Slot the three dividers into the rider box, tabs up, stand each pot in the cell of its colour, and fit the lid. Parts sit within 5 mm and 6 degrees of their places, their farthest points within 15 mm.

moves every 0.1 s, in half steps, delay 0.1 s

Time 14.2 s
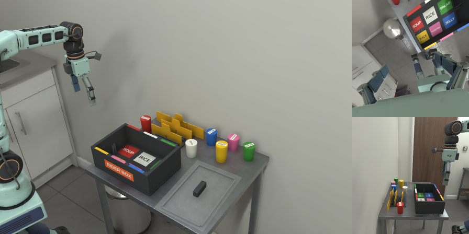C534 R400684560500600500559500419138e353606487

hold
B501499500
B503496500
B505492500
B507488500
B510483500
B513479500
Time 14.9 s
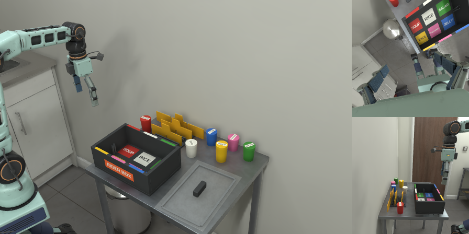C534 R403684558500600500559500419138e356606486

B515477499
B517474499
B519471500
B520468500
B522465500
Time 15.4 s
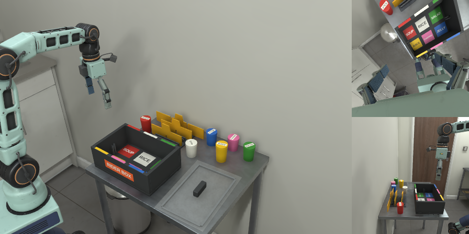C534 R420684552500600500559500419138e375606478

B523464499
B523463499
B524462500
B524461500
B524462500
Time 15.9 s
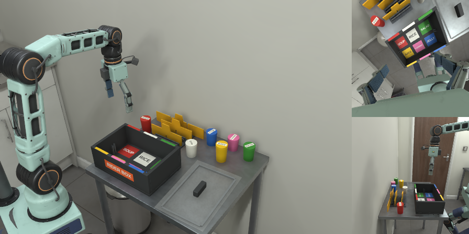C534 R442684543500600500559500419138e397606469

B524462499
B523463499
B522465500
B521467500
B520469500
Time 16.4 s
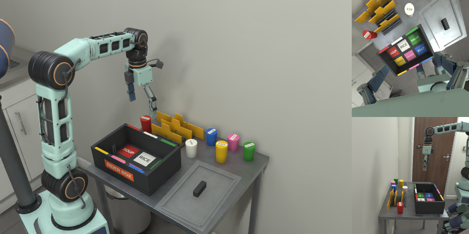C534 R462684534500600500559500419138e415606462

B518471499
B516474499
B515477500
B513480500
B510484500
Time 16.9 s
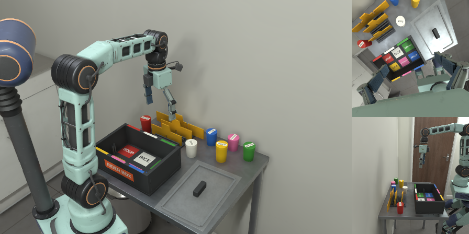C534 R480684527500600500559500419138e434606455

B507488500
B505493500
B502497500
hold
hold
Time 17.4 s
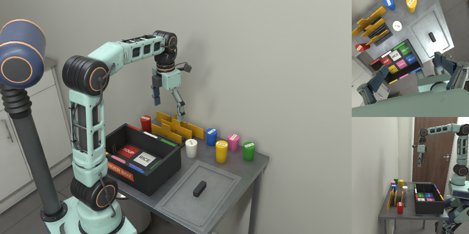C534 R485684525500600500559500419138e438606453

hold
hold
R500498500
R500492500e500492500
R500480500e500478500
R500466500e500464500
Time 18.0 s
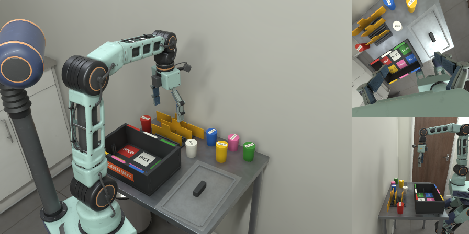C534 R485683525500600500559500419138e437605453

R500456500e500458500
R500448500e500458500
R500448500e500458500
R500454500e500458500
R500460500e500458500
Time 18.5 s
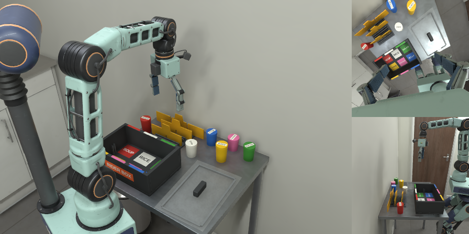C534 R485671525500600500559500419138e437595453

R500460500e500458500
R500460500e500458500
R500460500e500458500
R500458500e500458500
R500460500e500460500
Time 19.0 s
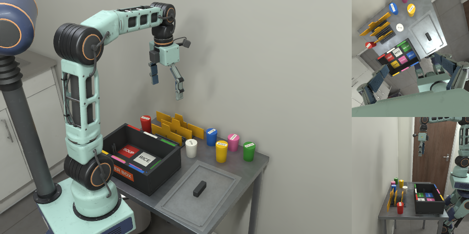C534 R485660525500600500559500419138e437583453

R500462500e500460500
R500460500e500458500
R500460500e500458500
R500466500e501458502
R500478500e501466502
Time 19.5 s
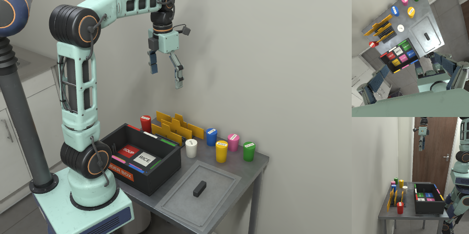C534 R485649525500600500559500419138e437572453

hold
hold
hold
hold
hold
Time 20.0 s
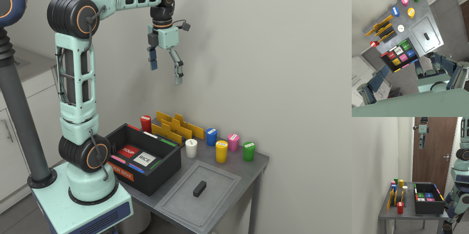C534 R485646525500600500559500419138e437568453

R502500512500500500460
R505500528500502500460
R507500555500510500460
R509500577500518500460
R512502593500526500460
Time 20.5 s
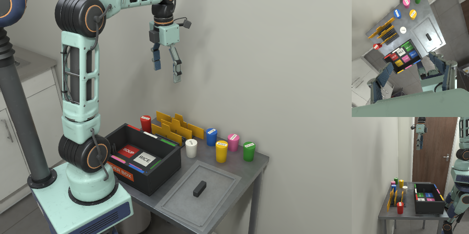C534 R486646534500600500554500416108e440569458

R513502601500530500460
R512502605502532499460
R512502605502532499460
R514502605502532499469
R515504607502532499500
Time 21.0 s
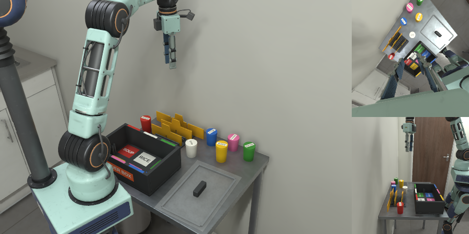C534 R489646561500600500528500404036e452578480

R513516603501532497500
R512532599501532497500
R510554585502532499500
R510572572502532499500
R508584558502532499500
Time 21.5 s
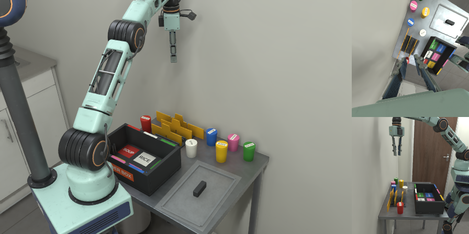C534 R492654587500600499498499400026e459601507

R506594546502530499500
R505600536502532499500
R505600530502532499500
R505602522502532499500
R503604518502532499500
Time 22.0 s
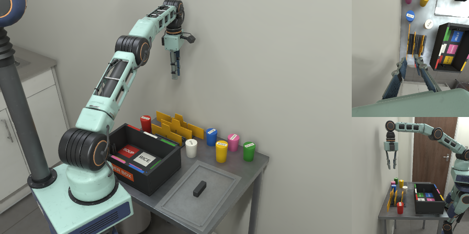C534 R494680598500600500469500405026e461617517

R502606512500532500500
R501602510502530499500
R500600506502528499500
R499590504502526499500
R501570502500518500500
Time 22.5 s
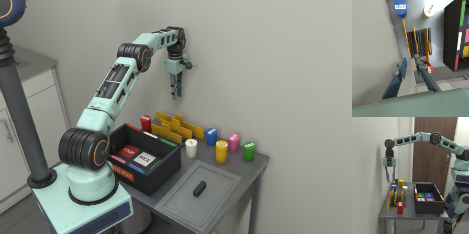C534 R494708600500600500443500418026e461625520

R500546500
R500522500
R500508500
hold
hold
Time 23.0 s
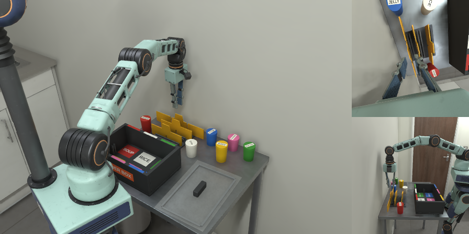C534 R494717601500600500438500421026e461629522

hold
R503510501
R503522503
R506540506500502500500
R507552508
R506554506
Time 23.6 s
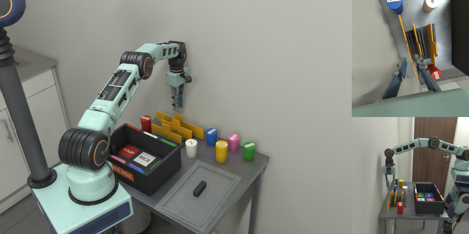C534 R495723602500600500438500422026e462633523

R503546503
R501538502
R500534500
R500520500
R500508500
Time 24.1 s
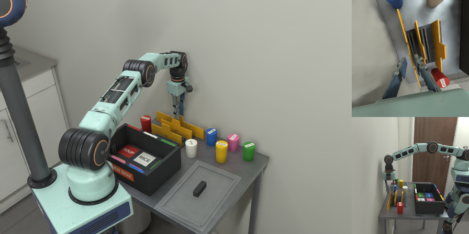C534 R496734602500600500438500422026e463641525

hold
hold
R500500500500500500474
hold
hold
hold
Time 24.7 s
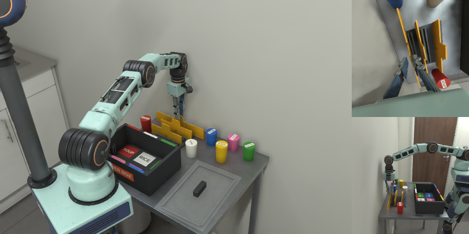C534 R496735602500600500438500422013e463642525

hold
hold
hold
hold
R500488500
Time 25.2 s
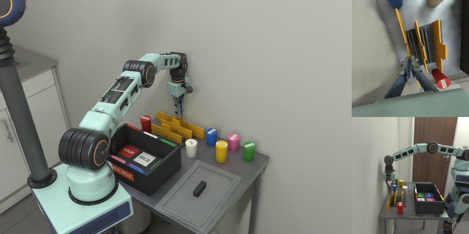C534 R496735602500600500438500422003e463642525

R500474500
R500458500
R498448501
R497428497500502500500
R493414490
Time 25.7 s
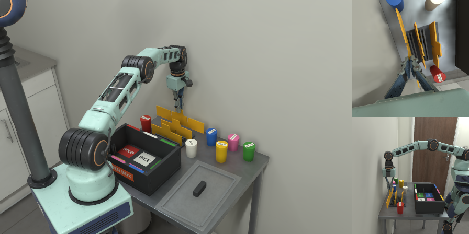C534 R495725602500600500438500422003e462637524

R478414469500504500500
R460426446498504501500e476380455
R446444427498504501500e470376444
R438464417498504501500
R437482413498504501500
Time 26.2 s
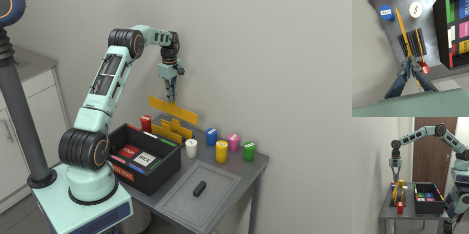C534 R486706589500600501435501424003e457610514

R435490412498504501500
R434496410496504501500
R434498410496504501500
R436500411498504501500
R434500410498506501500
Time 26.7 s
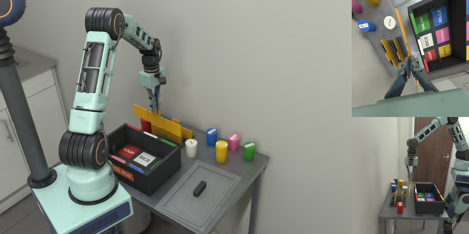C534 R468704565501600501432501426003e446588498

R435500412
R435502413498504501500
R443504424
R456504438497502503500
R472504463
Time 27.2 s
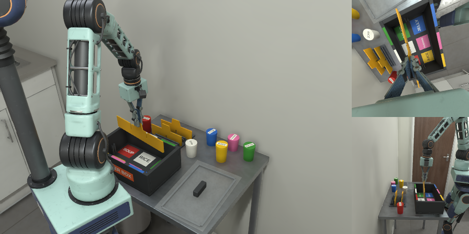C534 R452705542501600501430501429003e437576482

R486504483
R494504494
hold
hold
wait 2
R499504498
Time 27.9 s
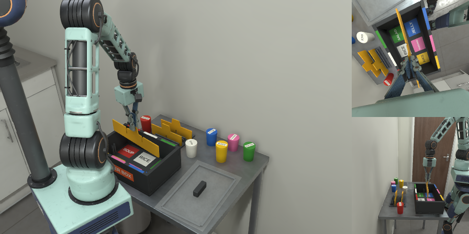C534 R449706538500600500429499429003e436575479

R498508494
R496512493
R496514495
R497524497502498499500
R499532498502496499500
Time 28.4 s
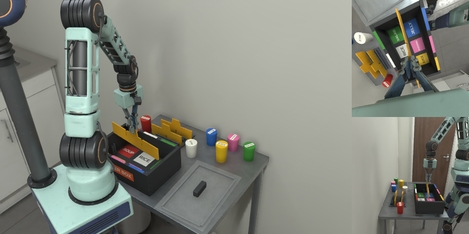C534 R449709537500600500430500429003e436575480

R499536498500490500500
R500536500500484500500
R500540500500486500500
R500542500500490500500
R500544500
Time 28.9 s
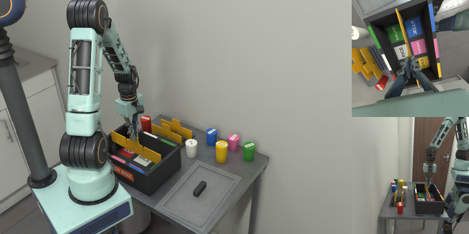C534 R448719537500600500437500422003e438578486

R500546500
R499548498
R499544498
R499538498
R500530500500500500500
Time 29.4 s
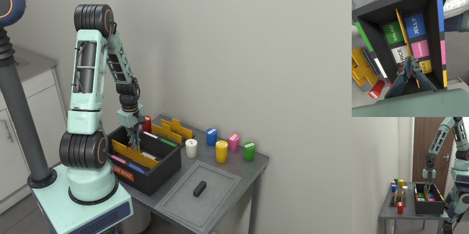C534 R448731537500600500438500421003e439585496

R500526500
R500520500
hold
R500508500
hold
hold
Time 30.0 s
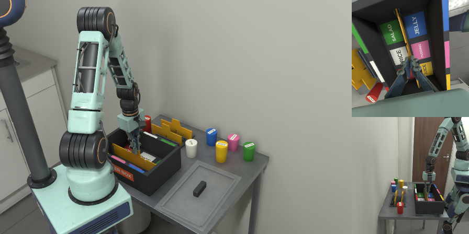C534 R448734537500600500438500421003e440587499

R500504500
R500502500500500500510
R500500500500500500509
hold
hold
R500498500
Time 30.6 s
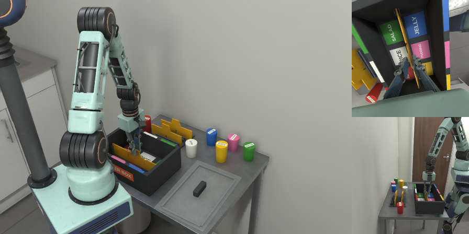C534 R448734537500600500438500421015e440587498

R500488500
R503476501
R507456508e503478470
R515442521500500500511
R534444542
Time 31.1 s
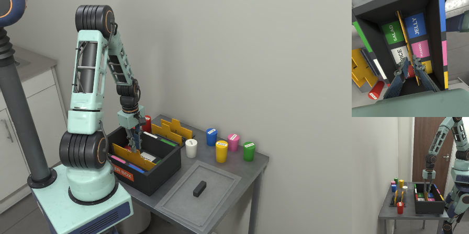C534 R449729538500600500438500421015e440584495

R551456562
R561472573
R562482577
R562492577
R564496578
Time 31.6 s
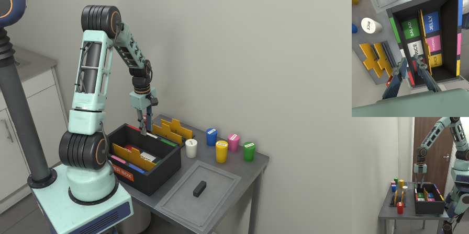C534 R462718554500600500438500421026e445586496

R564500578
R564502578
R562502579502498499500
R562504579
R559506574
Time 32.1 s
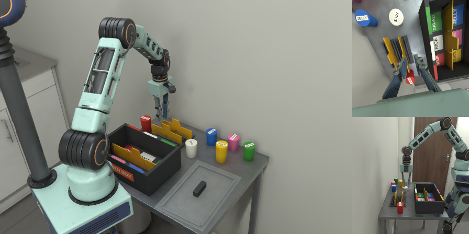C534 R479718575499600500439499421026e453600508

R553508567501500497500
R541512550
R525514532
R513508515
R504502507
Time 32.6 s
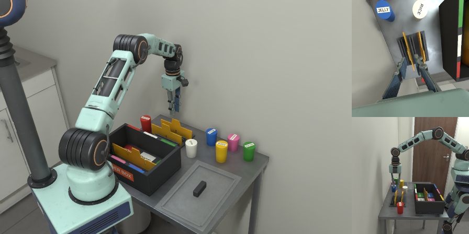C534 R491720591500600499439499421026e460617517

hold
hold
hold
R500508500
R498518501
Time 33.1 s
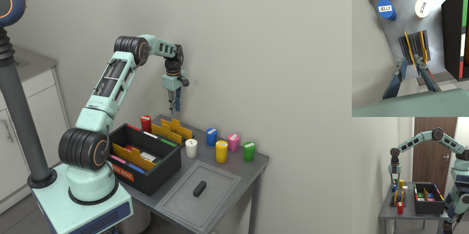C534 R491721592500600500439500421026e460617517

R497532499
R498540501
R500540500
R500536500
R500532500
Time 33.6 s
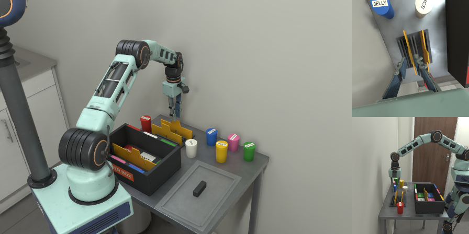C534 R491730591500600500439500421026e460621519

R500528500
R500518500
hold
hold
R500500500500500500474
hold
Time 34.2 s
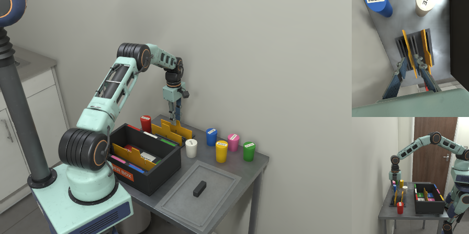C534 R491735592500600500439500421026e461624520

hold
hold
hold
hold
hold
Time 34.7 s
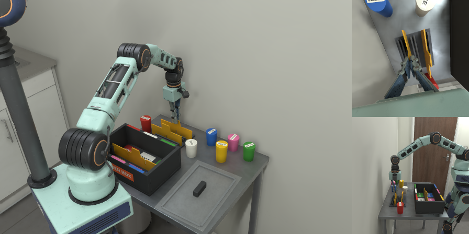C534 R491735592500600500439500421003e461625520

hold
R500488500
R500474500
R500458500
R499448498500496500500
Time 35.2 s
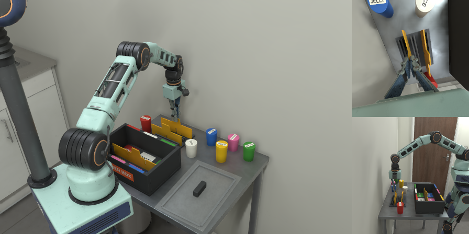C534 R491731592500600500439500421003e461623520

R496438495498484501500
R494432487498472501500e505458475
R486434477500466500500
R481440466501464502500
R476448455499462503500
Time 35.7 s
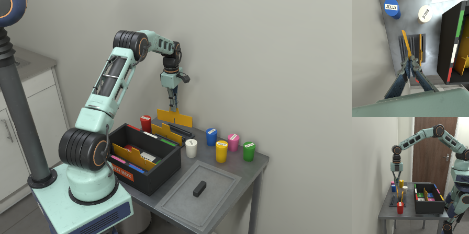C534 R489715588501600501457501410003e460612514

R473460448498462501500
R469470443498462501500
R467476441498464501500
R466484437498462501500
R464490438498462501500
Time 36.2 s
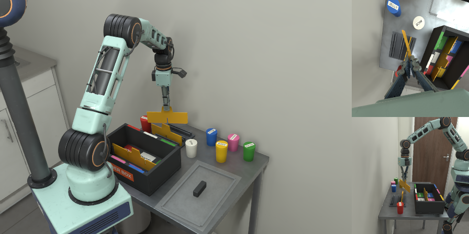C534 R481705573501600501492501400003e457595501

R466494437499464503500
R466496437499462503500
R466498437498462501500
R463498436498462501500
R463498436498464501500
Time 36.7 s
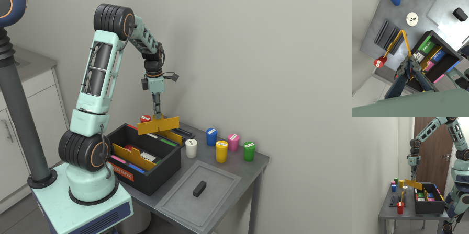C534 R471704555500600500527500404003e454584489

R465500435500464500500
R464500438501462502500
R466500437499462503500
R466502439498466501500
R469504447498474501500
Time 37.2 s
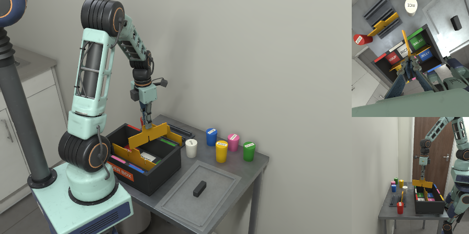C534 R462705538500600501559501419003e450576476

R478506463498484501500
R490504482
R498504492498498501500
hold
hold
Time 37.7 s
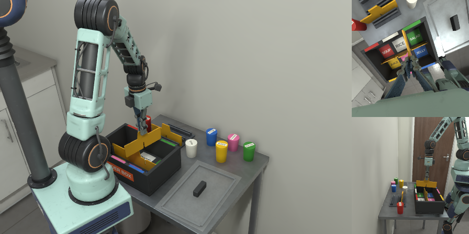C534 R458706531500600500567500426003e447573472

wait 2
R499506498
R499512496
R499520496
R499524498502498499500
R499532498502490499500
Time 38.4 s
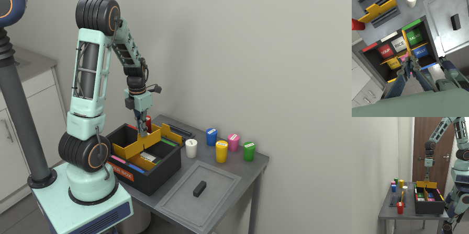C534 R458708530500600500567500426003e448574473

R497538499500480500500
R498542501500476500500
R500542500500478500500
R499544498500486500500
R499548498
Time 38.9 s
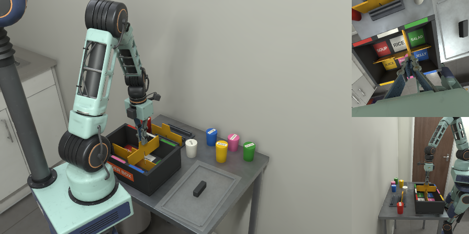C534 R458718530500600500578500437003e452578479

R499550498
R501550497
R502542499
R500534500
R500528500
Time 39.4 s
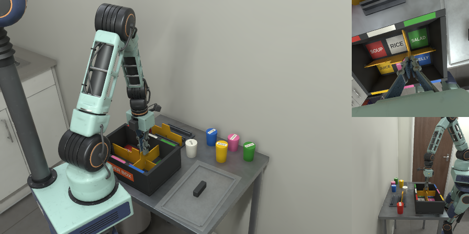C534 R458731530500600500579500439003e455584489

R499522498
R500512500
hold
hold
R502504499
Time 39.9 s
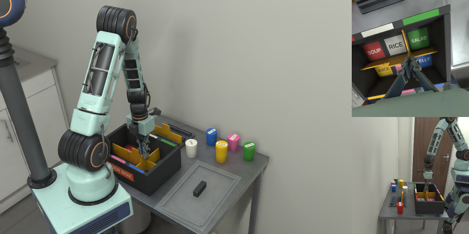C534 R458734530500600501579500439003e455586492

R502502499498500501510
R500500500498500501509
hold
hold
R501496502
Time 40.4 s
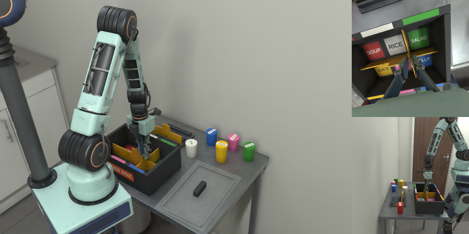C534 R458734530500600500579500439015e456586492

R501486502
R500472500
R501456502500496500500
R504448507500488500511
R509458522500476500500
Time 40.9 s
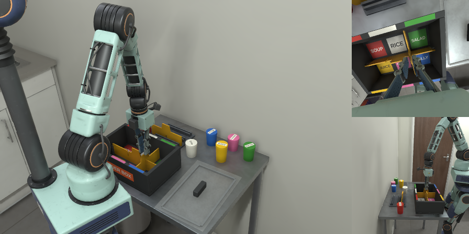C534 R458727530500600500581500441015e455583487

R515472535500468500500
R519486540501464502500
R518492543501462502500e532516509
R520496544500462500500e531520513
R520498544500462500500
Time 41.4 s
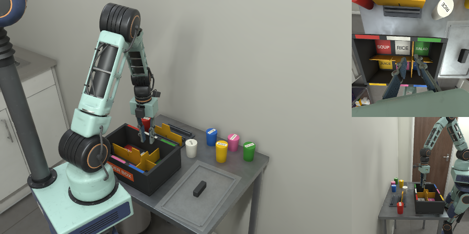C534 R462721540500600500595500469026e459583485

R518498545500462500500
R518498545502462499500
R518500545502462499500
R520502544500464500500
R519502542500464500500
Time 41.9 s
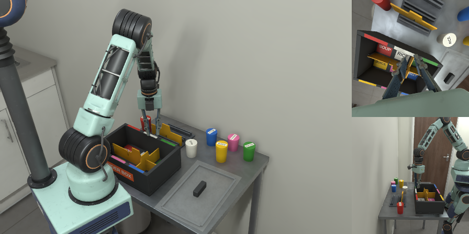C534 R467721552500600500600500504026e466589490

R520502544502462499500
R518500545502462499500
R518500545500462500500
R518500543500464500500
R520502544502462499500
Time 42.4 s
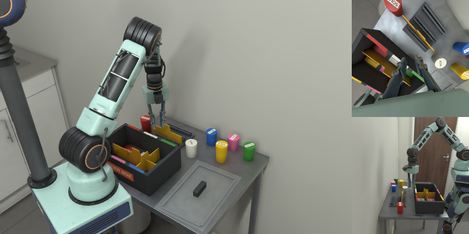C534 R472721564500600499592501539026e472597495

R520502544502462499500
R519500542500464500500
R518500543500464500500
R518502543502464499500
R517502541502470499500
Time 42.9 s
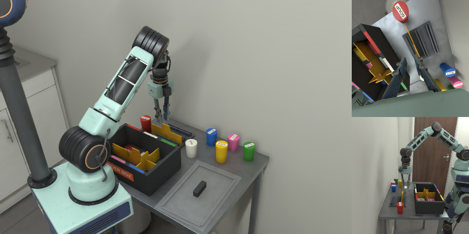C534 R477721576500600499573501568026e477607500

R515500535502478499500
R509500522
R502500508500496500500
R500500500
R500500500
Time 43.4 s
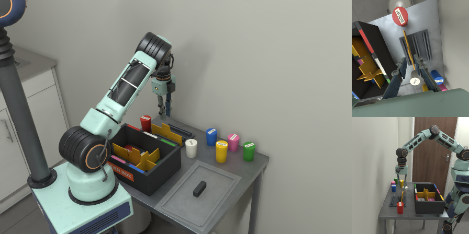C534 R480721582500600500563500578026e478613504

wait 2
R500508500
R498518501
R496530499
R496538499500498500500
R496540501
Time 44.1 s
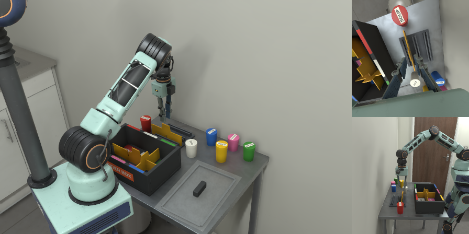C534 R479726582500600500563500578026e478616506

R498538501
R500534500
R502528499
R500516500
R500506500
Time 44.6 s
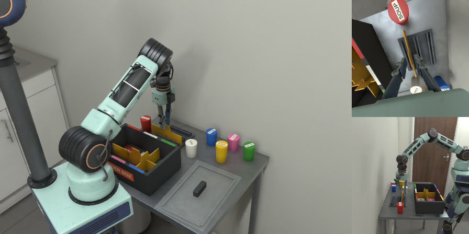C534 R479734582500600500562501578026e479619508

hold
R500500500500500500474
hold
hold
hold
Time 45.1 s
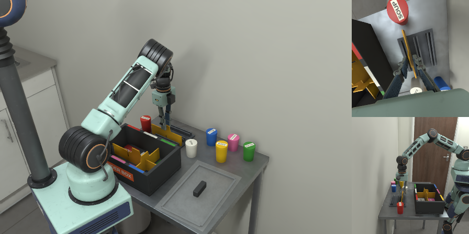C534 R479735582500600500562500578013e479620508

hold
hold
hold
hold
R500488500
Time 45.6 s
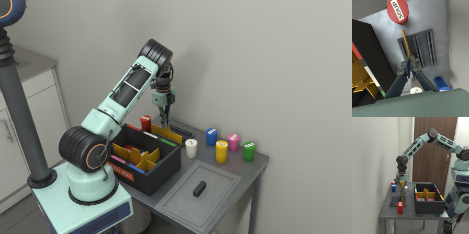C534 R479735582500600500562500578003e479620508

R500474500
R500458500e502480487
R500452500500504500500e502478485
R502442499500516500500
R497438499500528500500
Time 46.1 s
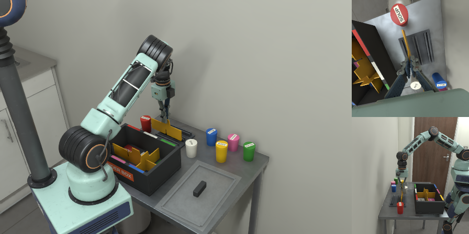C534 R479726582500600500564500577003e479616506

R492438494500534500500
R486442488500538500500
R477450480498538501500
R468456472498538501500
R462468466498538501500
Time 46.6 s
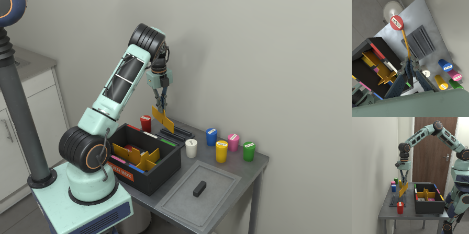C534 R475710579500600500586500552003e474604501

R459474463500538500500
R456482461500536500500
R456488459498536501500
R456494459498538501500
R456498459498536501500
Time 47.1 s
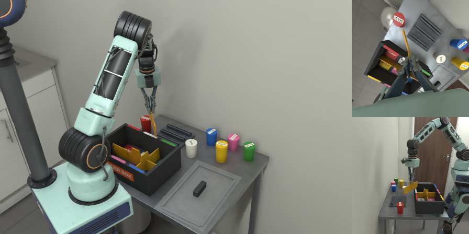C534 R464705568500600500598500519003e466592494

R453498458498536501500
R454498460500536500500
R454500460500538500500
R453500458499538503500
R455500457498536501500
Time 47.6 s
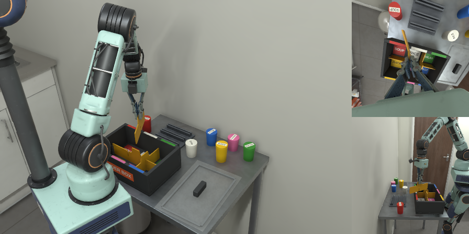C534 R452705557500600500599500483003e456584488

R456500459500536500500
R454502460500534500500
R459504463498530501500
R471506474498518501500
R485506486
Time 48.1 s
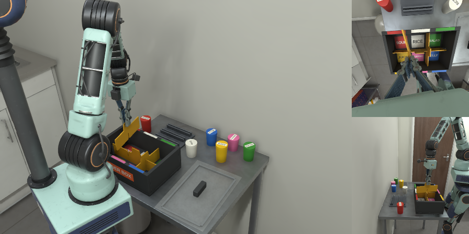C534 R440706546500600500589500454003e447578482

R494504495500502500500
hold
hold
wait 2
R500510500
R498522501
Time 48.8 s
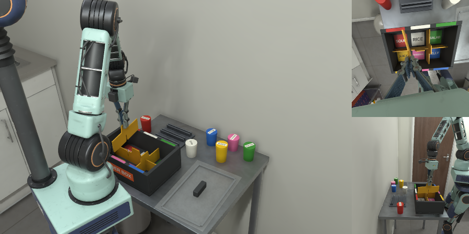C534 R439707545500600500588500453003e446578482

R498534501500508500500
R499540498500516500500
R500542500500522500500
R502542499500524500500
R500546500502516499500e507520529
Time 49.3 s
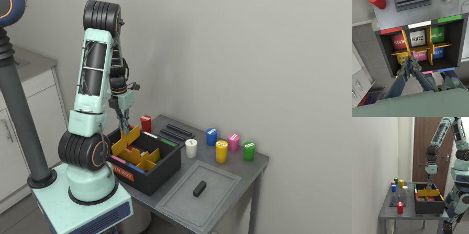C534 R439715545500600500583500444003e447581488

R500550500
R502552499
R501552502
R501546502
R500538500
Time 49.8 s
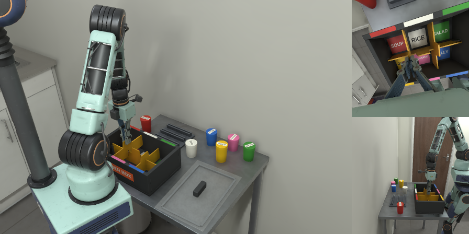C534 R439728545500600500579500438003e449587496

R500530500
R502522499
R502514499
hold
hold
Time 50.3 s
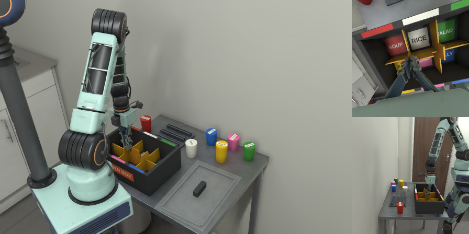C534 R439734545500600501579501439003e448590500

R500504500
R501502502498500501510
R501500502498500501509
hold
hold
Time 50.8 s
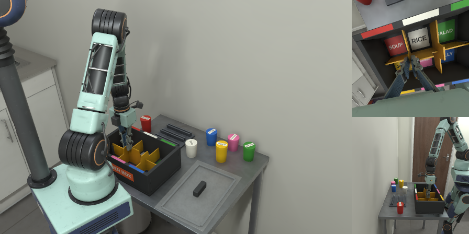C534 R439735545500600500579500439014e448591500

hold
R500488500
R500472500
R502452499
R509442501500500500540
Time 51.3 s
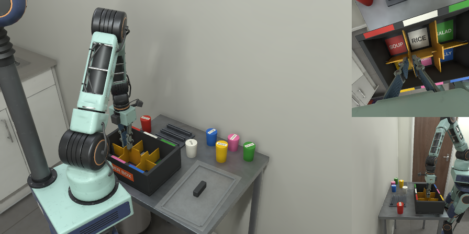C534 R439732545500600500579500439015e448589499

R533448504500500500540
R564462509500500500540
R590478512500500500540
R605488515500500500537
R609496514
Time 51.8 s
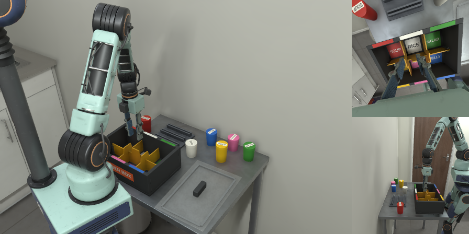C534 R451720547500600501579500439046e454584490

R609498514
R611500513
R611502513
R609504514
R605506515
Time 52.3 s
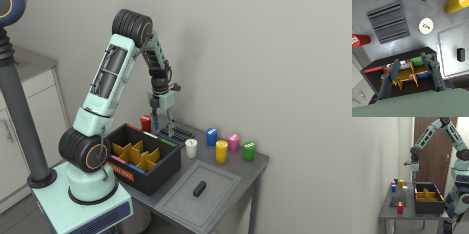C534 R481719551500600500579500439070e468590489

R605512513
R592520513
R568526508
R537528505
R515518502
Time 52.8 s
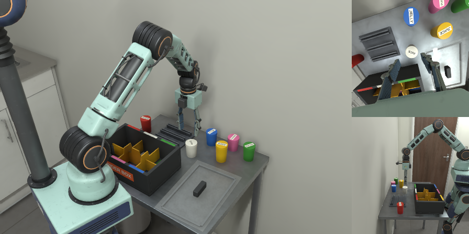C534 R506723555499600500579501439070e480600491

R504506501
hold
hold
hold
R500508500e508508500
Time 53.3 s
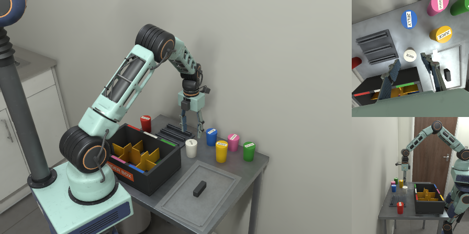C534 R508725555500600500579500439070e481602492

R500518500
R500534500
R498546501
R498552501
R500550500
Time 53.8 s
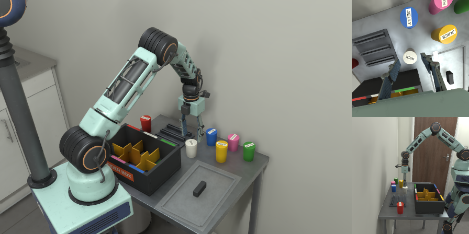C534 R508732555500600500579500439070e483606494

R500542500
R500532500500500500500
R500518500
R500506500
hold
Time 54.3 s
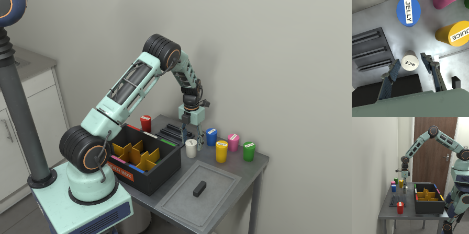C534 R508742555500600500579500439070e485612497

R500502500500500500479
R500500500
hold
hold
hold
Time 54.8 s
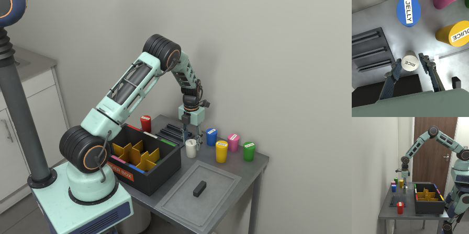C534 R508742555500600500579500439051e485612497

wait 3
R500488500
R498472501
R494446500
R489424499
R474410498
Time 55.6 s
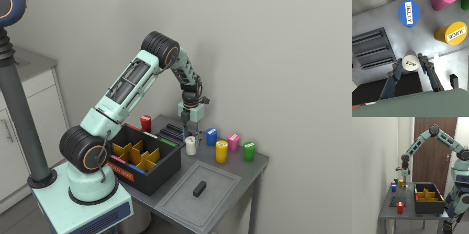C534 R507736555500600500579500439051e483608495

R458408494
R439416492
R422432491
R408452489
R402470487
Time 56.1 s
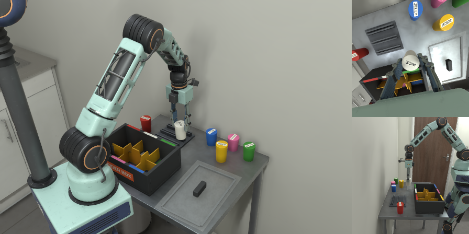C534 R494714553500600501579500439051e472591487

R397484486
R397494486
R397500486e463480495
R408502487
R429506489
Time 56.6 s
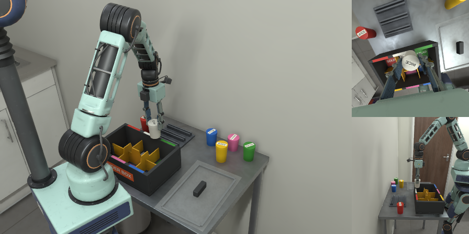C534 R467710549501600500579500439051e459582484

R452506494
R476506497
hold
hold
hold
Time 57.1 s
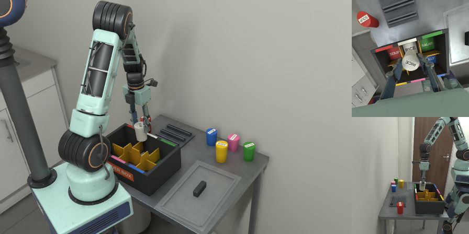C534 R455711547501600500579500439051e454581484

hold
R500510500
R500522500
R500542500
R498558501
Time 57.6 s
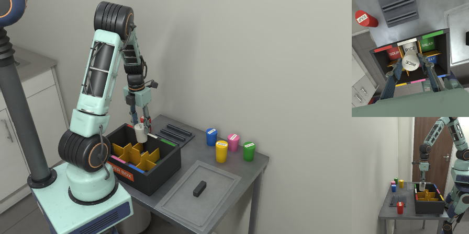C534 R456714547500600500579500439051e455582486

R499574498
R500576500
R499570498
R500556500
R502540499
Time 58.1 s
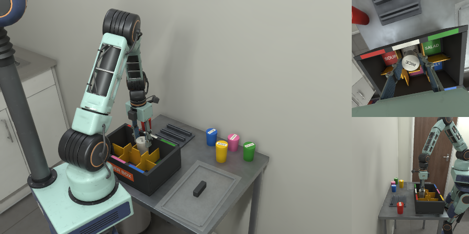C534 R455732547500600500579500439051e458591497

R500526500
R500518500
R500514500
R500508500
hold
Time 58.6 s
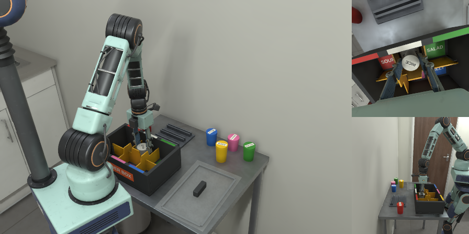C534 R455739547500600500579500439051e458595502

hold
R500504500500500500508
hold
hold
hold
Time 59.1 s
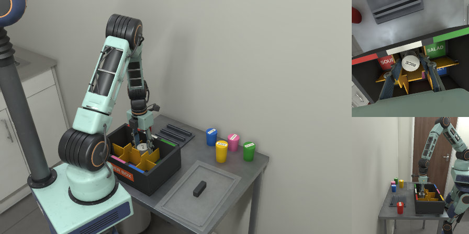C534 R455740547500600500579500439059e458596502

R500492500
R500480500
R500460500
R500438500502500499500
R511430501
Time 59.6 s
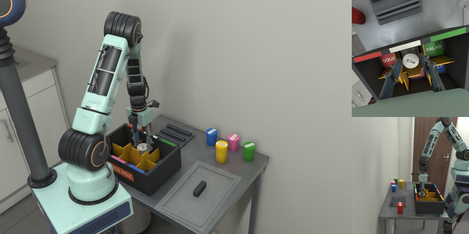C534 R455734547500600501579500439059e458593499

R528438504501500497500
R557452509503500497510
R584468514503500497500
R603480514503500497500
R610490516503500497500e553518488
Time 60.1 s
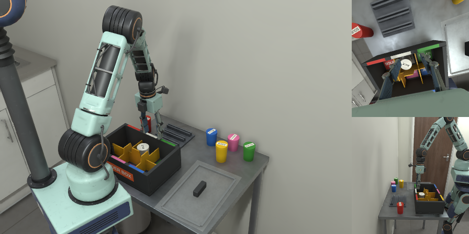C534 R469720549503600503579500439069e460586489

R610496516503500497500
R608498516503500497500
R605500515505500496500
R610500516505500496500
R612500515505500496500
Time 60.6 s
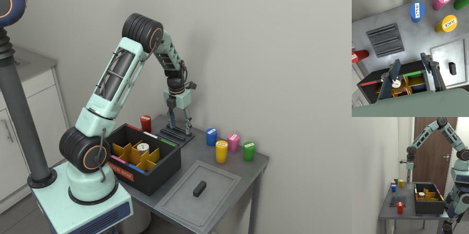C534 R499719554505600507579500439069e473592487

R608502516505500494500
R605502515505502494500
R607500515
R609502514505500496500
R608506516505500494500
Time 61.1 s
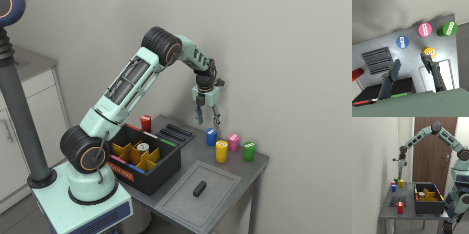C534 R528719559507599510579500438069e486603487

R601510514505500494500
R597516514
R581522510503500497500
R551528509503500497500
R525522505
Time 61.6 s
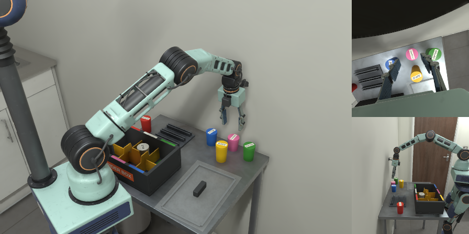C534 R553723562509599513579501439069e497620490

R509510501
R503502501
hold
hold
hold
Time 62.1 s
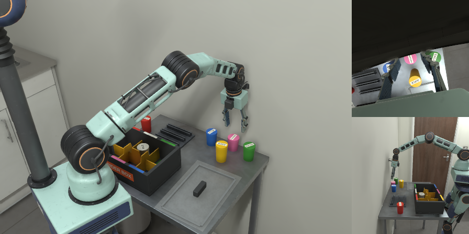C534 R555726563510599514579500439069e498623490

R500508500
R498520501
R497538503
R497550503
R499554503
R501548502
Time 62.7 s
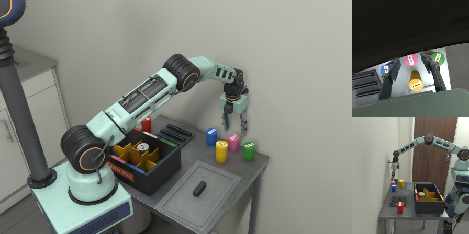C534 R555733563510599514579500439069e499627492

R500540500
R497534499
R500520500
R500508500
hold
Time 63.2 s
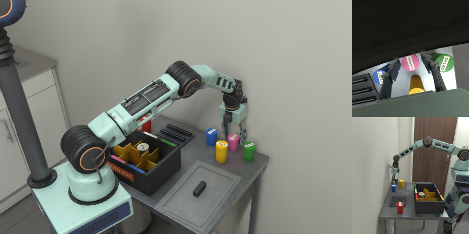C534 R555743564510599514579500439069e500633493

R500500500500500500480
R500500500
hold
hold
hold
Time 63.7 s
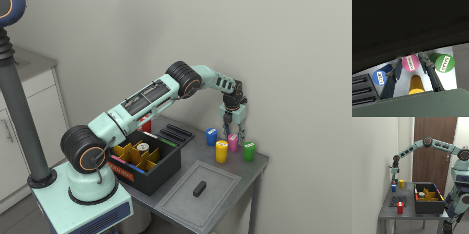C534 R555743564510599514579500439051e500633493

hold
R500486500
R498470501
R493442498
R484420495e487438479
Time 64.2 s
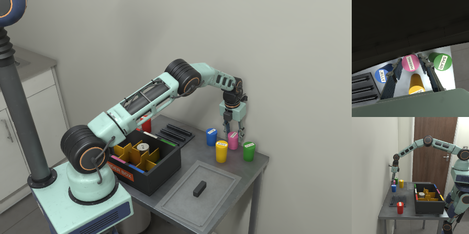C534 R554739564510599514579500439051e500631493

R465406490e481420472
R447408485
R431422480
R415438476
R404456474
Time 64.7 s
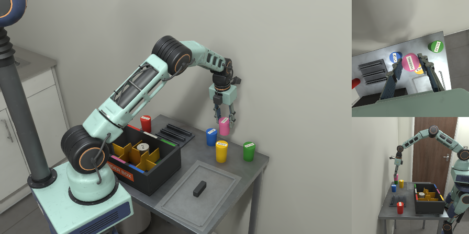C534 R541717559511598514579500439051e492609486

R397468472
R396484470
R392492469
R394496470
R394498470
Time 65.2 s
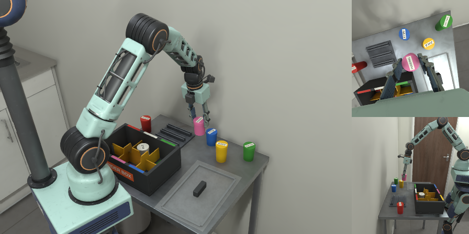C534 R513711551511598514579500439051e477590480

R394500470
R392500471
R392498469
R394498468
R392500469
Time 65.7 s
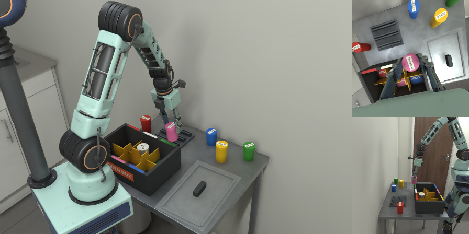C534 R484711542511598514579500439051e461579476

R394500470
R392500471
R394500468
R396502470
R403504472e467490487
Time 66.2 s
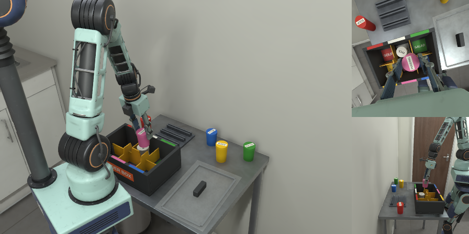C534 R456711533511598514579500438051e445573472

R426506479
R452508486
R475506493
hold
hold
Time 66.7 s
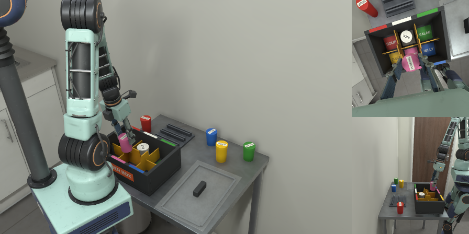C534 R441712529511598514579500439051e438572470

hold
hold
R500510500
R497524499
R497544499
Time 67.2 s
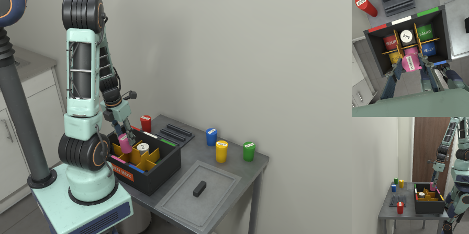C534 R441715529511599513579500439051e439572473

R499560498
R501570497
R501574497
R499570498
R500558500501500497500
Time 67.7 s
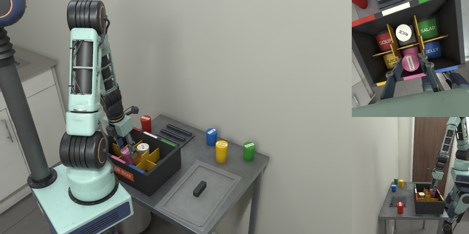C534 R441731528510599513579500439051e436579488

R500540500
R500524500
R502516499
R502514499
R500508500
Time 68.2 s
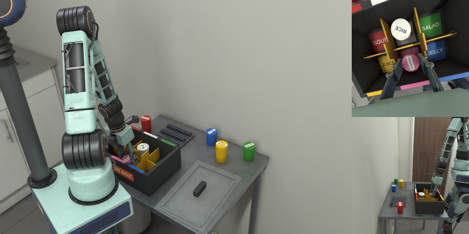C534 R441740528510599514579500438051e425587499

hold
hold
R500500500500500500508
hold
hold
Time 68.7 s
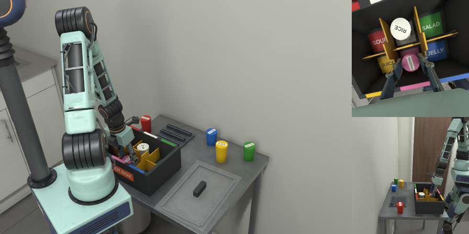C534 R441741528510598514579500438055e424588500

hold
R500498500
R500488500
R500474500
R498450501498500501500
R499432503497498503500
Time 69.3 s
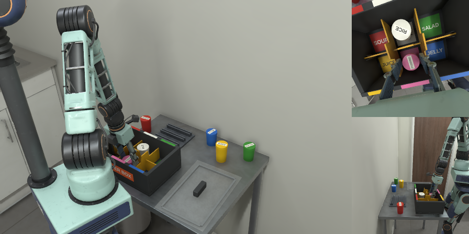C534 R441738528511598514579500438059e427585497

R503428518495498504500
R508436537495498504512
R511454568495498506500
R516472591495500506500
R520486605495500506500
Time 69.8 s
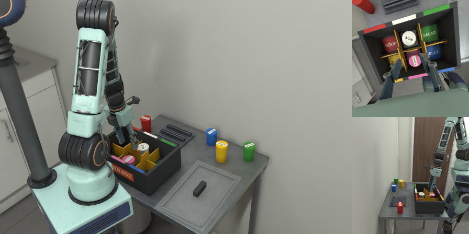C534 R443721536509599511580499440065e445578484

R523496608495498504500
R522500604495498504500
R520502605497498503500
R521502607499498503500
R523502606497498503500
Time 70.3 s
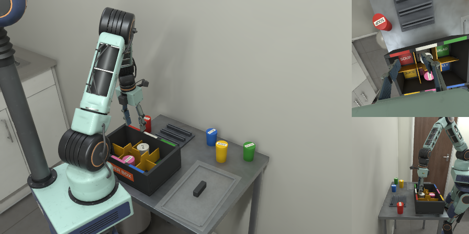C534 R448719565504600505581499441071e455591498

R523504606497498503500
R523506608499498503500
R522512602499498503500
R519518593499500503500
R513524569501500502500
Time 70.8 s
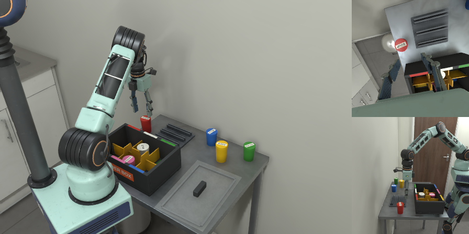C534 R453721593501600500582500443071e458612515

R509526541
R506516519
R502506508
hold
R501500502500500500500
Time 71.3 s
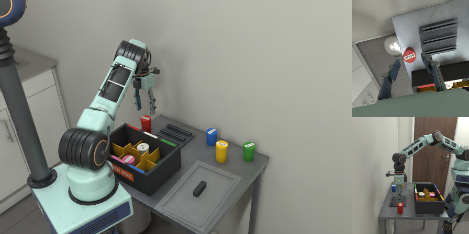C534 R456726604500600500582500443071e457625522

hold
hold
hold
R497510499
R496524501
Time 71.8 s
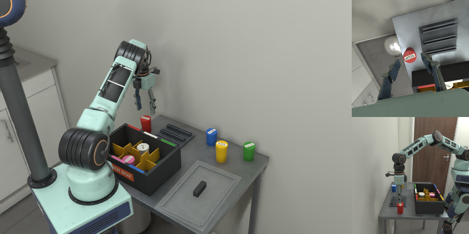C534 R456726604500600500582500443071e457625522

R496544501
R496554501
R497554499
R498542501
R500524500
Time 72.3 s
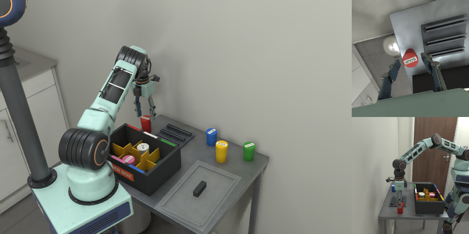C534 R455737604500600500582500443071e457631525

hold
R500500500
R500500500500500500478
hold
hold
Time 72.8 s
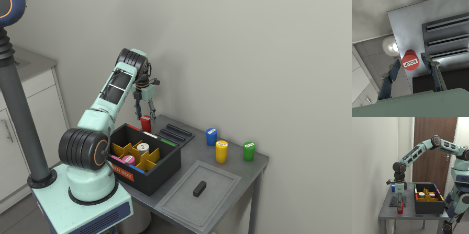C534 R455740604500600500582500443064e456633525

hold
hold
hold
R500488500500498500500
R499474498500496500500
R499452496500490500500e508470487
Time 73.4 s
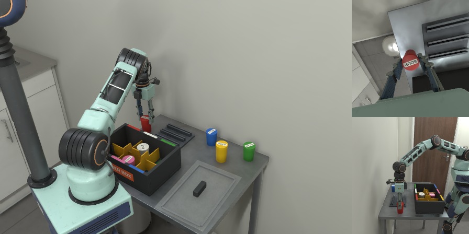C534 R455738604500600500582500443050e456633525

R496434493500482500500e509458481
R493414483500474500500e508440472
R487408471500470500500
R482414455500470500500
R475426441498470501500
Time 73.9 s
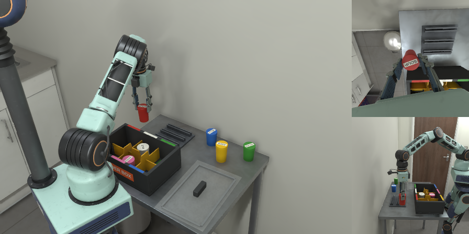C534 R453718599500600501592500462050e458619519

R467446427498470501500
R462464418498470501500
R462480411498470501500
R461490409499468503500
R462500413499470503500e504456453
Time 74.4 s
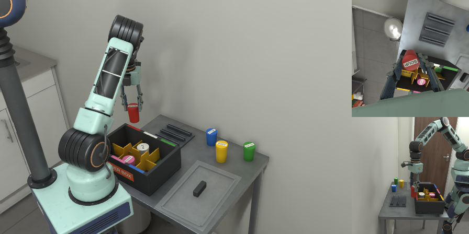C534 R442707575500600501600500493050e459595500

R465502423498474501500e502464460
R473506441498484501500
R482506462498492501500
R492506482
hold
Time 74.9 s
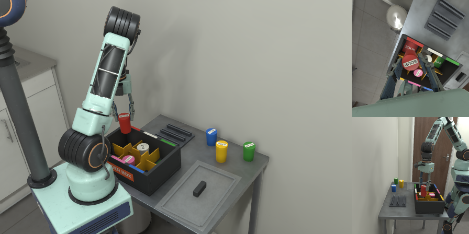C534 R437709561500600501600500507050e458588494

hold
hold
hold
R498508501
R499522503
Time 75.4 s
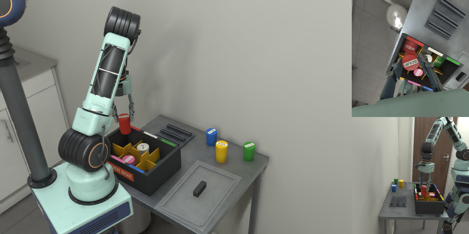C534 R437709561500600500600500507050e458589494

R499542504
R499560504
R501572502
R500576500
R501568497
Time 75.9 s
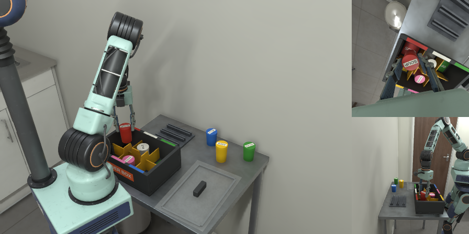C534 R436724562500600500600500507050e459595500

R499558498
R499540498
R500526500
R502518499
R500514500
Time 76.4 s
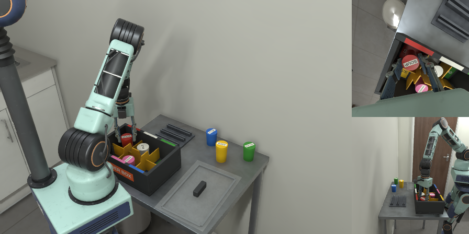C534 R436736562500600500600500507050e459602507

R500508500
hold
hold
R500502500500498500506
hold
hold
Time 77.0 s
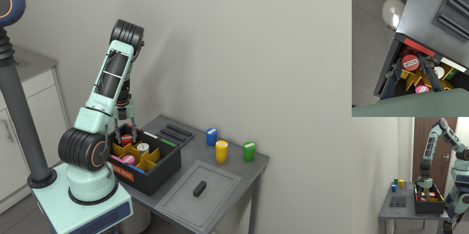C534 R436737562500600500600500507051e459602508

hold
R500492500
R500480500
R500460500
R502436499
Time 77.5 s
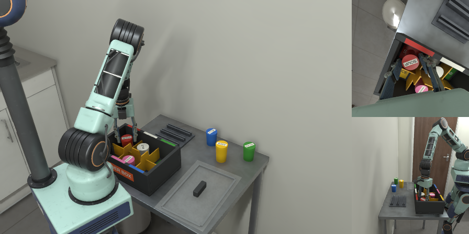C534 R436736562500600500600500507057e459601507

R520426498500502500514e514464458
R550432493
R582448487
R597466482
R605480482
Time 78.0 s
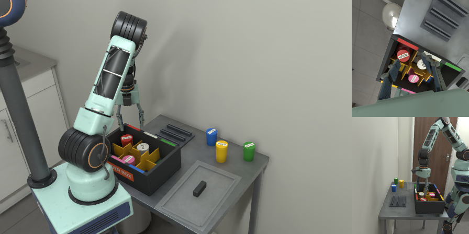C534 R449718560500600501600500507071e466592493

R610488482
R612492482
R611496480
R611500480
R610502482
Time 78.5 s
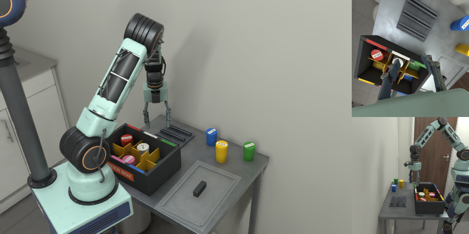C534 R475715555500600500600500507071e475593486

R607502481
R609500480e545524476
R607502481
R610502482
R611504480
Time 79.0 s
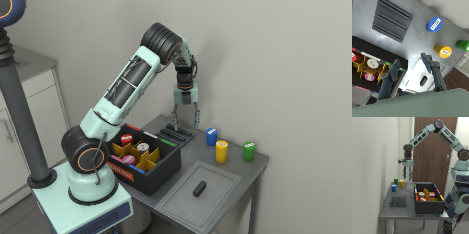C534 R505715551499600500600501507071e487599480

R607508481
R603518482
R593532483499498498500
R573540486
R544540493
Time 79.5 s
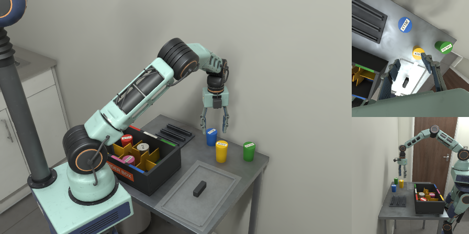C534 R533719546499600500600501507071e498610477

R518528498
R504514501
hold
hold
R500500500
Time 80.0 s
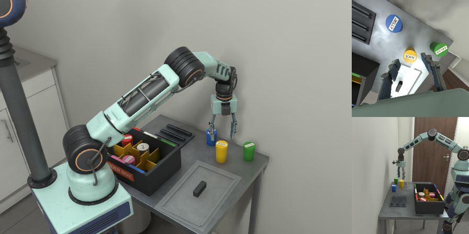C534 R539725545500600500600500508071e501615478

hold
hold
R500510500
R500522500
R498538501
R498548501
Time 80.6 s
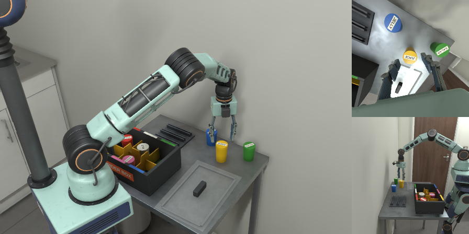C534 R539729545500600500600500508071e501616479

R500546500
R500538500
R500520500
R497508499
R500502500
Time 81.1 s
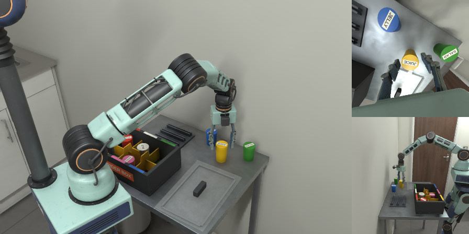C534 R539738545500600500600500507071e503622481

hold
R500500500500500500478
hold
hold
hold
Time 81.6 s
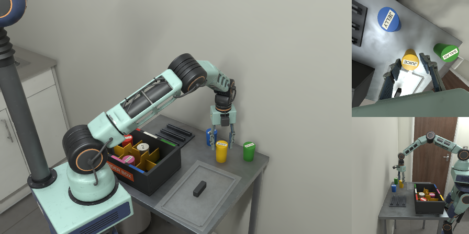C534 R539738545500600500600500507051e503622481

hold
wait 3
R500488500
R498470501e498486488
R492442502
R485422500
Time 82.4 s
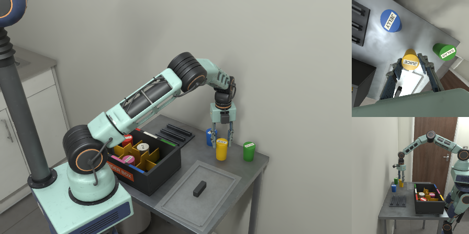C534 R538734545500600500600500508050e503620480

R466408500
R448410500
R429420501
R414436500501500502500
R402454501
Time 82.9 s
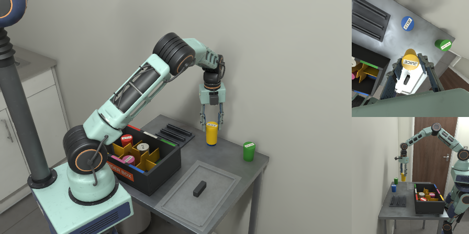C534 R525712545501600500600499507050e494604475

R398468501
R392482502
R391490501e460464498
R391494501e463470501
R391498501
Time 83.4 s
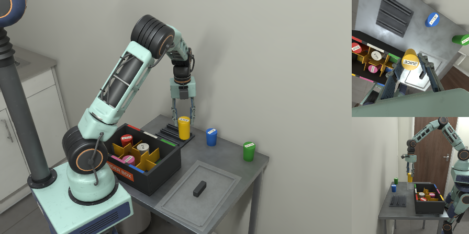C534 R497706545501600500600499507050e481590473

R389500499
R389498499
R389498501
R391498501
R389500501
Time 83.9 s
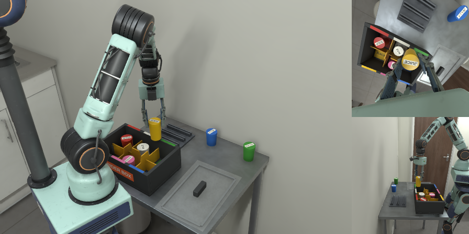C534 R467706544501600500600499507050e469583475

R389500499
R391500499
R389500499
R391500501e469500522
R401502499
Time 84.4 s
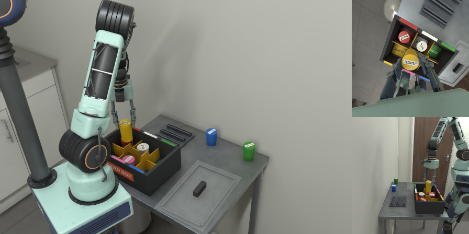C534 R437706544501600500600499507050e456579479

R426506498
R451506498
R475504501
hold
R500500500
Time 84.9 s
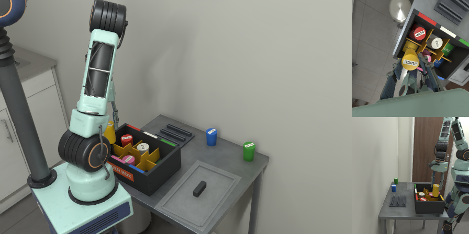C534 R423707544500600500600500507050e451580484

hold
hold
hold
R500510500
R499524498
R501544496
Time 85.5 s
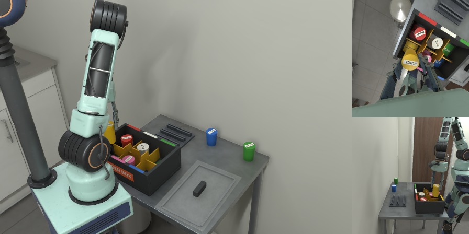C534 R423708544500600500600500507050e451580484

R501560496
R499570498
R499576498
R501570497
R502558499
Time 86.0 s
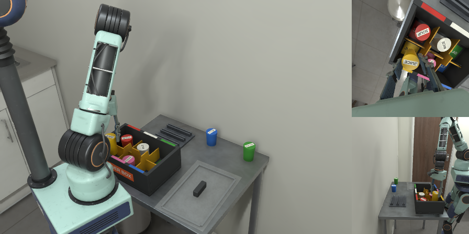C534 R423724543500600500600500507050e452587495

R502542499
R500528500499500498500
R500518500
R500514500
R500508500
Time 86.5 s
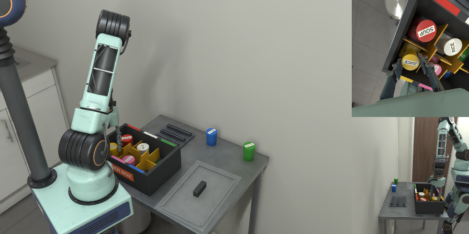C534 R423735543500600500600500507050e450593503

hold
hold
R500502500500500500506
hold
hold
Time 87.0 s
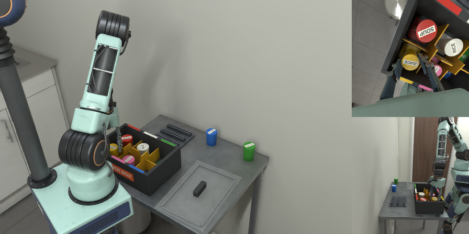C534 R423736543500600500600500507055e450593503

hold
R500494500
R500482500
R502466499500502500500
R504448501500506500500e516474464
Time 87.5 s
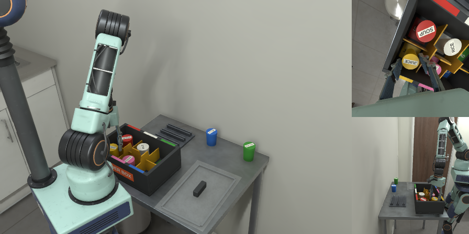C534 R423733543500600500600500507057e450592502

R523442507501508502514e525474459
R553450515501512502500e532480461
R579464524498514501500
R592476528498514501500
R601486529500514500500
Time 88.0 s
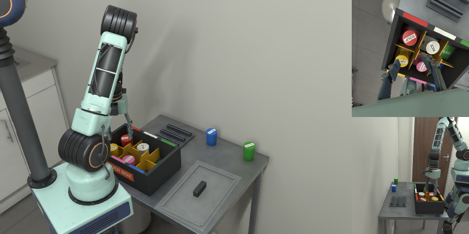C534 R435721547500600500600500497071e456587493

R603492527500514500500
R603496528499514498500
R601498529501514497500
R599500528502516499500
R603500527500516500500
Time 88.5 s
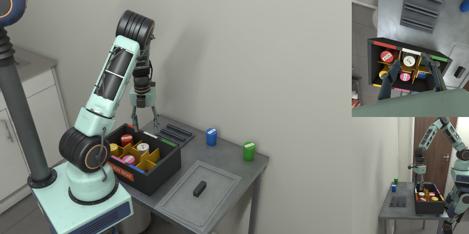C534 R463719555500600500599500484071e468591490

R601502529499514498500e543534503
R601502529499514498500
R601500527502514499500
R603500527502516499500
R601502527501516497500
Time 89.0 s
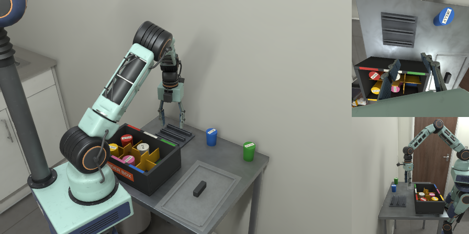C534 R490719563499600500596501470071e479600491

R599502530499514498500
R601504529499514498500
R599506528501514497500
R596512526501514497500
R591516524501514497500
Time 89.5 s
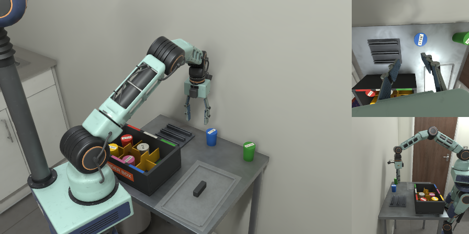C534 R517720571499600500591500458071e488614496

R574522521501510497500
R546526513
R521522508
R509510503
R503502501500502500500
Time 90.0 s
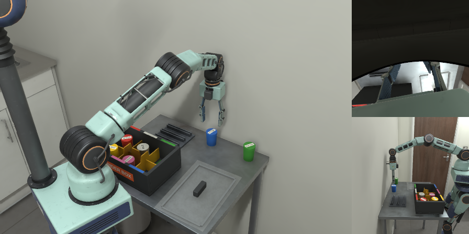C534 R531725575500600500588500452071e492629501

R500500500500502500500
hold
hold
hold
R500512500500502500500
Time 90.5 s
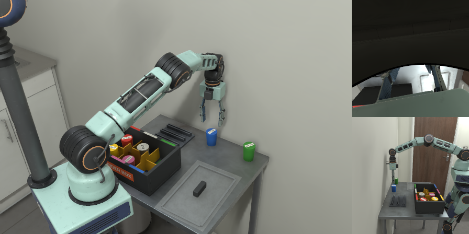C534 R531725575500600500588500452071e492629501

R500528500500504500500
R501550497500506500500
R501564497500506500500
R501562497500504500500
R500548500
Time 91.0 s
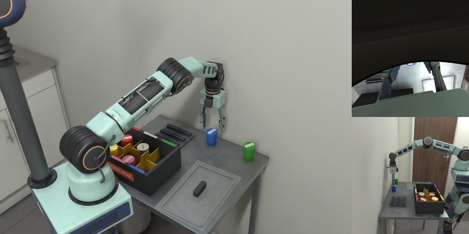C534 R531737574499600500585500448071e493634503

R500526500
R500510500
hold
R500500500500502500478
hold
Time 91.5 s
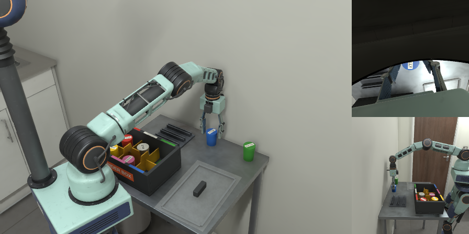C534 R531742574500600500585500448071e493638504

hold
hold
hold
hold
R500486500500498500500e506494492
R499470498
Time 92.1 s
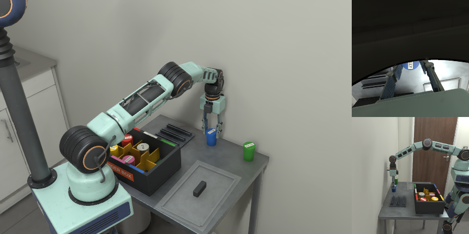C534 R531742574500600500585500447051e493638504

R496444495502494499500
R486422490500488500500
R473410479500484500500
R460410466500482500500
R444420455500480500500
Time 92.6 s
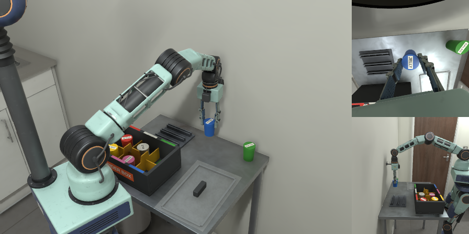C534 R527724571500600500590500456051e493625498

R432436444499482503500
R424456438499482503500
R421470435499480503500
R418482431499480503500e470434444
R416490432499482503500e469442449
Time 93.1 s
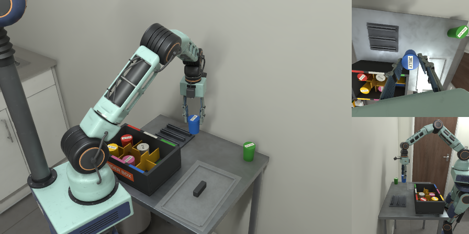C534 R508710554501600501596500473051e485599483

R415496430498482501500e464446453
R415496430498480501500
R415498430499480503500
R416498432499482503500
R415500430499482503500
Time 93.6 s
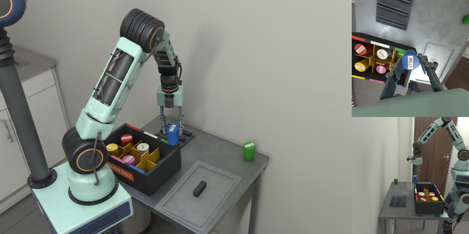C534 R485710535501600500600499490051e475584471

R416500432501482502500
R421500435499482503500
R426502439499484503500
R441504453499490503500
R461506468498494501500
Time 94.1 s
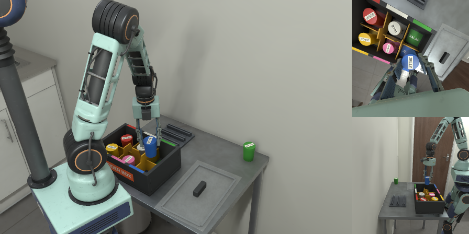C534 R464710517500600501600500506051e460574461

R481504485
hold
hold
hold
hold
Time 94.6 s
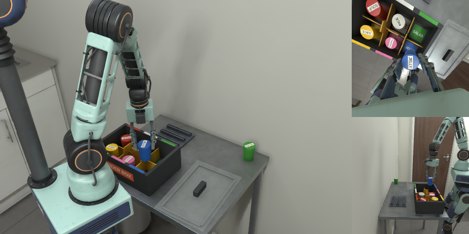C534 R461711514500600500600500508051e457573460

R499510498
R497524499
R497544499
R499560496
R499570496
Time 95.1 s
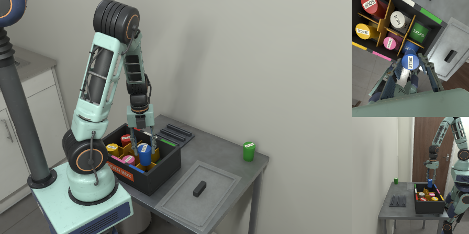C534 R461718514500600500600500508051e460575464

R499574498
R500570500
R500558500e512532557
R499540498e505524542
R499526498499500498500e499516530
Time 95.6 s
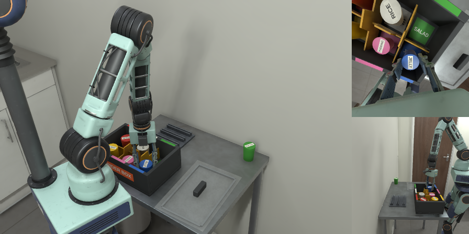C534 R460736513499600500600501508051e467584480

R502518499
R500514500
R500508500
hold
hold
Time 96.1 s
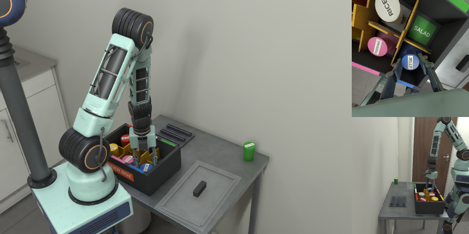C534 R460739513500600500600500507051e467587486

R500504500500500500506
hold
hold
hold
R500492500
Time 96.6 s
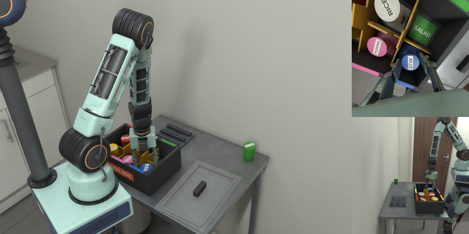C534 R460740513500600500600500507057e467588486

R500478500
R501456502500504500500
R501432502500510500500
R505424503500512500514
R513434502501510502500
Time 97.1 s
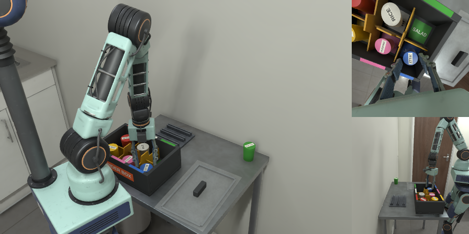C534 R461729514501600500600499503057e466582477

R537454510501512502500
R569470520501516502500
R594484527498518501500
R606494530498518501500
R610498530500520500500
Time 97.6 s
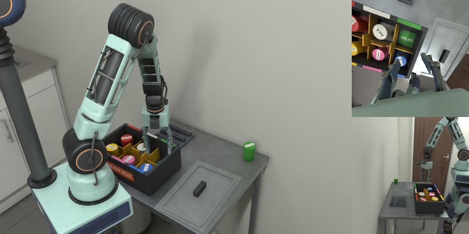C534 R477719518500600500599500489071e469579466

R612502530502520499500
R612502530501518497500
R608502529499518498500e550538507
R608500531499520498500e549542510
R608502529499520498500e544544513
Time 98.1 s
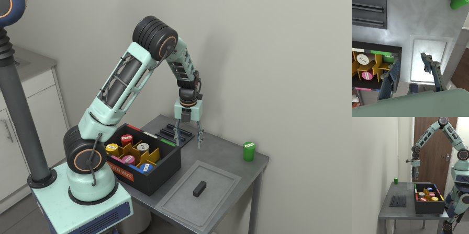C534 R506719527499600500596501472071e483589467

R608502529501518497500
R608502531501518497500
R608500531501520497500
R606502532499520498500
R606502530499518498500
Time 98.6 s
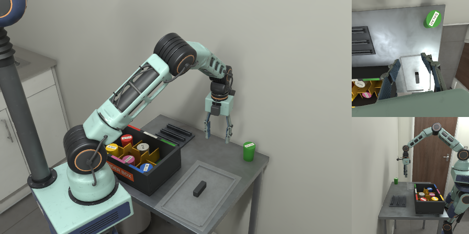C534 R536719536499600500589501455071e495603472

R608504531501518497500
R606508532501518497500
R599516530501518497500
R581522523501514496500
R553526515501508496500
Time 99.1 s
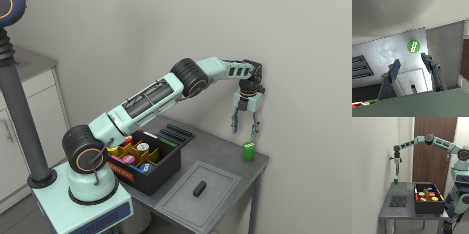C534 R563721544499600500580501440071e504627483

R528524510
R514514506
hold
hold
hold
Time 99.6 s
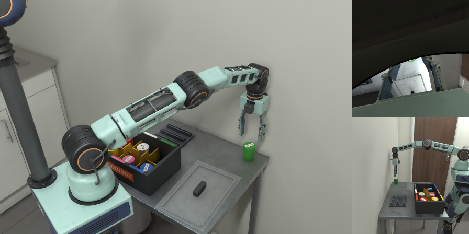C534 R569725546500600500579500439071e505639488

hold
R500512500
R500528500
R500548500
R500560500
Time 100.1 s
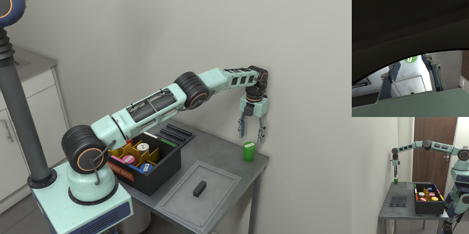C534 R569729546500600500579500439071e506640488

R500558500
R500544500
R500526500
R500510500
hold
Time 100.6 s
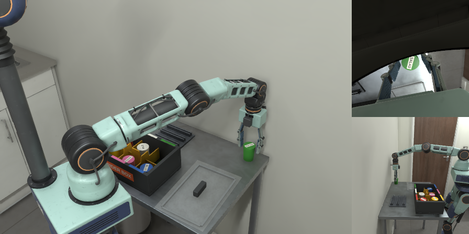C534 R569741546500600500579500439071e506648489

hold
hold
R500500500500500500478
hold
hold
hold
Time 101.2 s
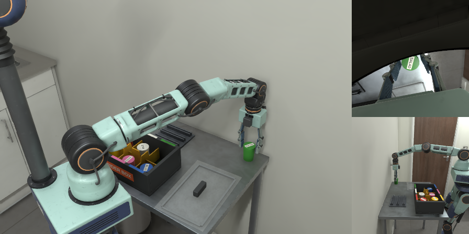C534 R569741546500600500579500439060e506647489

hold
hold
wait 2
R500486500500502500500
R498470501
R493442498500508500500
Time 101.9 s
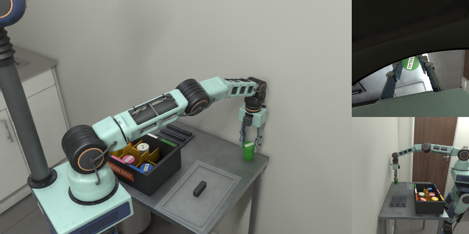C534 R569739546500600500579500438050e506647489

R482420497500514500500e498430482
R463408495500518500500
R443410493501520502500
R424422490501522502500
R410440488499522503500
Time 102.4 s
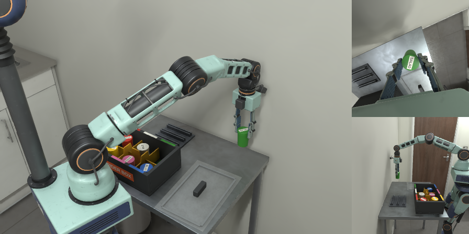C534 R559718544501600501569500427050e503625483

R400460487499522503500
R395472487499522503500
R391484486499522503500
R388492485498522501500
R386498485501522502500
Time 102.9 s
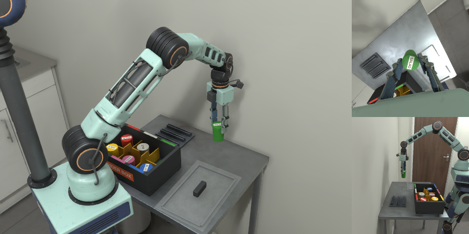C534 R531709540501600500552500415050e490600477

R391498486501522502500e450452486
R388500485499522503500
R391500486499522503500
R389500487499522503500
R388500485499522503500
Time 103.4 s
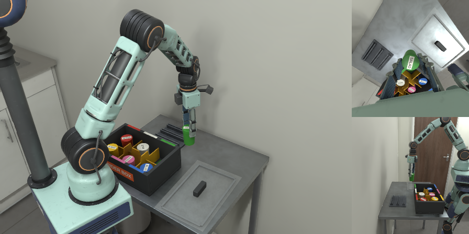C534 R501709536501600500533500406050e474586474

R393500485499520503500
R402502487500518500500
R424504490500512500500
R450506493499506503500
R476506497
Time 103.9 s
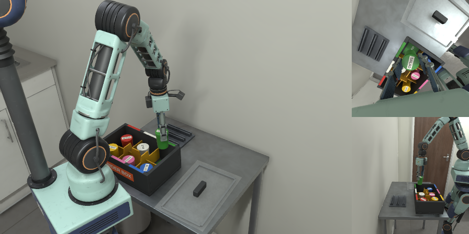C534 R476710532501600500518500402050e460578473

hold
hold
hold
hold
R498510501
R496522501
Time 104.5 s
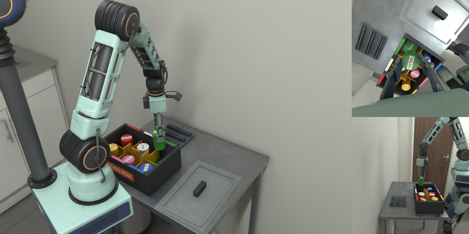C534 R475711531500600500517500402050e459578474

R496542501
R496560501
R498572501
R500574500e526536544
R500568500e524536543
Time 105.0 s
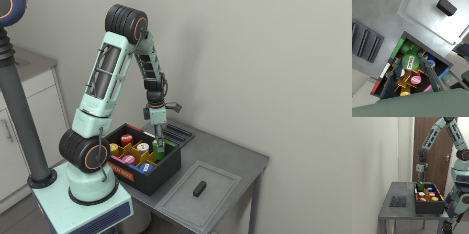C534 R474725532499600500517500402050e463583482

R500556500e516530537
R500540500e508522527
R500528500e503516518
R500518500e502512512
R500514500e503508510
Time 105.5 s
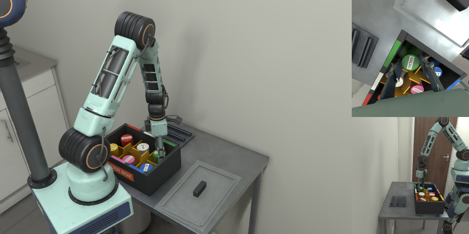C534 R474738532499600500517500402050e468591491

R500508500e502504506
Re501502502
hold
hold
R500504500499500498506
hold
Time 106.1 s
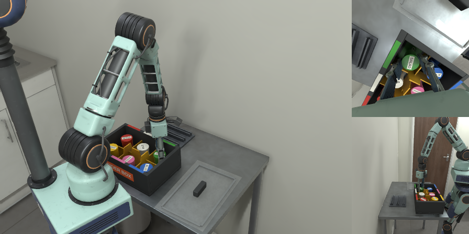C534 R474738532500600500517500402050e468592492

hold
hold
R499498498
R500488500500498500500
R500474500500496500500
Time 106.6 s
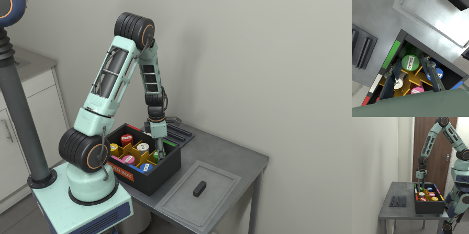C534 R474739532500600500517500402056e467592492

R500448500501488502500
R500430500501480502500
R506430494500478500500
R517440486500478500485
R539460465500476500500
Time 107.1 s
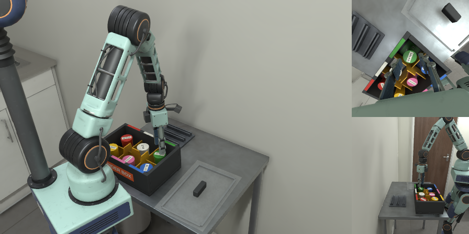C534 R475722530500600500534500406056e465583479

R560480444501472502500e529488445
R571494434501470502500e536494442
R578498427500470500500e535500445
R577502425498468501500
R577502425500466500500
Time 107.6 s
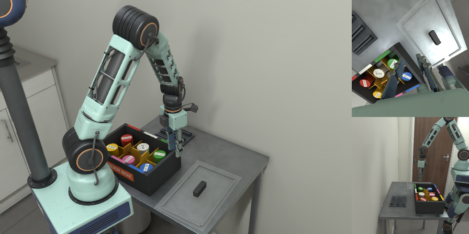C534 R492719515500600500556500417041e471581467

R578512429499466498500
R573524431499468498500
R560546444499470498500
R546562454499472498500
R526558475499480498500
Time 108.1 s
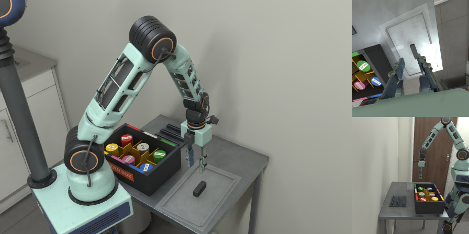C534 R510727498500600501578501437041e482585455

R510542491497490499500
R502524499
R500508500500500500500
R500500500
hold
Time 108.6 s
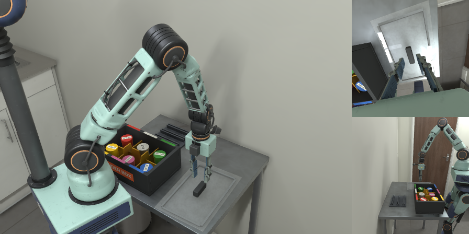C534 R513735496500600500582500443041e489591457

hold
R498514501
R497530499
R497544497500498500500
R499552498
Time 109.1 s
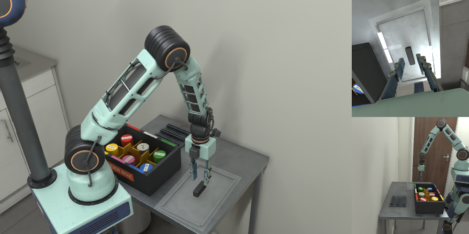C534 R512739496500600500582500443041e490592458

R499550498
R500540500
R500522500499500498500
R500508500
hold
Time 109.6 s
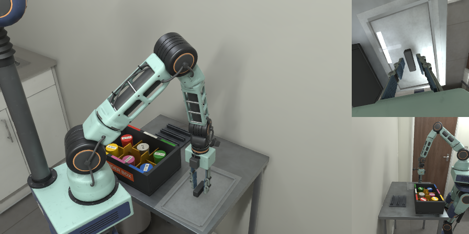C534 R512749496500600500582500443041e495599465

hold
R500500500500500500460
hold
hold
hold
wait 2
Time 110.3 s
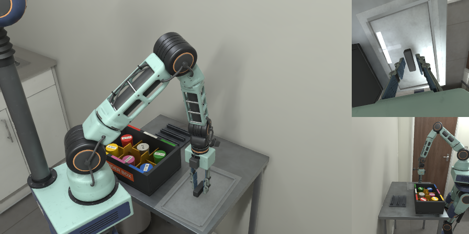C534 R512749496500600500582500443027e495599465

hold
hold
hold
hold
R500488500
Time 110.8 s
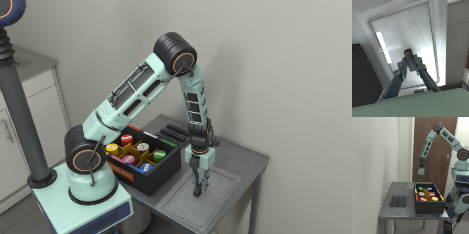C534 R512749496500600500582500443022e495599465

R500470500
R500442500e479466460
R501418502
R499402503500498500500
R495398504501494502500
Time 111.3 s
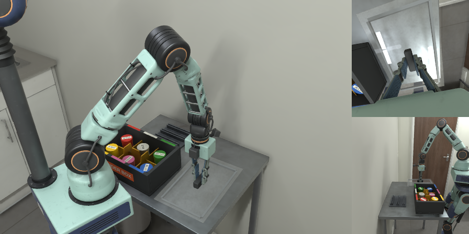C534 R512735496501600500583499444021e490592458

R488410508501482502500
R481426514501470502500
R469442522500466500500
R463450528502464499500
R454458533502462499500
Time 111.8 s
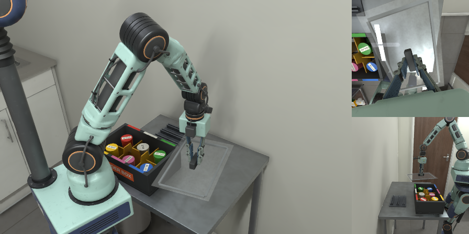C534 R507715499500600500593500464021e477581449

R449468533500464500500
R445474538501464502500
R443482539501464502500
R443488539500464500500
R443490539500464500500
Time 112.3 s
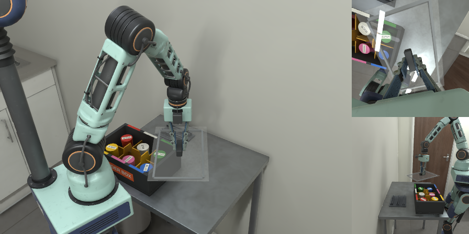C534 R492708508500600500600500498021e469576450

R444494541501464502500
R441498539501462502500e507506515
R441500539500464500500e507506517
R441498539502464499500
R441498539503464501500
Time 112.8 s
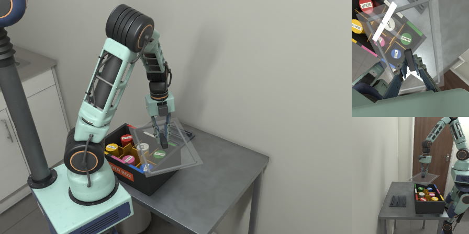C534 R477707519501600500595499532021e469577455

R440500538501464502500
R443500539501464502500
R443498539500464500500
R443498539500464500500
R441498539503464501500
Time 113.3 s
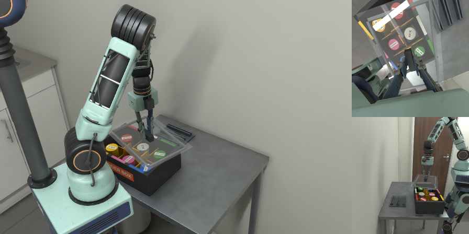C534 R461707529500600500578500563021e470579463

R444500536503468501500
R448498533500474500500
R464498524500484500500
R481498514
hold
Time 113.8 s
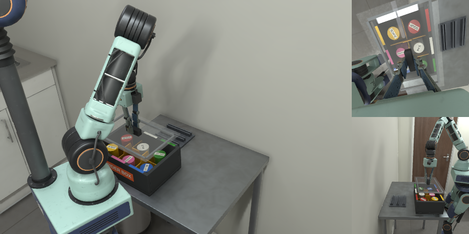C534 R449707537500600500561500579021e470582472

R498500501
hold
hold
R499498498
hold
hold
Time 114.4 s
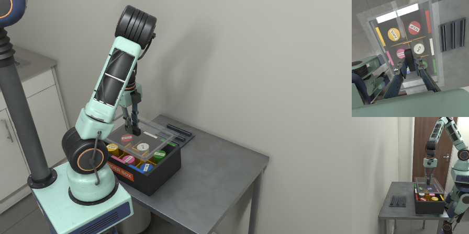C534 R448707538500600500562500579021e470583472

hold
R500512500
R500526500
R499544498e517522528
R502554499500498500500
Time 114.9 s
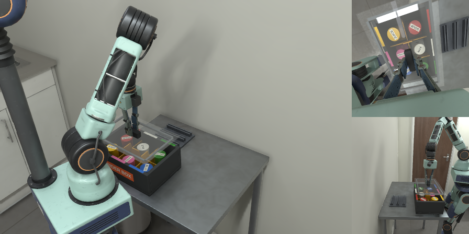C534 R448711538500600500562500579021e471584474

R502552499
R499544498
R499530498499500498500
R500520500
R500518500
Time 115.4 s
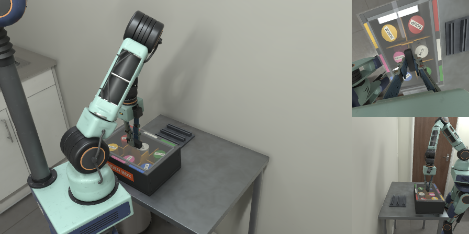C534 R448723537500600500561500579021e474590482

R501522497
R501526497
R501532497
hold
hold
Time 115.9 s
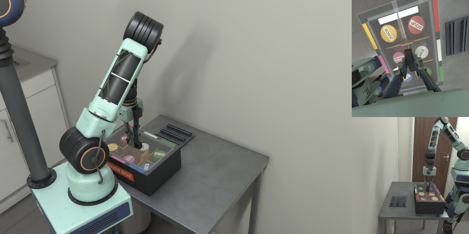C534 R448723538501600500561500579021e474590484

R503524497
R503514497
R501504497
R501496497
R501494497
hold
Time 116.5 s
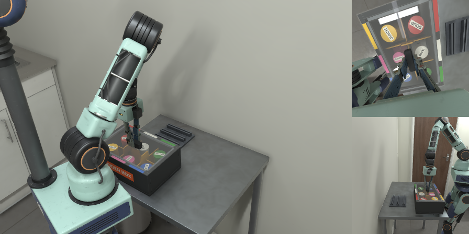C534 R448723538501600500561500579021e474590483

hold
R501498497500500500521
hold
hold
hold
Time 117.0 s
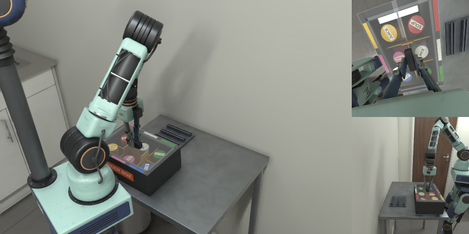C534 R448723537500600500561500579031e474590483

hold
hold
R501494502
R501484502
R500466500
R498446501
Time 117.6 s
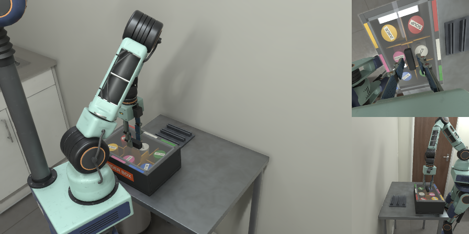C534 R448720537500600500561500579043e473588480

R500430500
R500418500e488472449
R501416502e486472450
R501422502
R498438501499500503500
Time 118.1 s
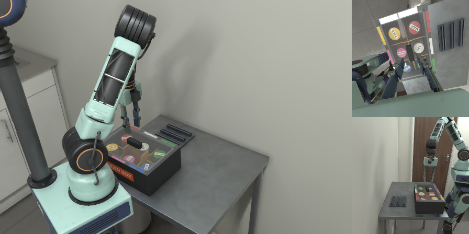C534 R448702537501600501561499579043e470581470

R500458500
R500478500
R501492502500500500500
hold
hold
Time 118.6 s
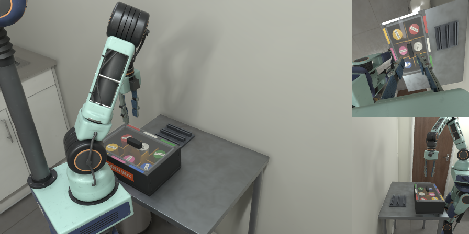C534 R448693537500600500561500579043e467578464

hold
hold
hold
hold
hold
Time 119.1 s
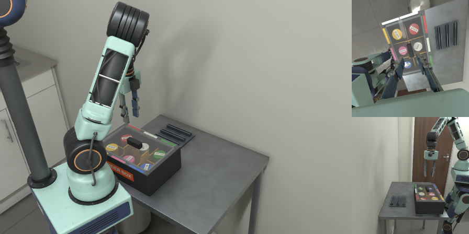C534 R448693537500600500561500579043e467578464

hold
hold
hold
hold
hold
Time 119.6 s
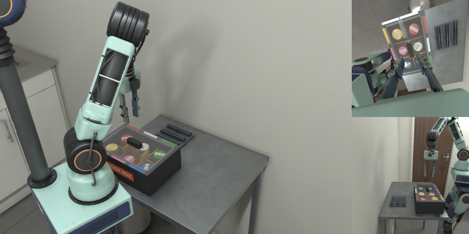C534 R448693537500600500561500579043e467578464

done
